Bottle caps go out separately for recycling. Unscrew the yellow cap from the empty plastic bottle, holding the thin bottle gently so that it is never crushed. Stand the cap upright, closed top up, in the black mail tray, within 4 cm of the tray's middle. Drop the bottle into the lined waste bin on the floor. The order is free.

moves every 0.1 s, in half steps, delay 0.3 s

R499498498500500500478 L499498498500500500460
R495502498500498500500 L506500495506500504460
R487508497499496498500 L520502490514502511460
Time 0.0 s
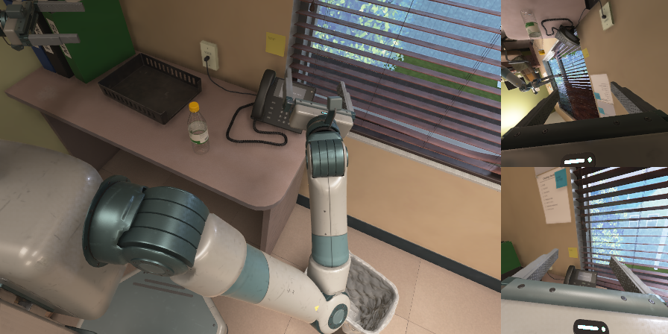C554 R539629414505507600597522494128e539691296 L380623468598507516484488598128e300675396

R474520497496490497500 L541506480529504523460
R459534498495484494500 L565512470544508539460
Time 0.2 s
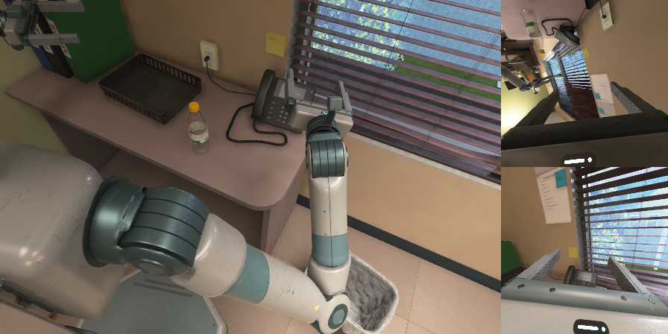C554 R539629414505507600597522493106e540691296 L380623468598507516485487598113e300675396

R444550499491478491500 L583516461558514549500
R431560501490474489500 L594518455566520556500
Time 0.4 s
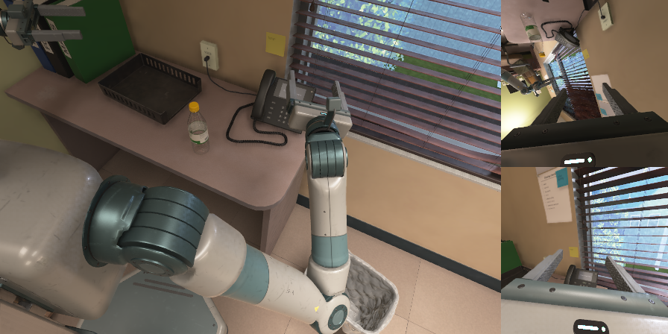C554 R538629414504508600597522495106e539691295 L382623468598510516485482597088e300675396

R423568498490470489500 L598520454570526559500
R419570498492468488500 L599520453568532560500e548436570
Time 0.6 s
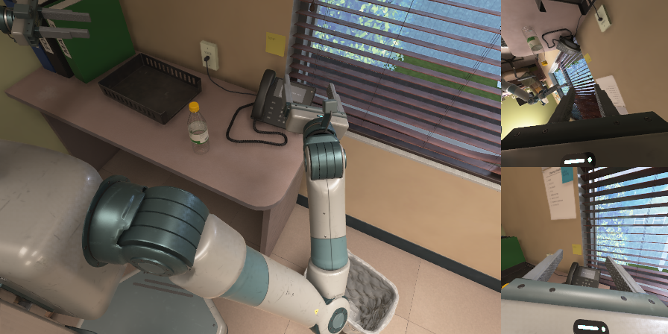C554 R535633414499509600598520499106e539691294 L388624465597519516491468594048e300673398

R416572497490466489500 L598520451565538559500
R416572497492466488500e512480470 L598518451563542560500
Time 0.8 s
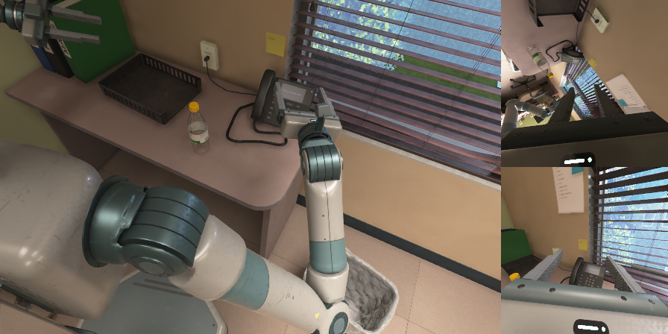C554 R529638414492513599598517506106e539691291 L396626461594532515503450586048e301669402

R416572497492464488500e516478474 L597518452561548559500
R418574496492464488500 L597518452556552559500
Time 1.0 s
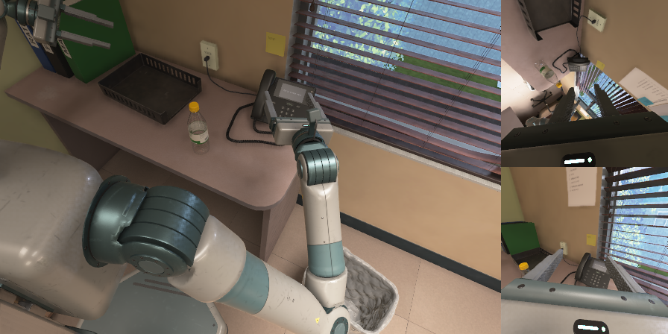C554 R522644414483515597598514515106e538691287 L404628458588545514521436574048e304663408

R418572496492464488500 L597516452553556556500
R418572496492466488500 L595514453548560556500e605396562
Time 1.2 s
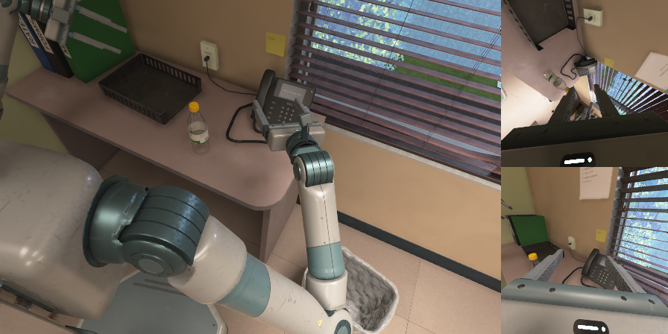C554 R515650414474519595596511524106e539690285 L413630454581557513541429557048e310657414

R416570497495466489500 L594514451544566556500e605384555
R417570499496466491500 L591514450539568556500e601366546
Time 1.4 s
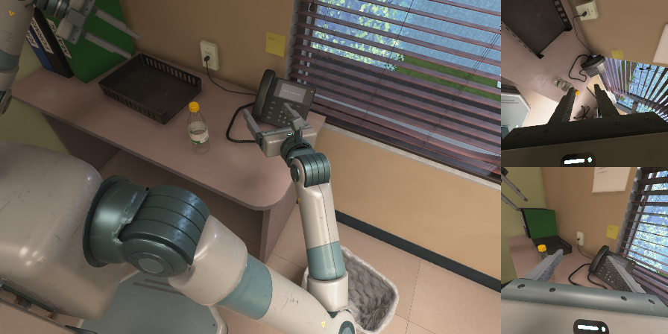C554 R508657414465522591594508534106e540689282 L421632450572568511561430538048e318650420

R416570502496464491500 L591518450534572555500e605356535
R417568503496464491500 L590522451529574553500e612362523
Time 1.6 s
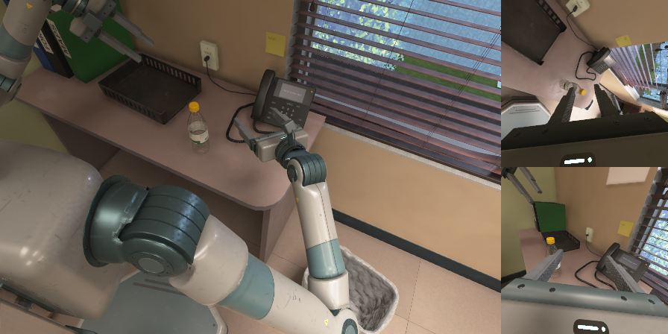C554 R501663414457525587590506542106e541688282 L430633446562578510576438516048e327642426

R417568508496464491500 L586532453523576551500e619376510
R419566511497464490500e499512561 L582540455518578549500e631388498
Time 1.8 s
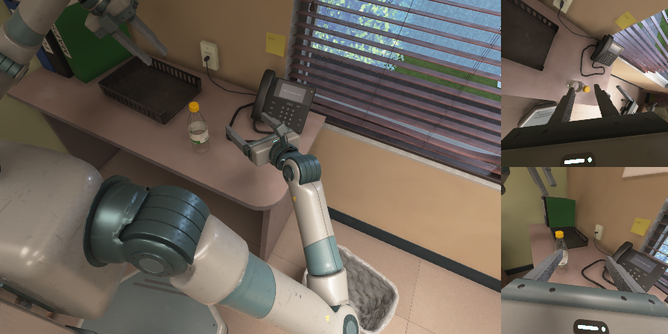C554 R494669414450527582586504551106e541688283 L438634442550586508587451493048e335631430

R424560518498466492500e493516566 L568556462512578547500e626416489
R432554520498470492500e490520570 L547572470507578546500e615438483
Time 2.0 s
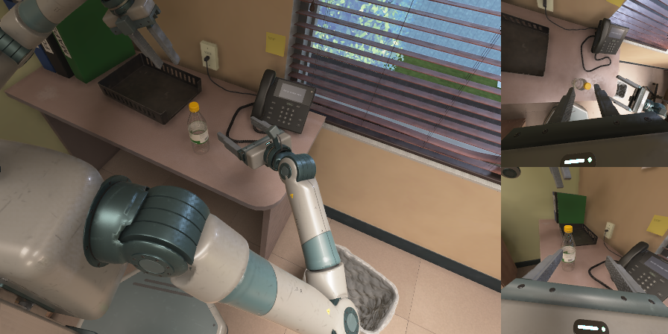C554 R487675415442529576580503560106e542687286 L446637438537593505589466470048e345619433

R445538520497476495500 L526572480503566538500e588460483
R459528516498482496500 L508560489501552529500
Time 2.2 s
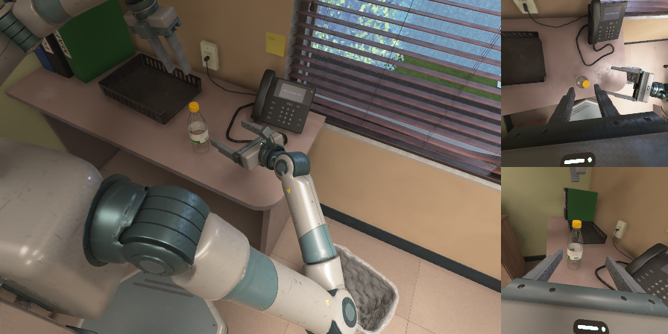C554 R481681416435531570573501568106e542688290 L453640434524597503584481449048e355609433

R474514511499488498500 L499538494500532518500
R487506504 L496518497
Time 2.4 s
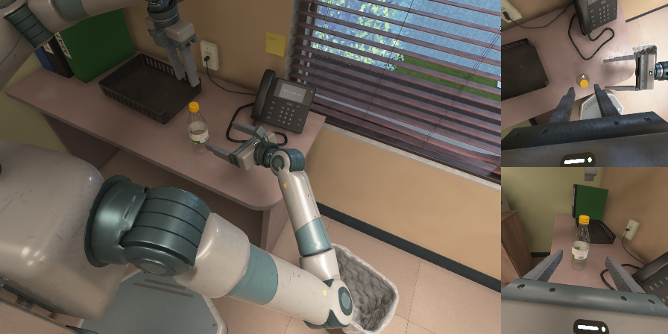C554 R476685418430533564567500574106e541690295 L457647432511599501572493431048e366603432

hold
L497500499500502500500
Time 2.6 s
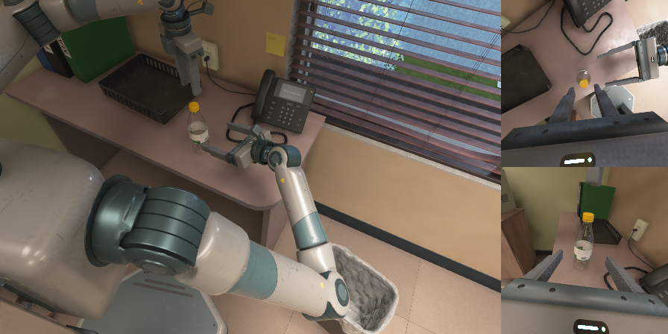C554 R472688420427534560564500577106e540691300 L458652431502600500562498421048e372600430

hold
hold
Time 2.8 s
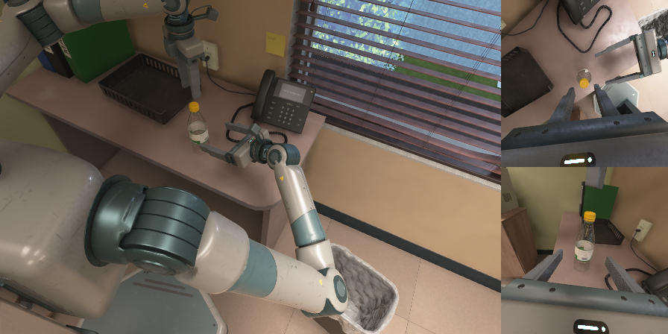C554 R471688420426534558562500578106e540691302 L458654431500600500558500419048e374601430

hold
hold
L496496497
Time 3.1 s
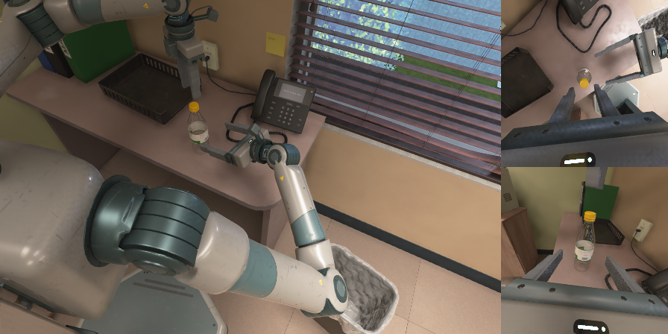C554 R471688420426534558562500578106e540691302 L458654431500600500558500418048e374601430

R496496497
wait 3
R491502504 L496502497
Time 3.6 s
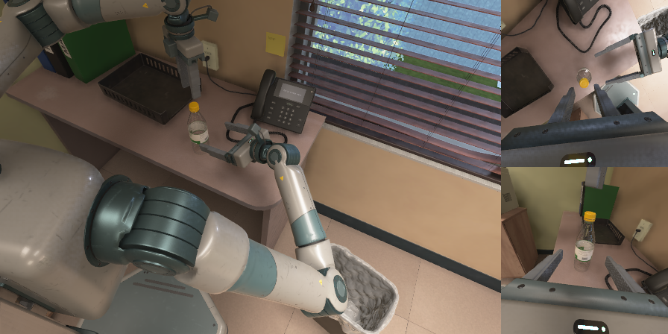C554 R471688420426534558562500578106e540691302 L457654431500600500558500419048e374601430

R480506514 L496506497
R461514529 L496514497
R444522541 L497520499
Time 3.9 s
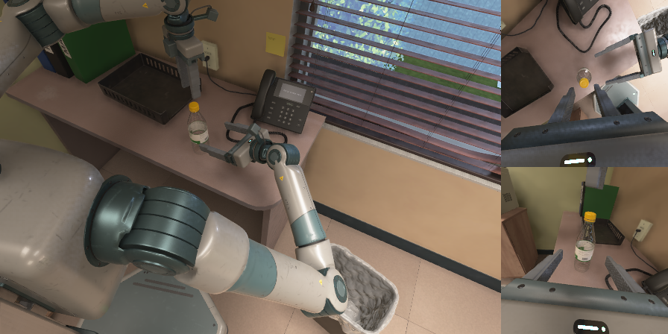C554 R471688420426534558562500578106e540691302 L457653431500600500558500419048e374601430

R432530552 L499528498
R426532557500500500497 L498534496
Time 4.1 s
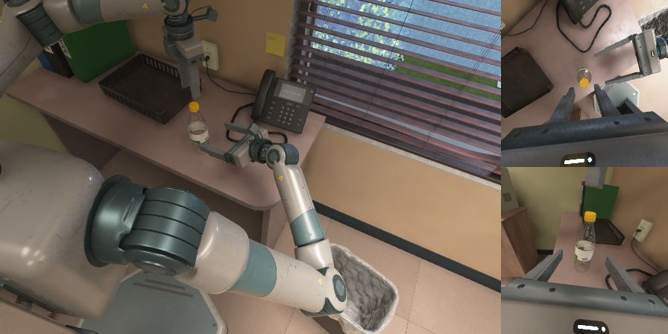C554 R470689421426534558562500578106e539692303 L457654431500600500558500419048e373601430

R432528552 L498534496
R443522542 L496530497
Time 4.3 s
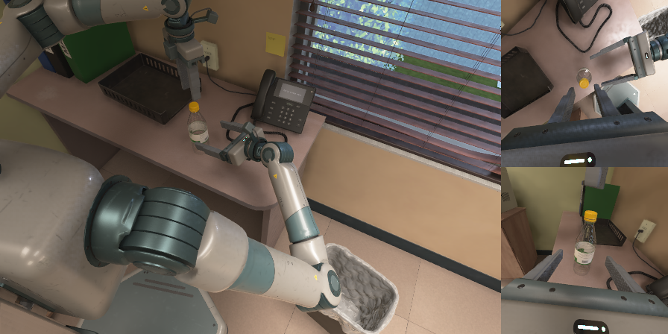C554 R466690424426534558562500578106e536694307 L457656431500600500558500419048e373602430

R458516532501500497497 L497520499502500499500
R469512522 L499514498
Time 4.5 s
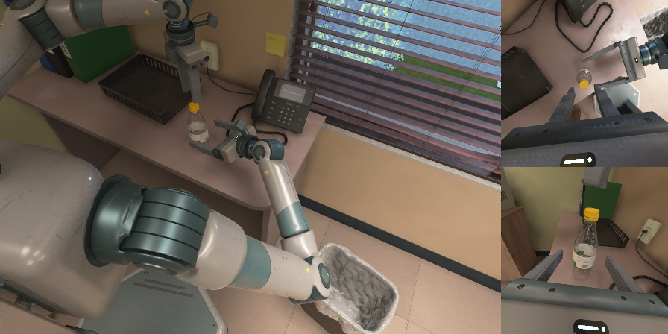C554 R460693429426534558562500578104e532697312 L457658431500600500558500419048e373604430

R482506513499502498497
hold
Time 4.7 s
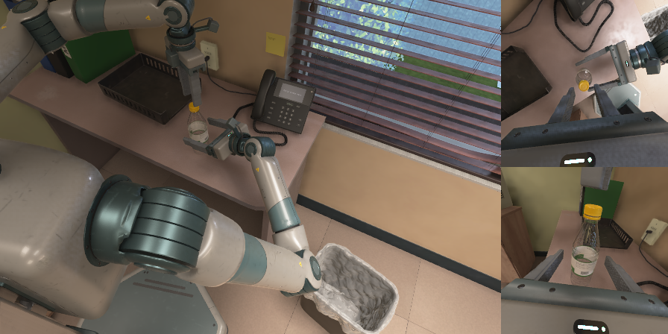C554 R455696433426534558562500579103e528700316 L457661431500600500558500419048e373605430

R496498500500500500497
hold
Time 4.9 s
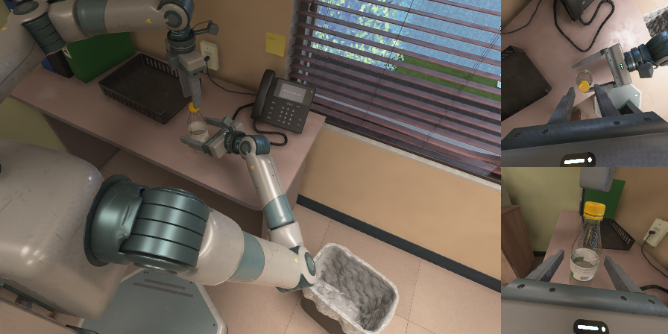C554 R452697435426534558562500579100e525701319 L457663431500600500558500419048e373606431

R497498499500500500497
R497498499500500500500
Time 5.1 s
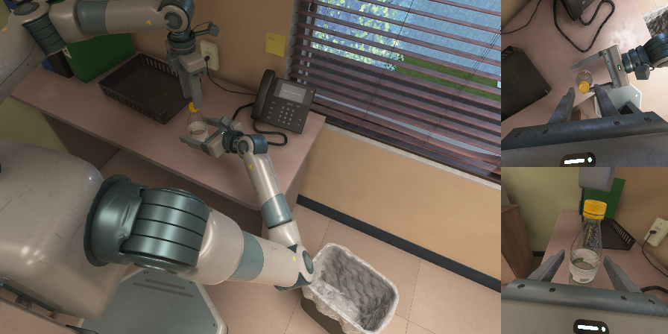C554 R451697436427535558562500578097e525701320 L457663431500600500558500419048e373607431

R497498499500500500497
hold
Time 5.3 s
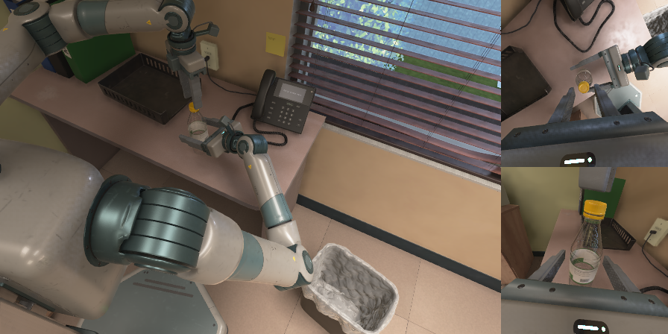C554 R451697436426534558562500578094e525701320 L457663431500600500558500419048e373607431

R499498498500500500497
hold
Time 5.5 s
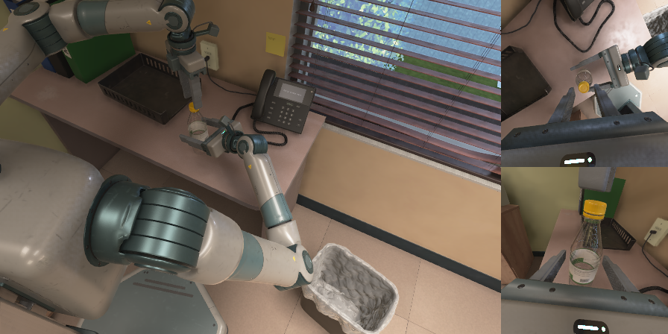C554 R451697436426534558562500578091e525701320 L457663431500600500558500419048e373607431

R499498498500500500497
hold
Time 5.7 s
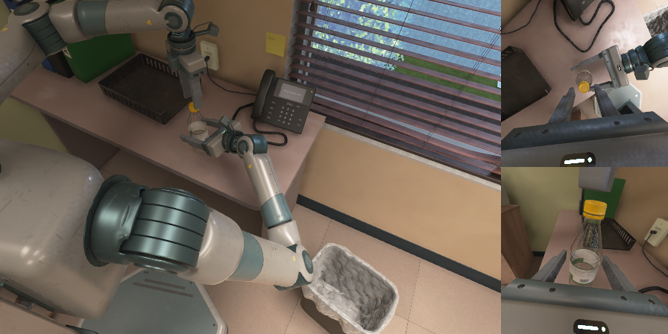C554 R451697436426534558562500578088e524701320 L457663431500600500558500419048e373607431

R496498497500500500497
hold
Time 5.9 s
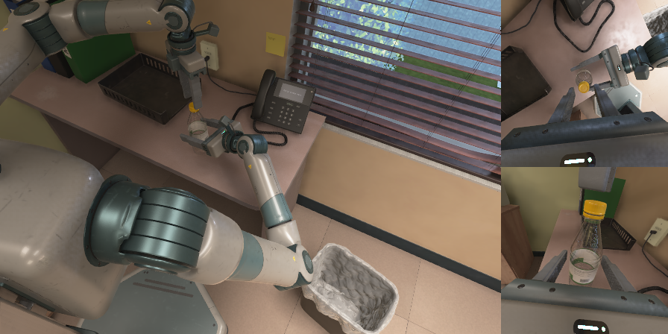C554 R451697436426534558562500578085e525701320 L457663431500600500558500419048e373607431

R497498499502500499497
hold
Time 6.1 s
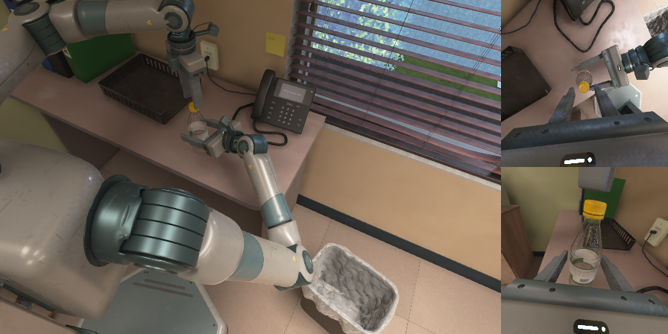C554 R451697436426534558562500578082e525701320 L457663431500600500558500419048e373607431

R497498499500500500497
hold
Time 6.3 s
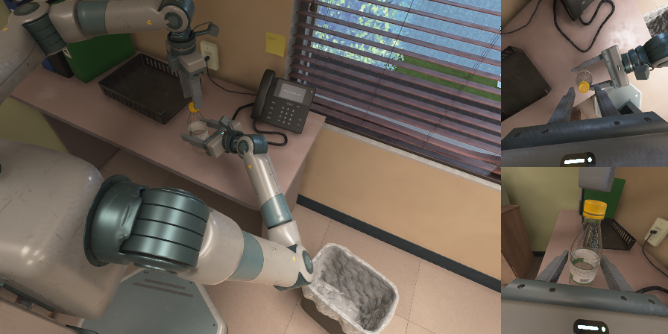C554 R451697436426534558562500578079e525701320 L457663431500600500558500419048e373607431

R499498498500500500497
R499498498
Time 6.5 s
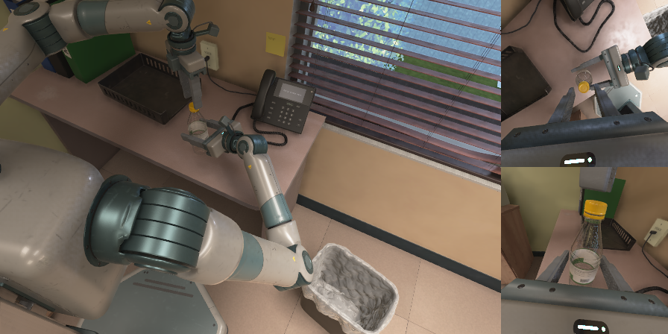C554 R451697436426534558562500578076e524701320 L457663431500600500558500419048e373607431

R499498498500500500497
hold
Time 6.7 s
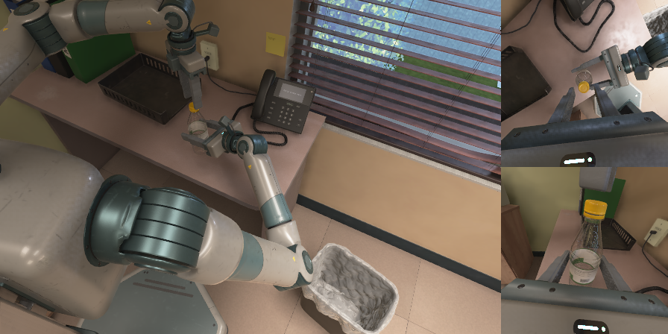C554 R451697436426534558562500578073e524701320 L457663431500600500558500419048e373607431

R497498499500500500497
hold
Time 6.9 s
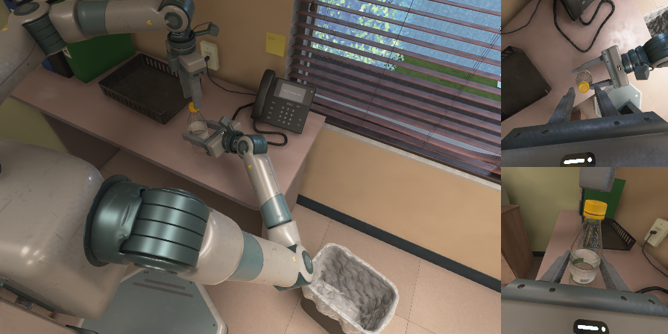C554 R451697436426534558562500578070e524701320 L457663431500600500558500419048e373607431

R497498499500500500497
hold
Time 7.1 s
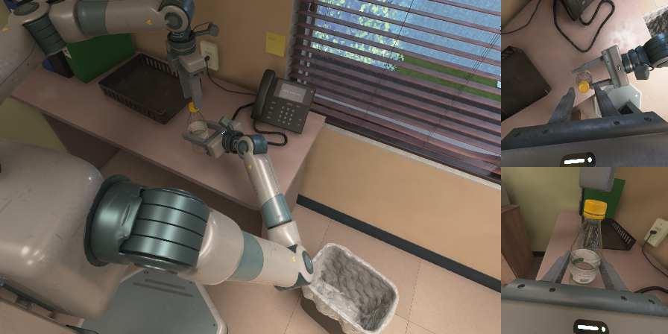C554 R451697436426534558562500578067e524701320 L457663431500600500558500419048e373607431

R499498498500500500497
hold
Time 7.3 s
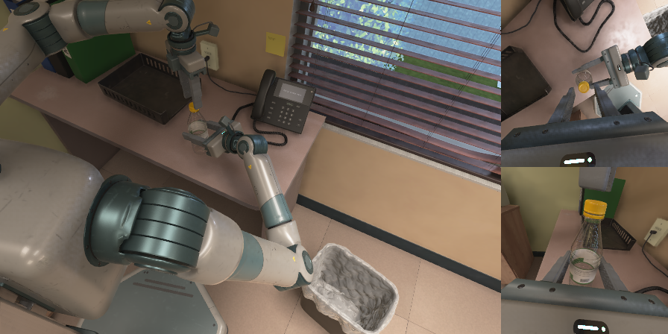C554 R451697436426534558562500578064e524701320 L457663431500600500558500419048e373607431

R499498498500500500497
hold
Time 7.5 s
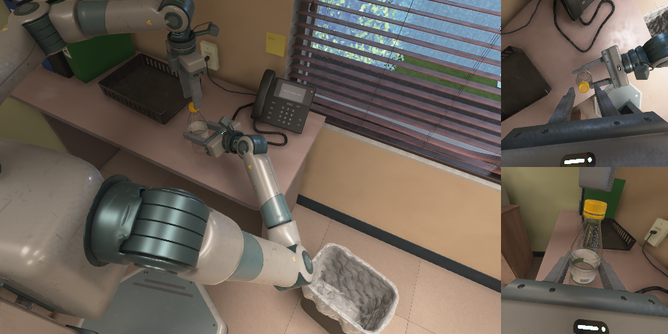C554 R451698436426534558562500578061e524701320 L457663431500600500558500419048e373607431

hold
hold
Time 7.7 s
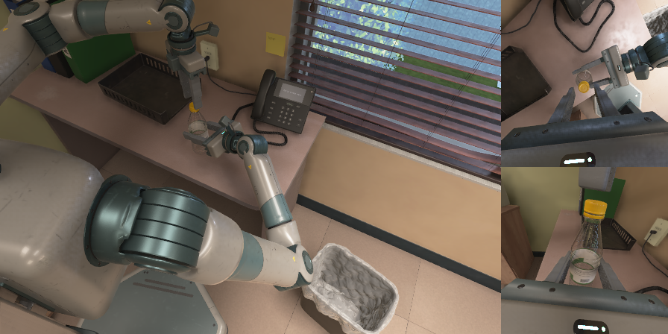C554 R451698436426534558562500578058e524701320 L457663431500600500558500419048e373607431

hold
L496504497
L497510499
L497518499
L497520499
L499520498
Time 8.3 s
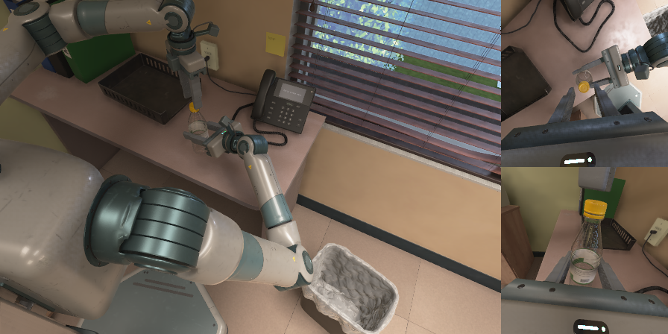C554 R451698436426534558562500578058e525701319 L457663431500600500558500419048e373607431

L499516498
L499510498
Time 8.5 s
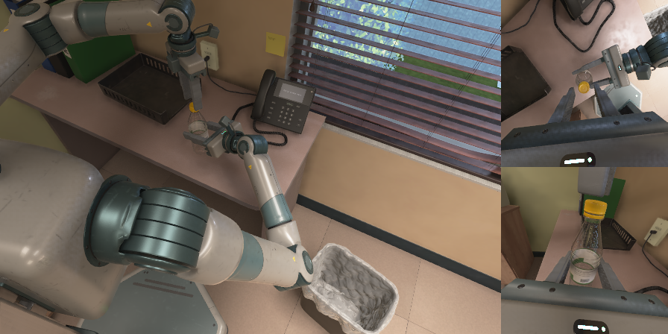C554 R451698436426534558562500578058e525701319 L457665431500600500558500419048e373608431

hold
hold
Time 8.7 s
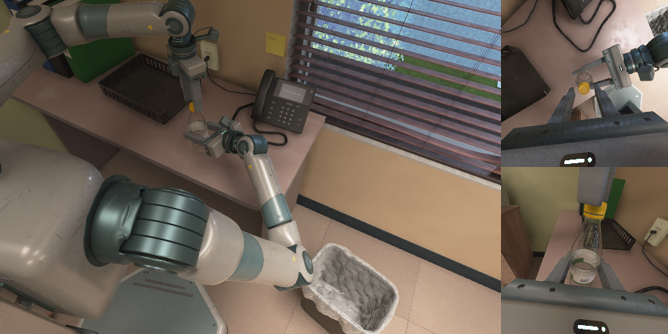C554 R451698436426534558562500578058e525701319 L457667431500600500558500419048e373609431

L497498499500502500496
hold
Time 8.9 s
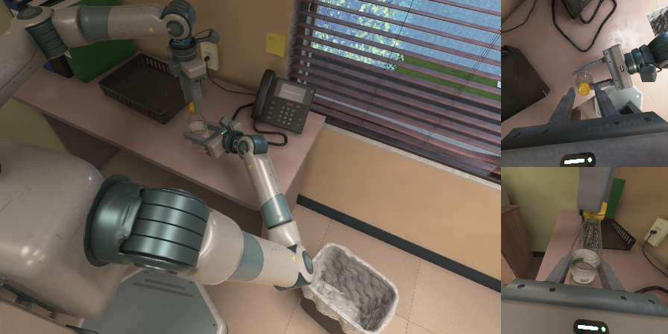C554 R451698436426534558562500578058e525701319 L457668431500600500558500419048e373609431

L497498499500500500496
hold
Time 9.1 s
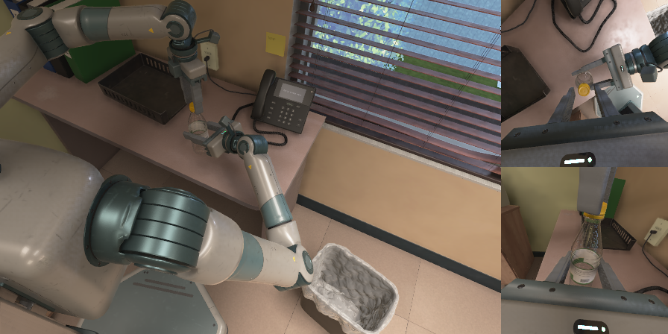C554 R451698436426534558562500578058e525701319 L458668431500600500558500419048e373610431

L498498496500500500496
hold
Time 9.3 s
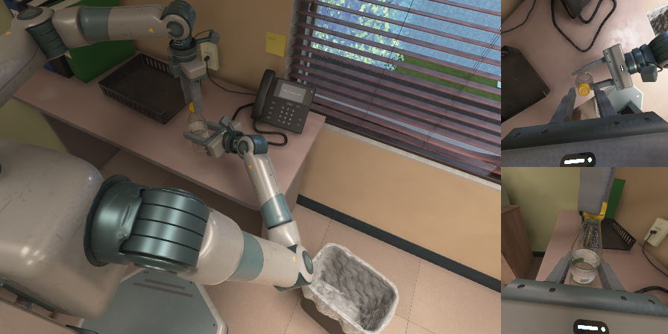C554 R451698436426534558562500578058e525701319 L457668431500600500557500418044e373610431

L498498496500500500496
hold
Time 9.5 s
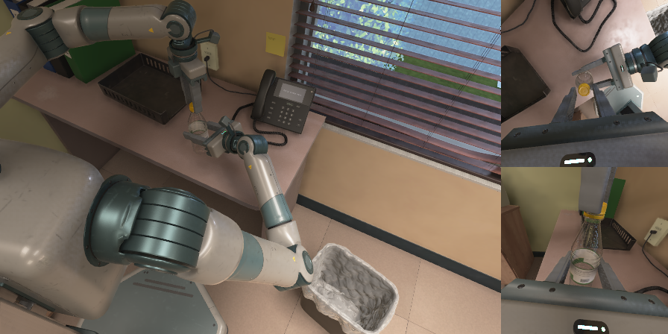C554 R451698436426534558562500578058e525701319 L457668431500600500558500418040e373610431

L497498499500500500496
R497498499
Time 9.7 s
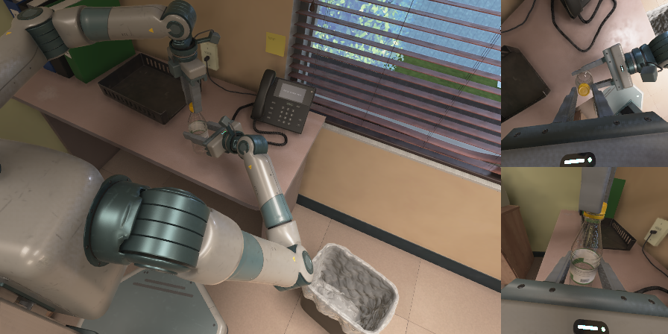C554 R451698436426534558562500578058e525701319 L457668431500600500558500418036e373610431

L499498498499500498496
hold
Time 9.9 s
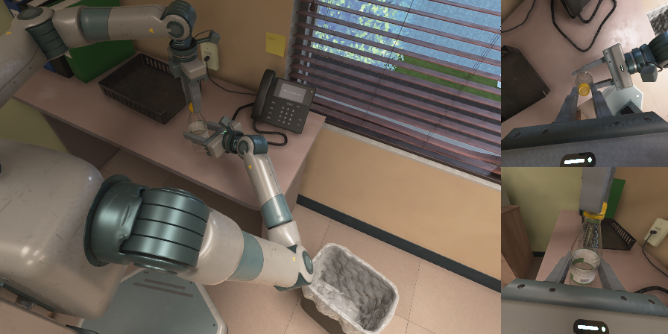C554 R451697436426534558562500578058e525701319 L457668431500600500558500418032e373610431

L499498498499498498500
L499498498500488500500
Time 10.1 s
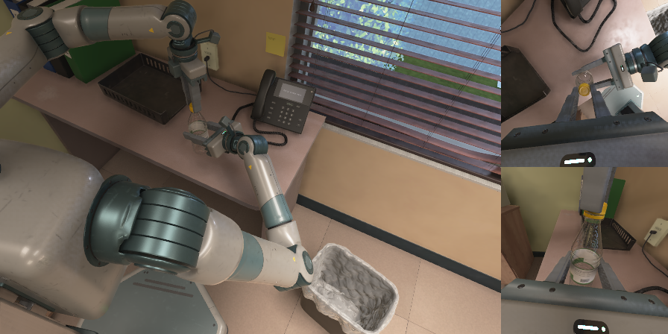C554 R451697436426534558562500578058e525701319 L457668431500600500558500418029e373609431

L499498498500474500500
L499498498499454498500
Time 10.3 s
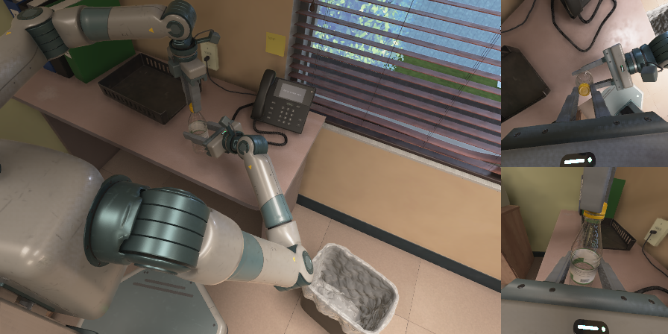C554 R451697436426534558562500578058e525701319 L457668431500600500558500418029e373610431

L498498496499432498500
L496498497499406498500
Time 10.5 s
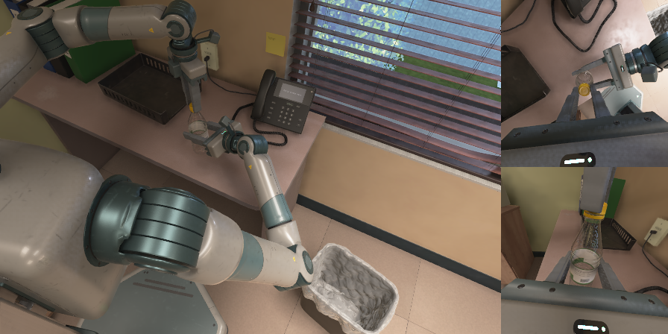C554 R451697436426534558562500578058e525701319 L457668431500600500559500419029e373610431

L498498496499386498500
L499498498500374500500
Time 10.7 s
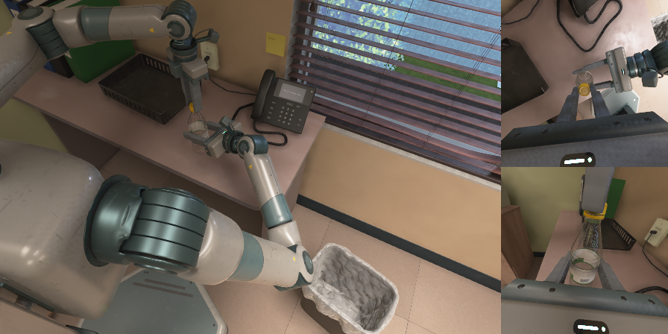C554 R451697436426534558562500579058e525701319 L458668431499600500567500426029e373609431

L499498498500368500500
L499498498500366500500
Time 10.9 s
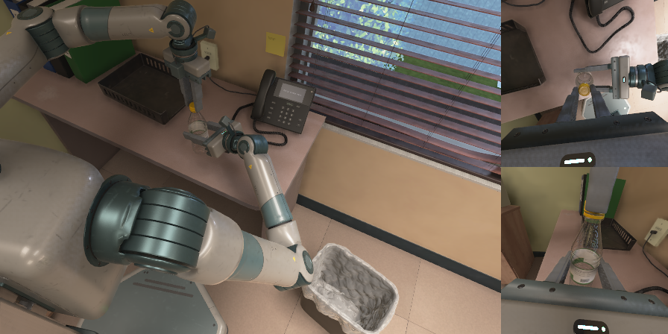C554 R451697436426534558562500579058e525701320 L457668431500600500583500444029e373609431

L497498499499366498500
L496498497499366498500
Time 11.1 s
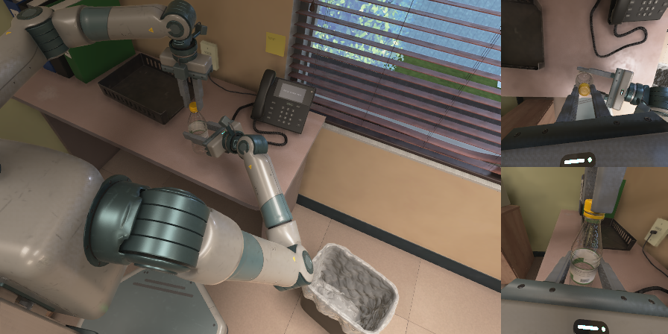C554 R451697436426534558562500578058e525701320 L457668431500600500597500477029e373609431

L496498497499366498500
L496498497500366500500
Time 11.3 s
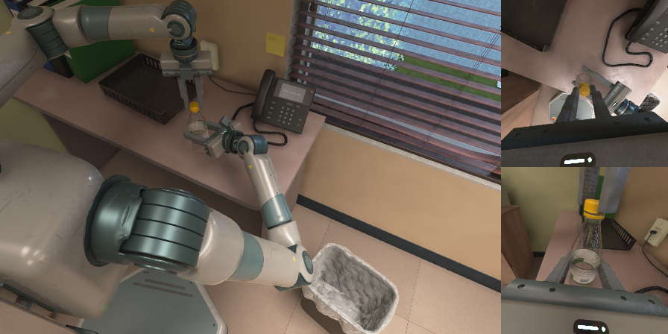C554 R451697436426534558562500578058e525701319 L458668431499600500599501516029e373609431

L499498498500366500500
L499498498500364500500
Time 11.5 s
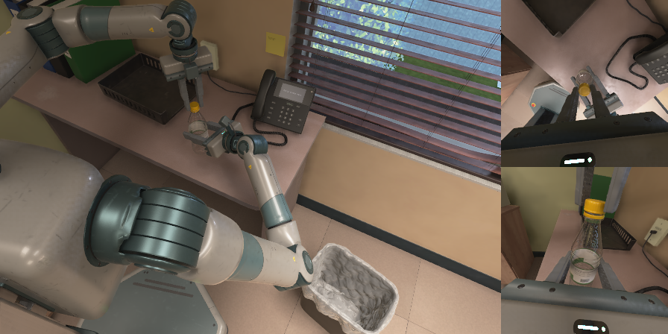C554 R451698436426534558562500578058e525701320 L458668431500600500586500552029e373609431

L499498498500364500500
L496498497499366498500
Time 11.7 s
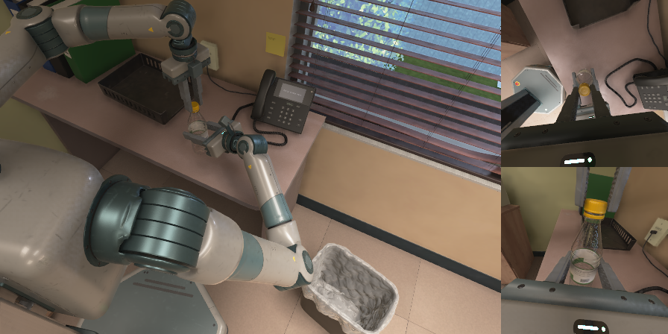C554 R451698436426534558562500578058e525701320 L457668431500600500560500580029e373609431

L496498497499366498500
L496498497499366498500
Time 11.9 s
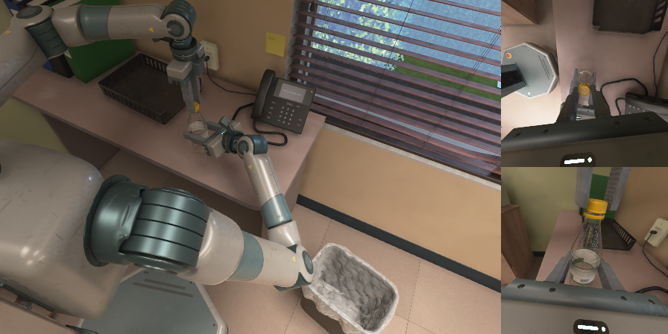C554 R451697436426534558562500578058e525701320 L458668431500600500524500597029e373609431

R497498499500500500500 L498498496500366500500
L498498496500366500500
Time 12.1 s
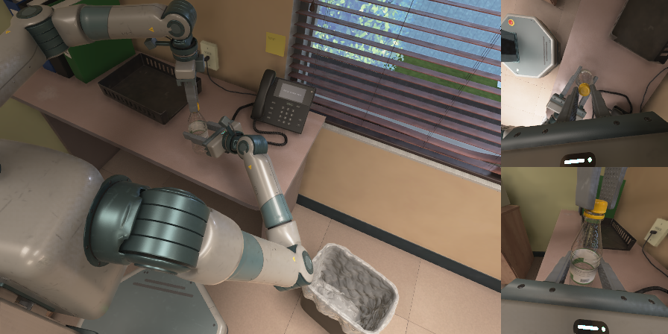C554 R451697436426534558562500578058e525701319 L458668431500600500485500599029e373608431

L498498496500366500500
L498498496499366498500
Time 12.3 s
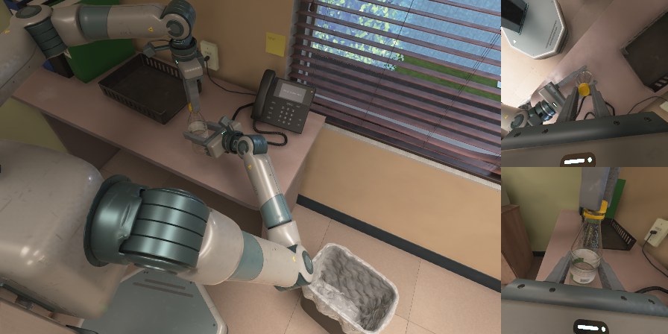C554 R451698436426534558562500578058e525701319 L457668431500600500449500586029e373608431

L498498496499366498500
L498498496499366498500
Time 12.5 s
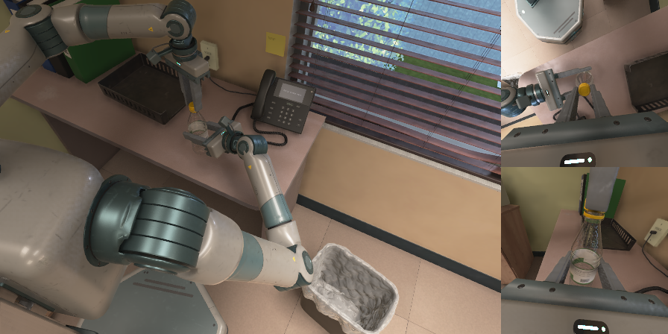C554 R451697436426534558562500578058e525701319 L457668431500600501420499560029e373608431

L499498498499364498500
L499498498499364498500
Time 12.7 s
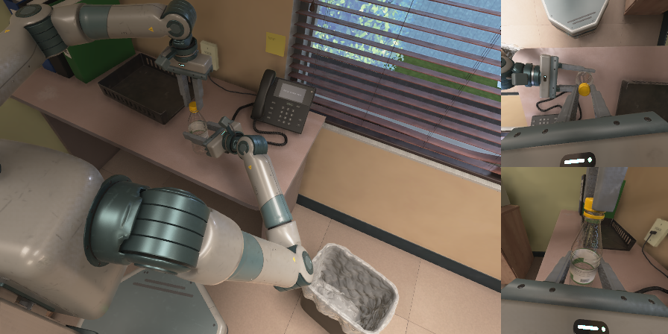C554 R451697436426534558562500578058e524701319 L457668431500600501403500526029e373608431

L499498498499368498500
R497498499 L498498496499386498500
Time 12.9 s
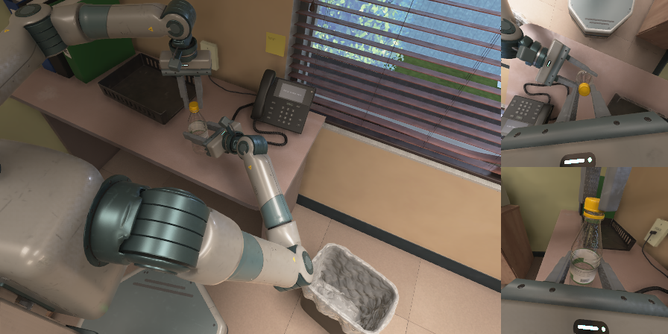C554 R451697436426534558562500578058e525701319 L457668431500600501401500487029e373608431

L498500496499410498500
L498500496500442500500
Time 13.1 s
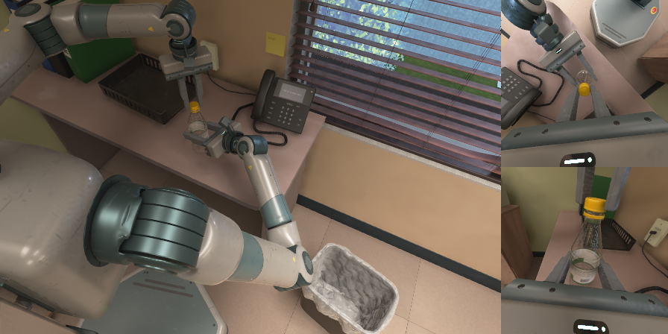C554 R451697436426534558562500578058e524701319 L457668431500600501413500450029e373607431

hold
L499500498
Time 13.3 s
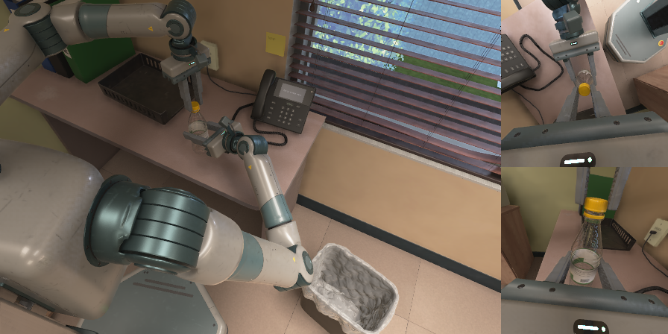C554 R451697436426534558562500578058e524701319 L458668431500600500437500423029e373607431

hold
hold
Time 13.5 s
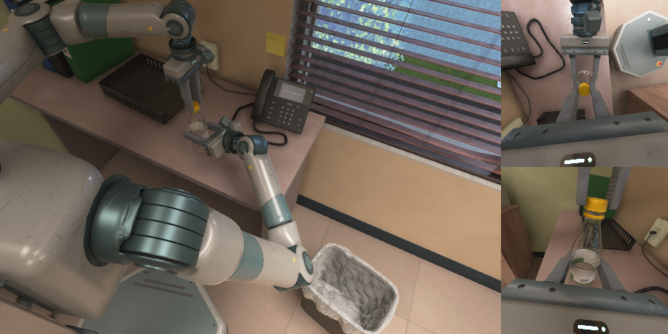C554 R451697436426534558562500578058e524701319 L457668431500600500454500411029e373607431

L497494499
L497488499
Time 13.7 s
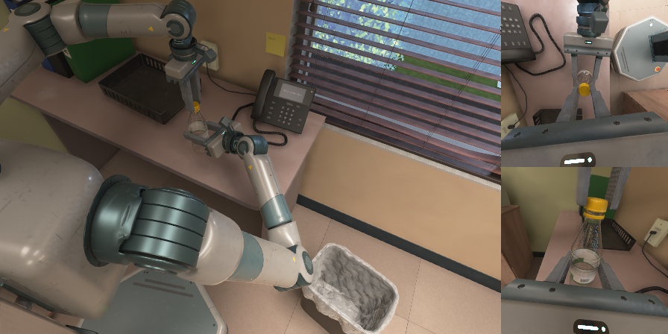C554 R451697436426534558562500578058e524701319 L457668431500600501458500409029e373607431

L497478499
R497496499 L496470497
R497484499 L496458497
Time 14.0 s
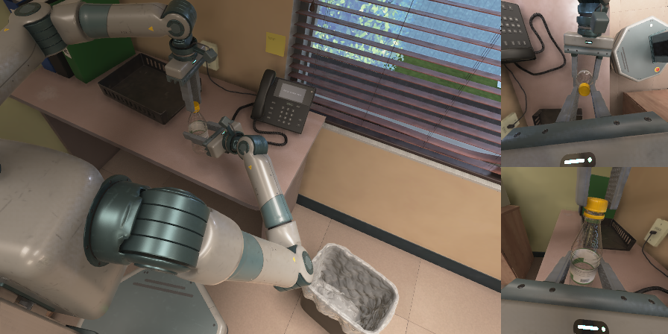C554 R451697436426534558562500578058e524701319 L457668431500600500458500409029e373607431

R497470499 L497446499
R499452498 L497436499
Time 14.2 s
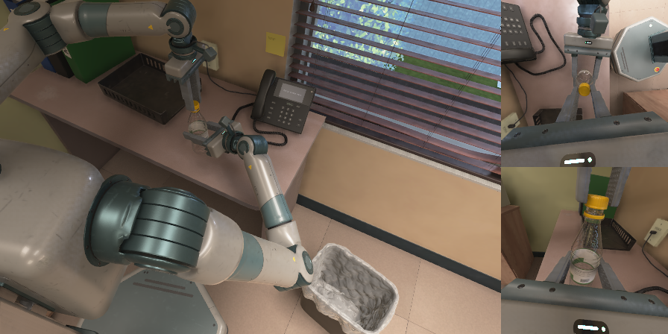C554 R451697436426534558562500578058e524701319 L458666431500600500458500409029e373606431

R500442500 L499434498
R499442498 L497442499
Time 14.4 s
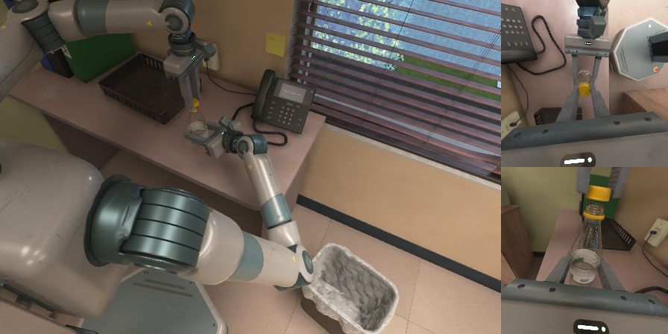C554 R451697436426534558562500578058e525701320 L457664431500600500458500409029e373605430

R497452499 L497454499e502466495
R497468499 L497470499
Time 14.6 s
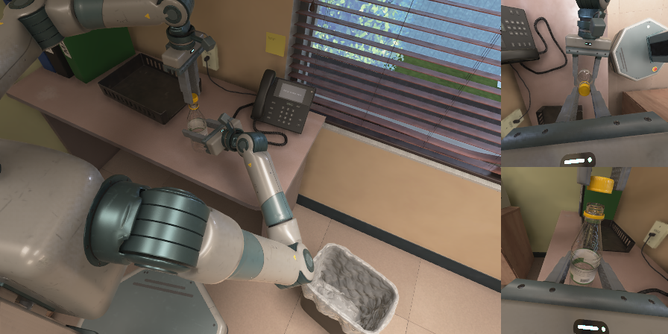C554 R451694436426534558562500578058e525700321 L457659431500600500458500409029e373602430

hold
hold
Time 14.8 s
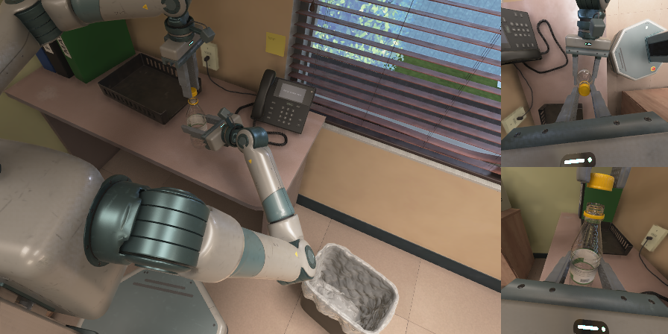C554 R451689436426534558562500578058e527699323 L457653431500600500458500409029e373598430

hold
hold
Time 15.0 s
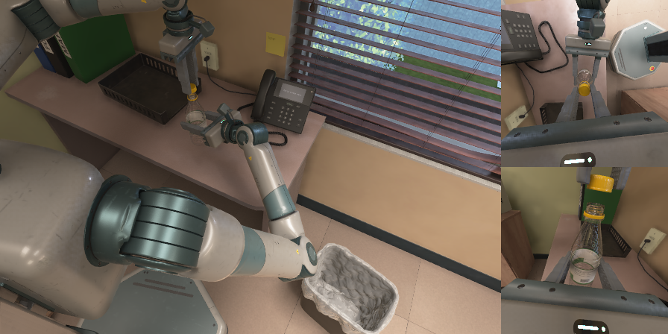C554 R451686436426534558562500578058e527698324 L457650431500600500458500409029e373596429

R513498489 L491502504
R530498476 L485506514
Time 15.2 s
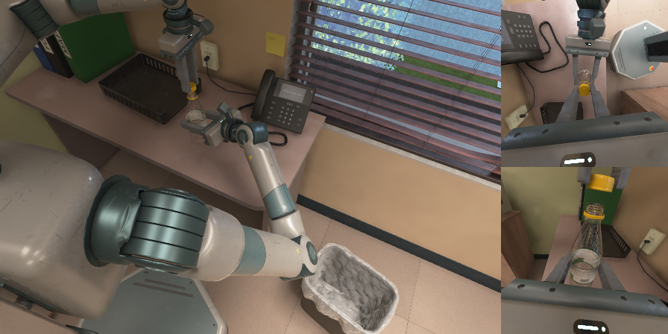C554 R451685436426534558562500578058e527698325 L457650431500600500458500409029e373595429

R561498456497504499500e537484444 L474516533504500496500
R584500440494510496500 L465524551511500490500
R603500429489516496500 L453530568520500481500
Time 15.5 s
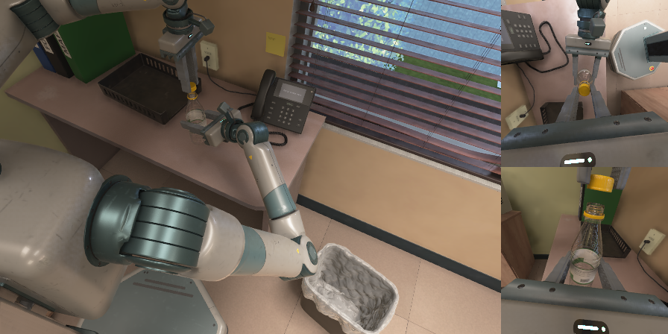C554 R452685436426534558562500578058e528698324 L457650431500600500458500409029e373595429

R612502424487518496500 L448534579530500476500
R616502422486520494500 L443536587536500473500
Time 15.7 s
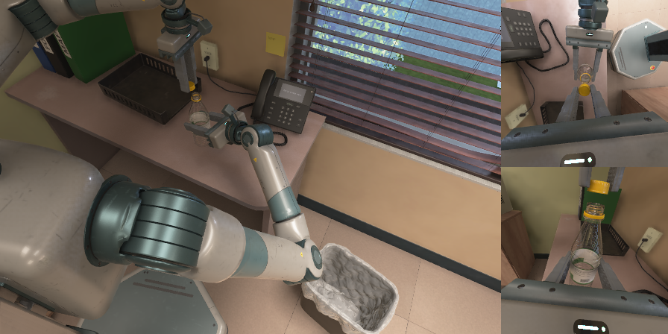C554 R456685433427534559563500578058e531697320 L456651434500600501458501409029e371596430

R617502422486520494500 L444536590539500474500
R618500419486522494500 L442538589535500480500
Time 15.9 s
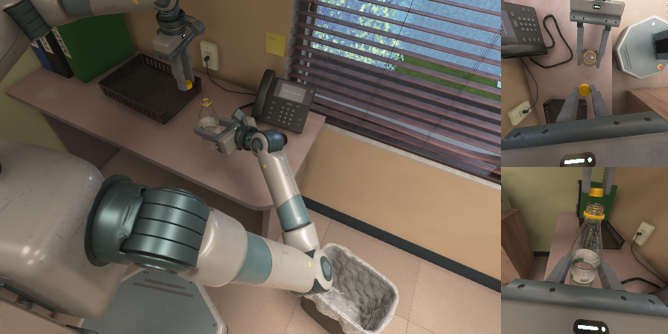C554 R464685427430537561566502575058e536694312 L453654439504600505458507409029e365598431

R619502421487522495500e542436383 L441536588527500487500
R619502421487524496500e530438385 L437538585518498496500
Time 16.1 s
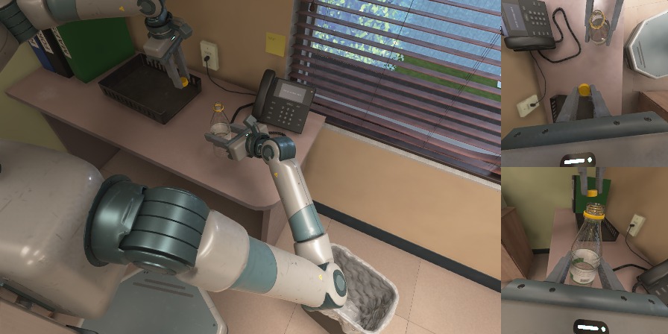C554 R474686421434540563570504571058e541690303 L448657446512598516459519411029e355600432

R621502420487524496500e518442388 L435538584512498501500
R621502420487524496500 L434540582506498504500
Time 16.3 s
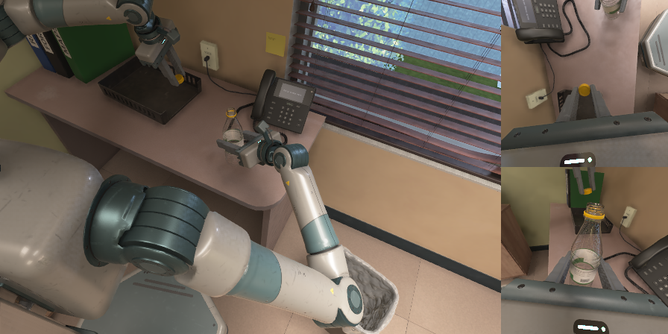C554 R484686414438544565574505567058e546684293 L443660454519595526461531413029e346604433

R621502420487524496500 L433542580504498504500
R621502420488524495500 L433540580504498504500
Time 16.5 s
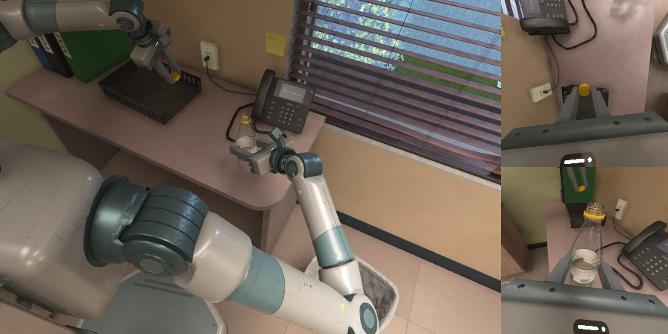C554 R495686408443547567579507561058e549679282 L438663461521593531462537415029e340607432

R623502419488524495500 L435540579504498504500
R624502416488524495500 L435542579504498507500
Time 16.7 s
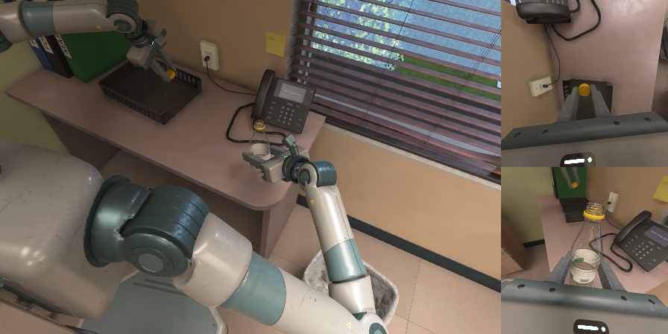C554 R505686401449551569583508555058e550674273 L433667468520592533462539416029e336609432

R624502416488526495500 L436546579
R624502416489526496500 L438552578503498505500
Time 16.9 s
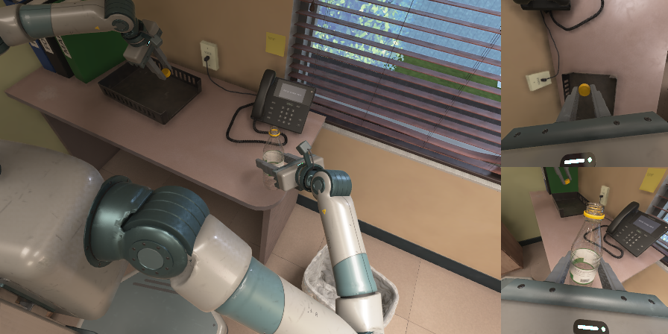C554 R515687394454554571586509549058e549671264 L428671475518592534462539416029e333611432

R624502416489526496500 L440558572503500505500e489526496
R624502416489526496500 L442564567496500506500e504526500
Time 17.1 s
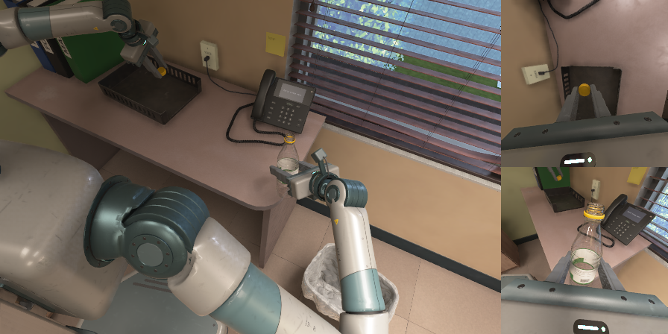C554 R525687388459556572590509543058e547669257 L422674482517592535462539416029e330613431

R624504416491526496500 L445572561488500508500e521528503
R624508416491526496500 L450584552477498512500
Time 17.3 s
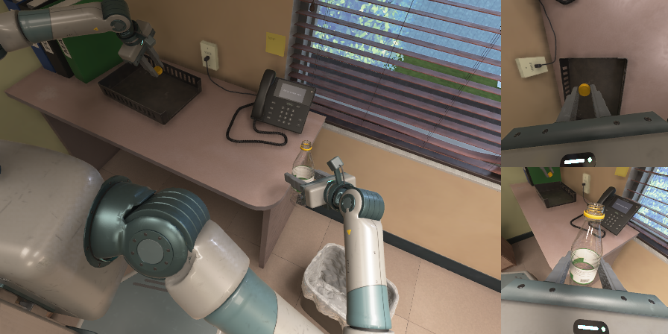C554 R535687381466559573593510536058e544668251 L417679489515592535461538416029e329616431

R622514417491528496500 L456588542469498513500
R614526423492526497500 L463586529464500513500
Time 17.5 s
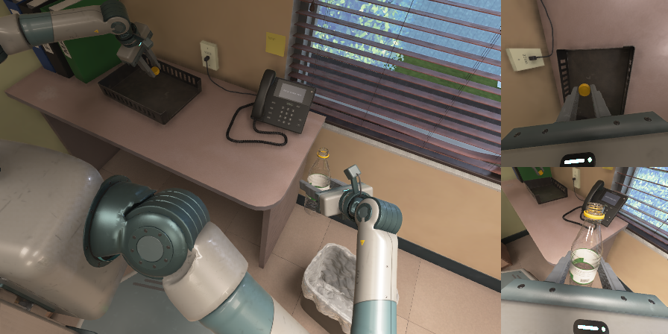C554 R546687374471562573595510529058e541666246 L413684495513593535460537416029e329617431

R603536429494524496500 L471582519464500513500
R595552435494524496500 L479574511468500512500
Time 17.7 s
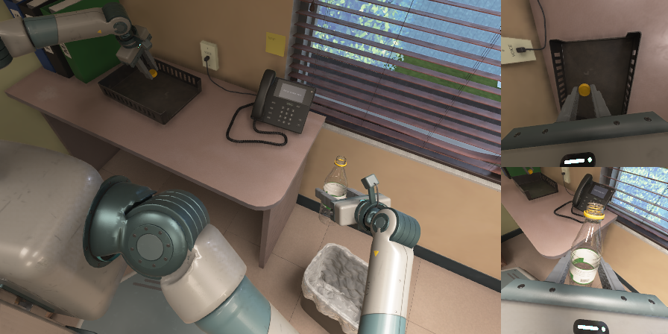C554 R556687367477564574597509522058e539666242 L408691500510595529460531414029e332620431

R591568437494524496500 L483566506473500509500
R583590443494526496500 L487554502481500507500
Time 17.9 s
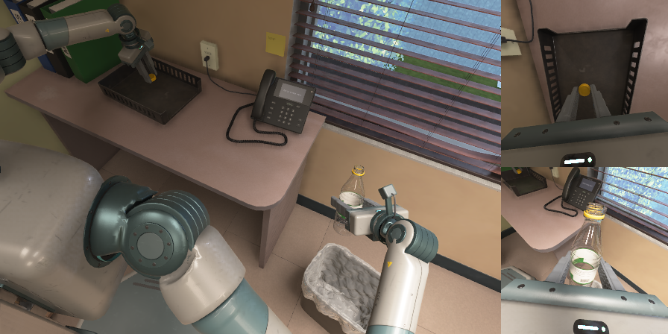C554 R566689361484566574599509514058e537665239 L405699503506598519459520411029e339623432

R570610452496526496500 L489542501
R555622462495528494500 L494528501
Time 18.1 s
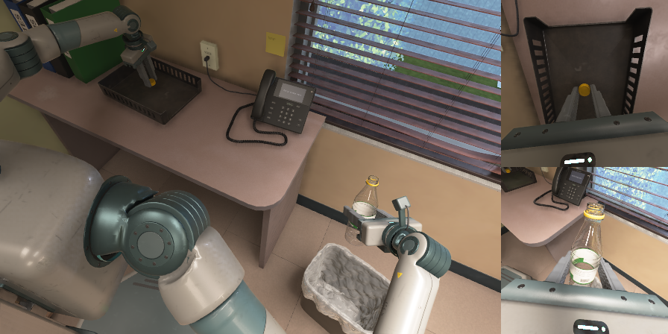C554 R574693355489567574599508508058e534666237 L403705504503600509458509410029e349627432

R538632472495528494500
R526636480496528496500 L496506497500500500500
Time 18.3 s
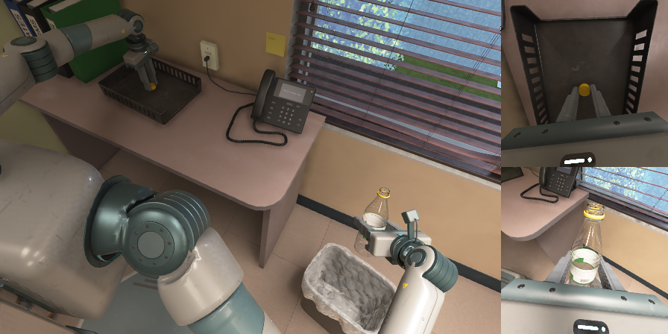C554 R582700351494568573600508501058e532668236 L402710505501600502458502409029e358629431

R519638488496528496500
R515640490497526495500
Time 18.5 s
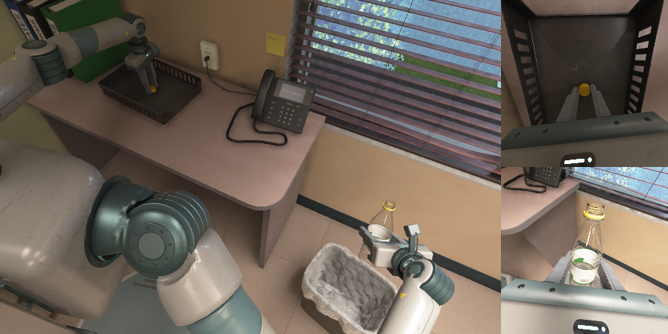C554 R587710347501569572600506493058e529671236 L402713505500600500458500409029e362631431

R512640492497526495500
R510640493497526495500
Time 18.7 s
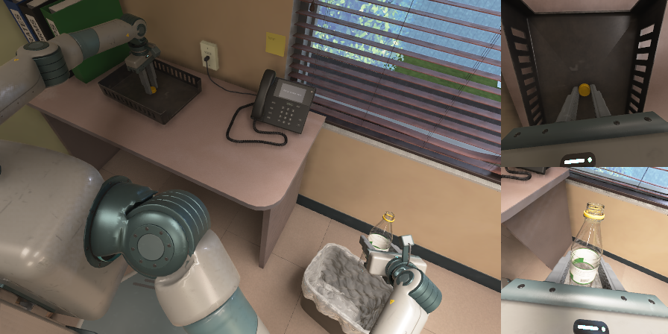C554 R590722346508570571599505485058e525676237 L401714505500600500458500409029e363631431

R510638493497528495500
R510638493497524495500
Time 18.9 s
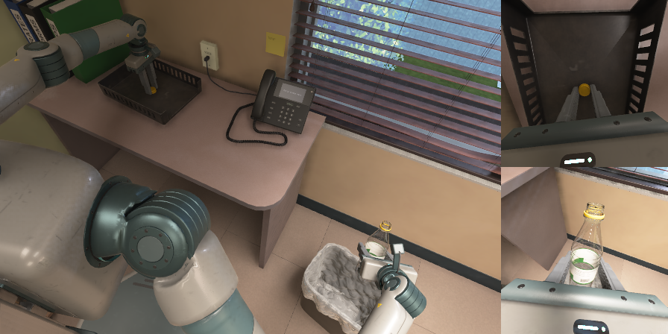C554 R592734345514570570597504477058e521681239 L401714505500600500458500409029e363631431

R507638492e467556559
R505640493499508498500
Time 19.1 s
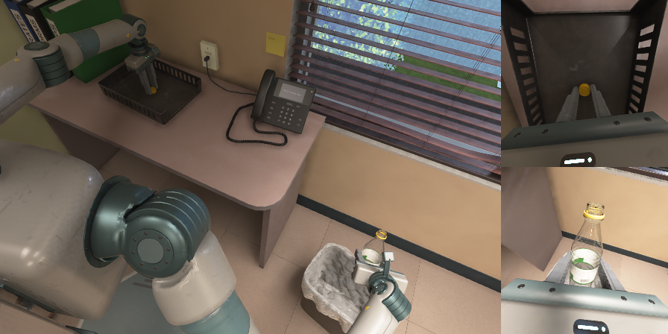C554 R593746344520570568595502470058e516687242 L401714505500600500458500409029e363631431

R504640494
R504638494
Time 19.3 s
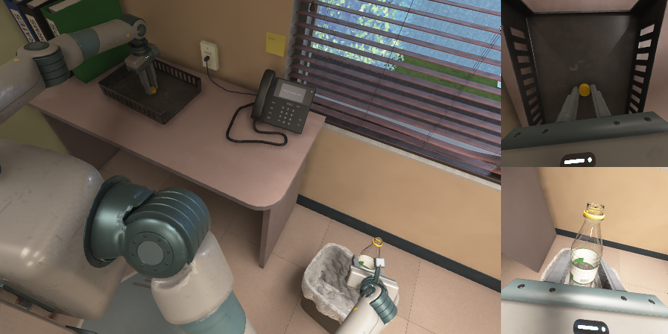C554 R594758344526570566593501463058e512692246 L401714505500600500458500409029e363631431

R505632493
R504616494
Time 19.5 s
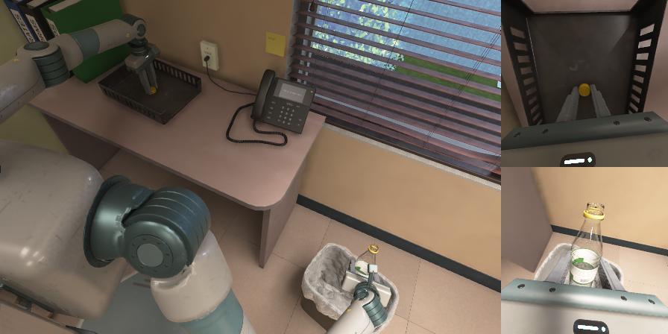C554 R595770343528570565592500460058e510696251 L401714505500600500458500409029e363631431

R503590496
R501560497
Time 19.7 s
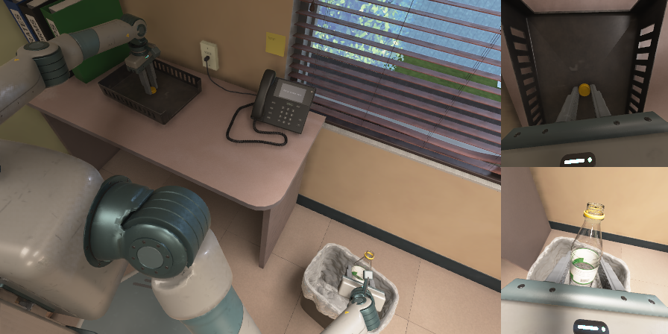C554 R595782343528570565592500460058e510700257 L401714505500600500458500409029e363631431

hold
hold
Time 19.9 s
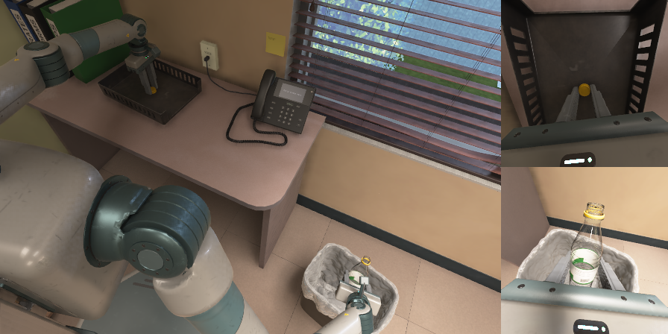C554 R596792343528570565592500460058e511703265 L401714505500600500458500409029e363631431

hold
hold
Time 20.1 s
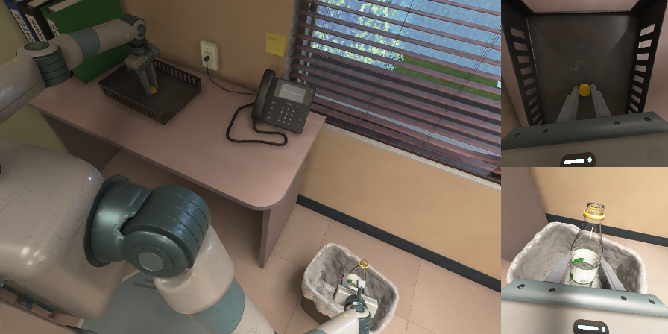C554 R596799343528570565592500460058e511704270 L401715505500600500458500409029e363631431

hold
hold
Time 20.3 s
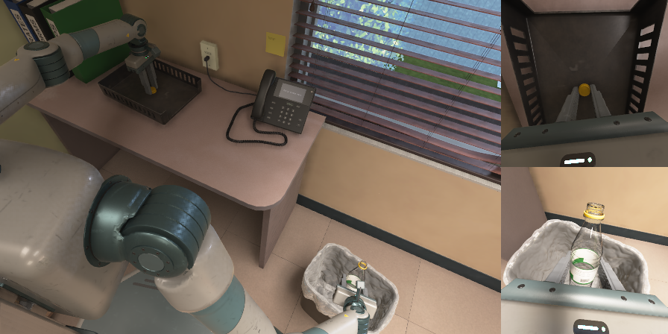C554 R596800342529570565591500460058e512705271 L401714505500600500458500409029e363631431

hold
L499502498
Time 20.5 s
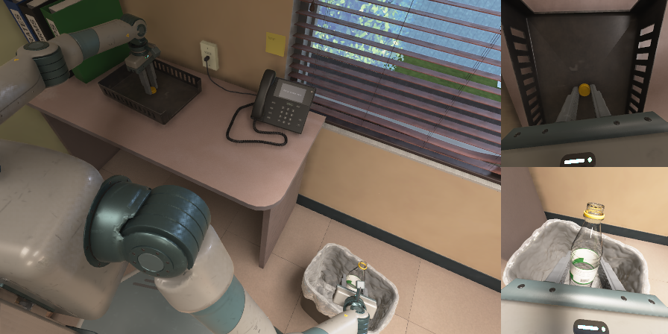C554 R596800342529571565591500460058e512705271 L401714505500600500458500409029e363631431

L499506498
L499512498
L496512497
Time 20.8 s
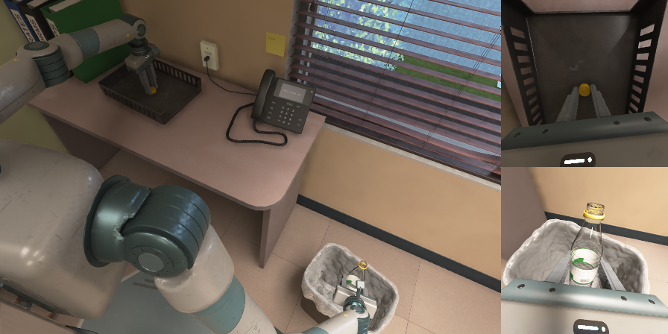C554 R596800342529571565591500460058e512705271 L401714505500600500458500409029e363631431

L496512497
L496498497
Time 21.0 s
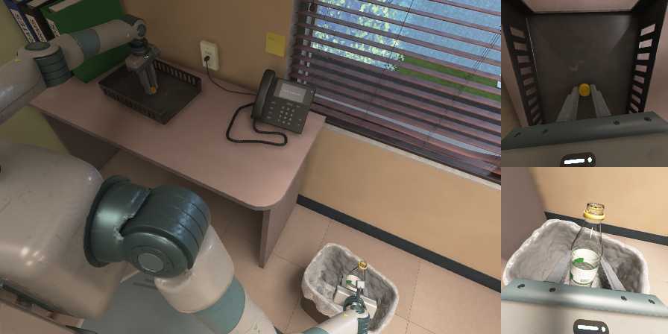C554 R596800342529571565591500460058e512705271 L402715505500600500458500409029e364632430

hold
hold
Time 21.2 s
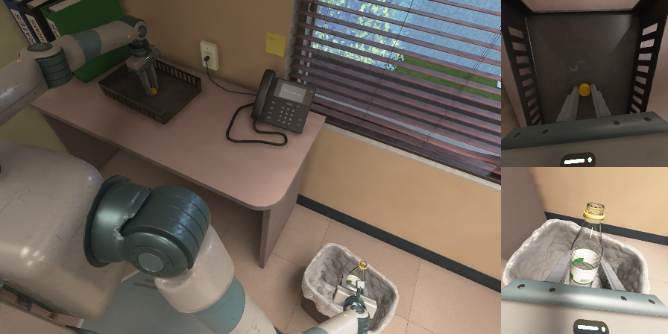C554 R596800342529571565591500460058e512705271 L402716505500600500458500409029e365632430

hold
hold
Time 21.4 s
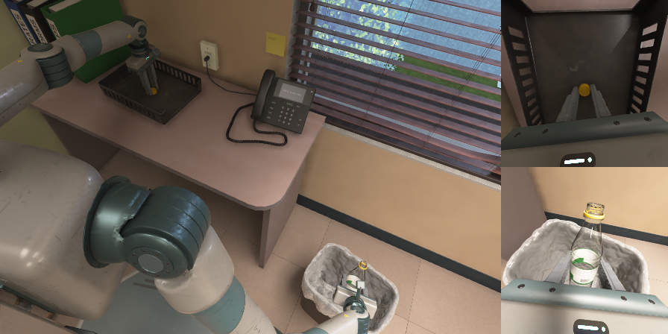C554 R596800342529571565591500460058e512705271 L402716505500600500458500409029e365632430

hold
R499498498500500500536 L496498497500500500519
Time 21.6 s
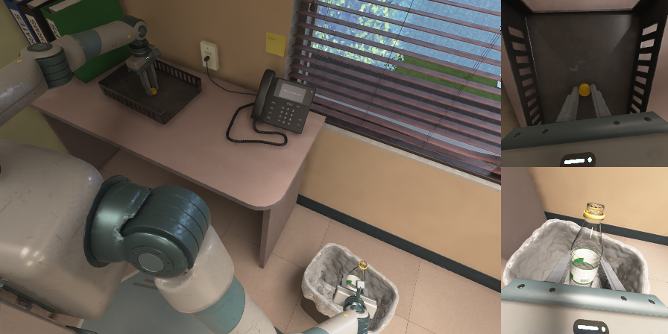C554 R596800342529571565591500460058e512705271 L402716505500600500458500409029e364632430

hold
hold
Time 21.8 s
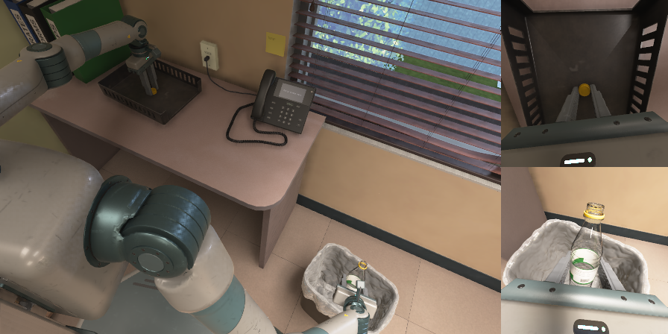C554 R596800342529571565591500460058e512705271 L402716505500600500458500409029e364632430

R500496500
R499492498 L498492496
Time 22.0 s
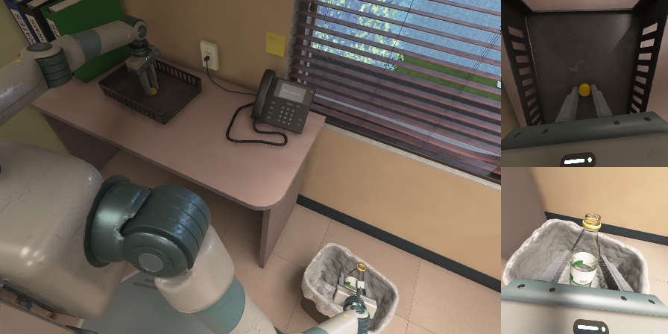C554 R596800342529571565591500460091e512705271 L401716505500600500458500409046e364632430

R497482495496500502500 L498480496
R493468486493500504500 L496464497502500499500
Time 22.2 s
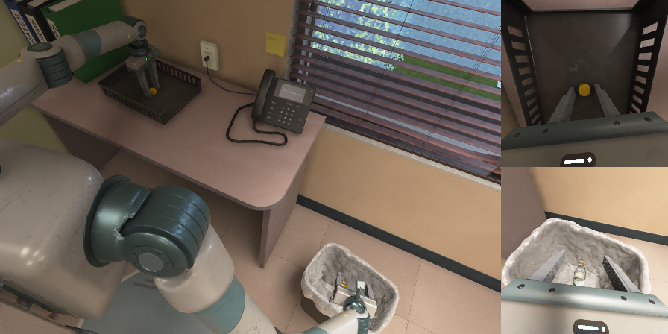C554 R596800342529571565591500460094e512705271 L401716505500600500458500409048e364632430

R489450479487500504500 L496444496508500498500
R486436471483500506500 L496432491513500496500
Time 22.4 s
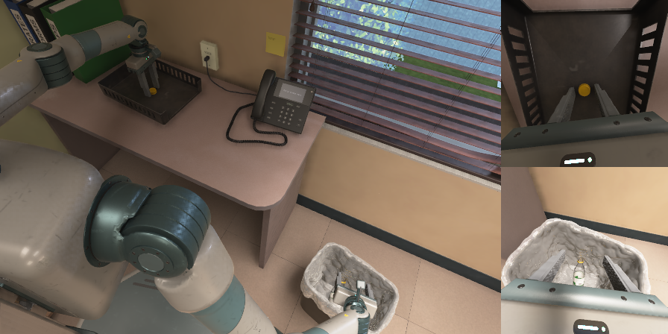C554 R596800342529571565591500459094e512705271 L402715505500600500458500409048e364632430

R484424468481500507500e516454420 L493422486519500493500
R483418466480500510500e514454430 L492422479525500492500
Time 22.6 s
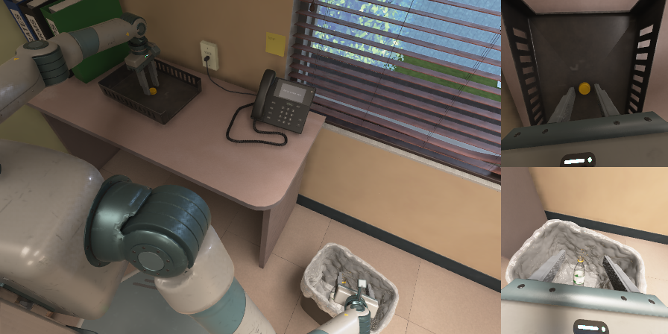C554 R595797341528573563591500459094e512703268 L401712505500600501458500409048e363631431

R482416464480500510500 L491422473527500491500
R481412462479500511500 L492420466530500489500
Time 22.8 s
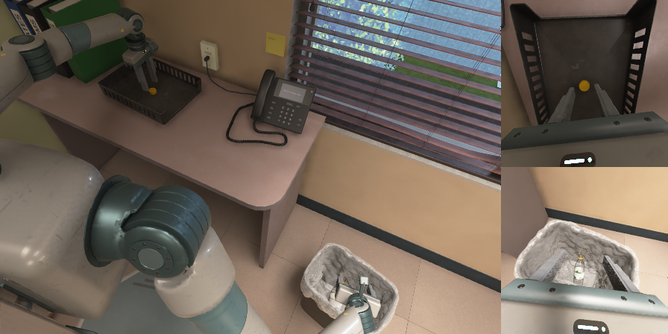C554 R594792339527576559591499459094e513700261 L401707505501600505458505409048e355628432

R481406458477500512500 L489416456534500488500
R484412463479500511500 L489424456532500488500
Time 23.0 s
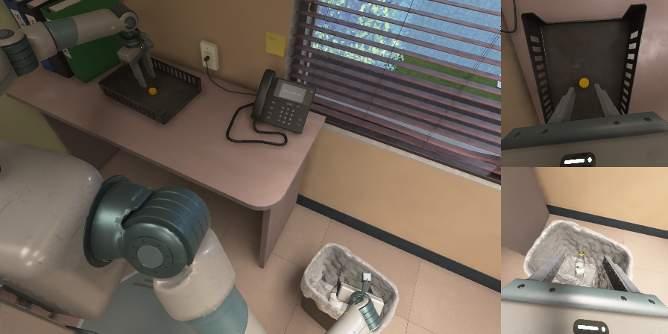C554 R593785336524580554591500459094e514696254 L401700503503599513458513410048e344624432

R485430470484500508500 L489440461525500492500
R490456480489500505500 L494462474515502495500
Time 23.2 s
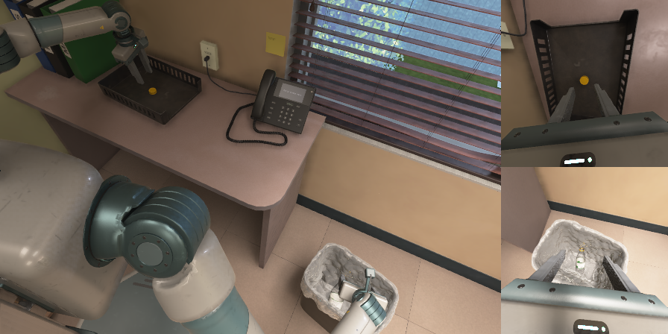C554 R591778333522584549591500459094e516692249 L400694501505597522459522412048e334621431

hold
hold
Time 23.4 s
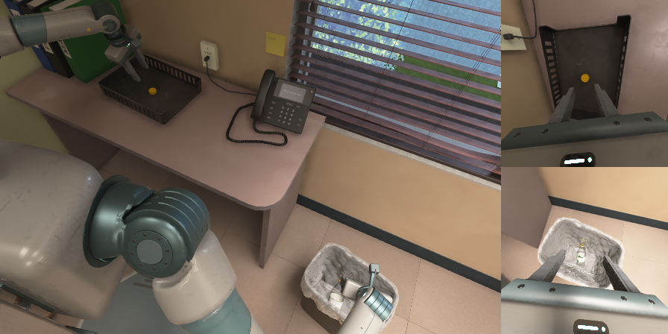C554 R590771329519588543591500459094e518687245 L399687497508594532460532414048e324618430

hold
hold
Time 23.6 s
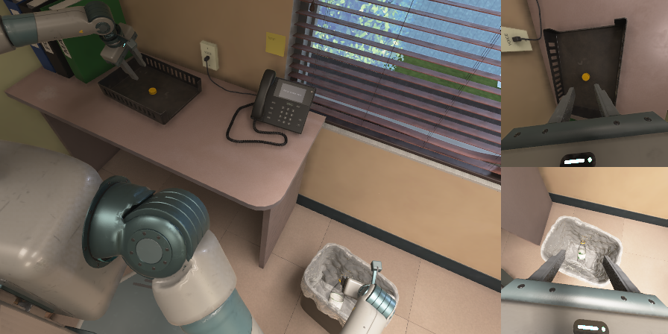C554 R589767328518590541591500459094e519684242 L398684495510593536460537416048e319617428

hold
hold
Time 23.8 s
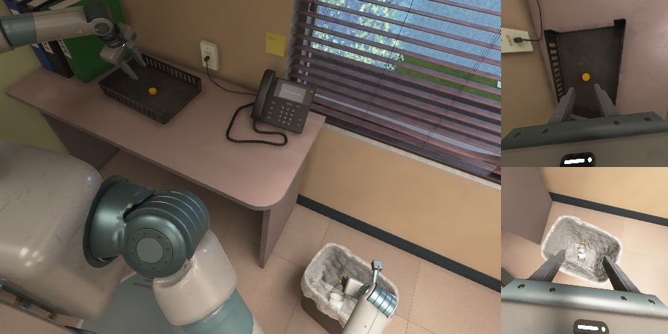C554 R589767328518590540591500459094e520684242 L399684495510593536460537416048e318616428

hold
hold
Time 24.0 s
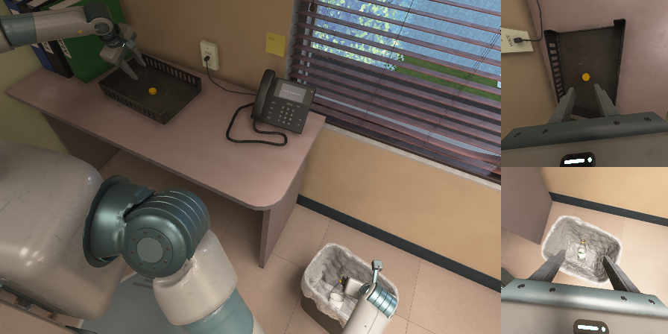C554 R589767328518590540591500459094e520684242 L399684495510593536460537416048e318616428

hold
hold
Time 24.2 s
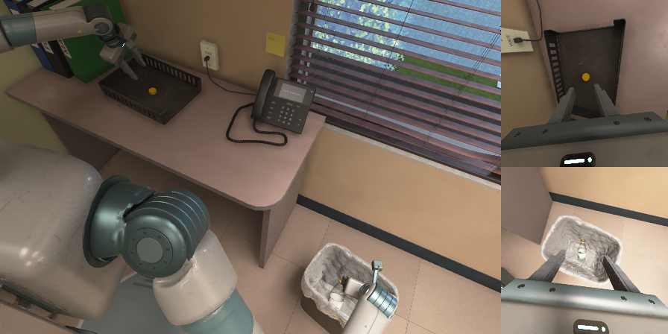C554 R589767328518590540591500459094e520684242 L399684495510593536460537416048e318616428

hold
hold
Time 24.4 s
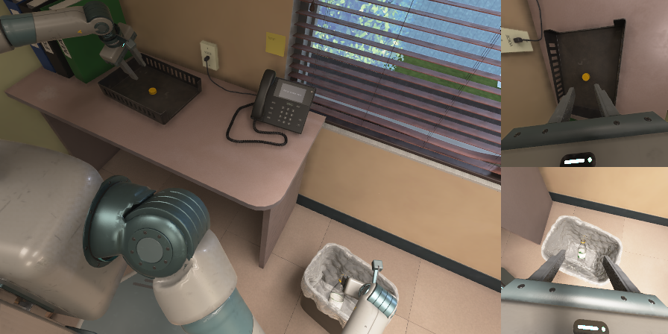C554 R589767328518590540591500459094e520684242 L399684495510593536460537416048e318616428

done
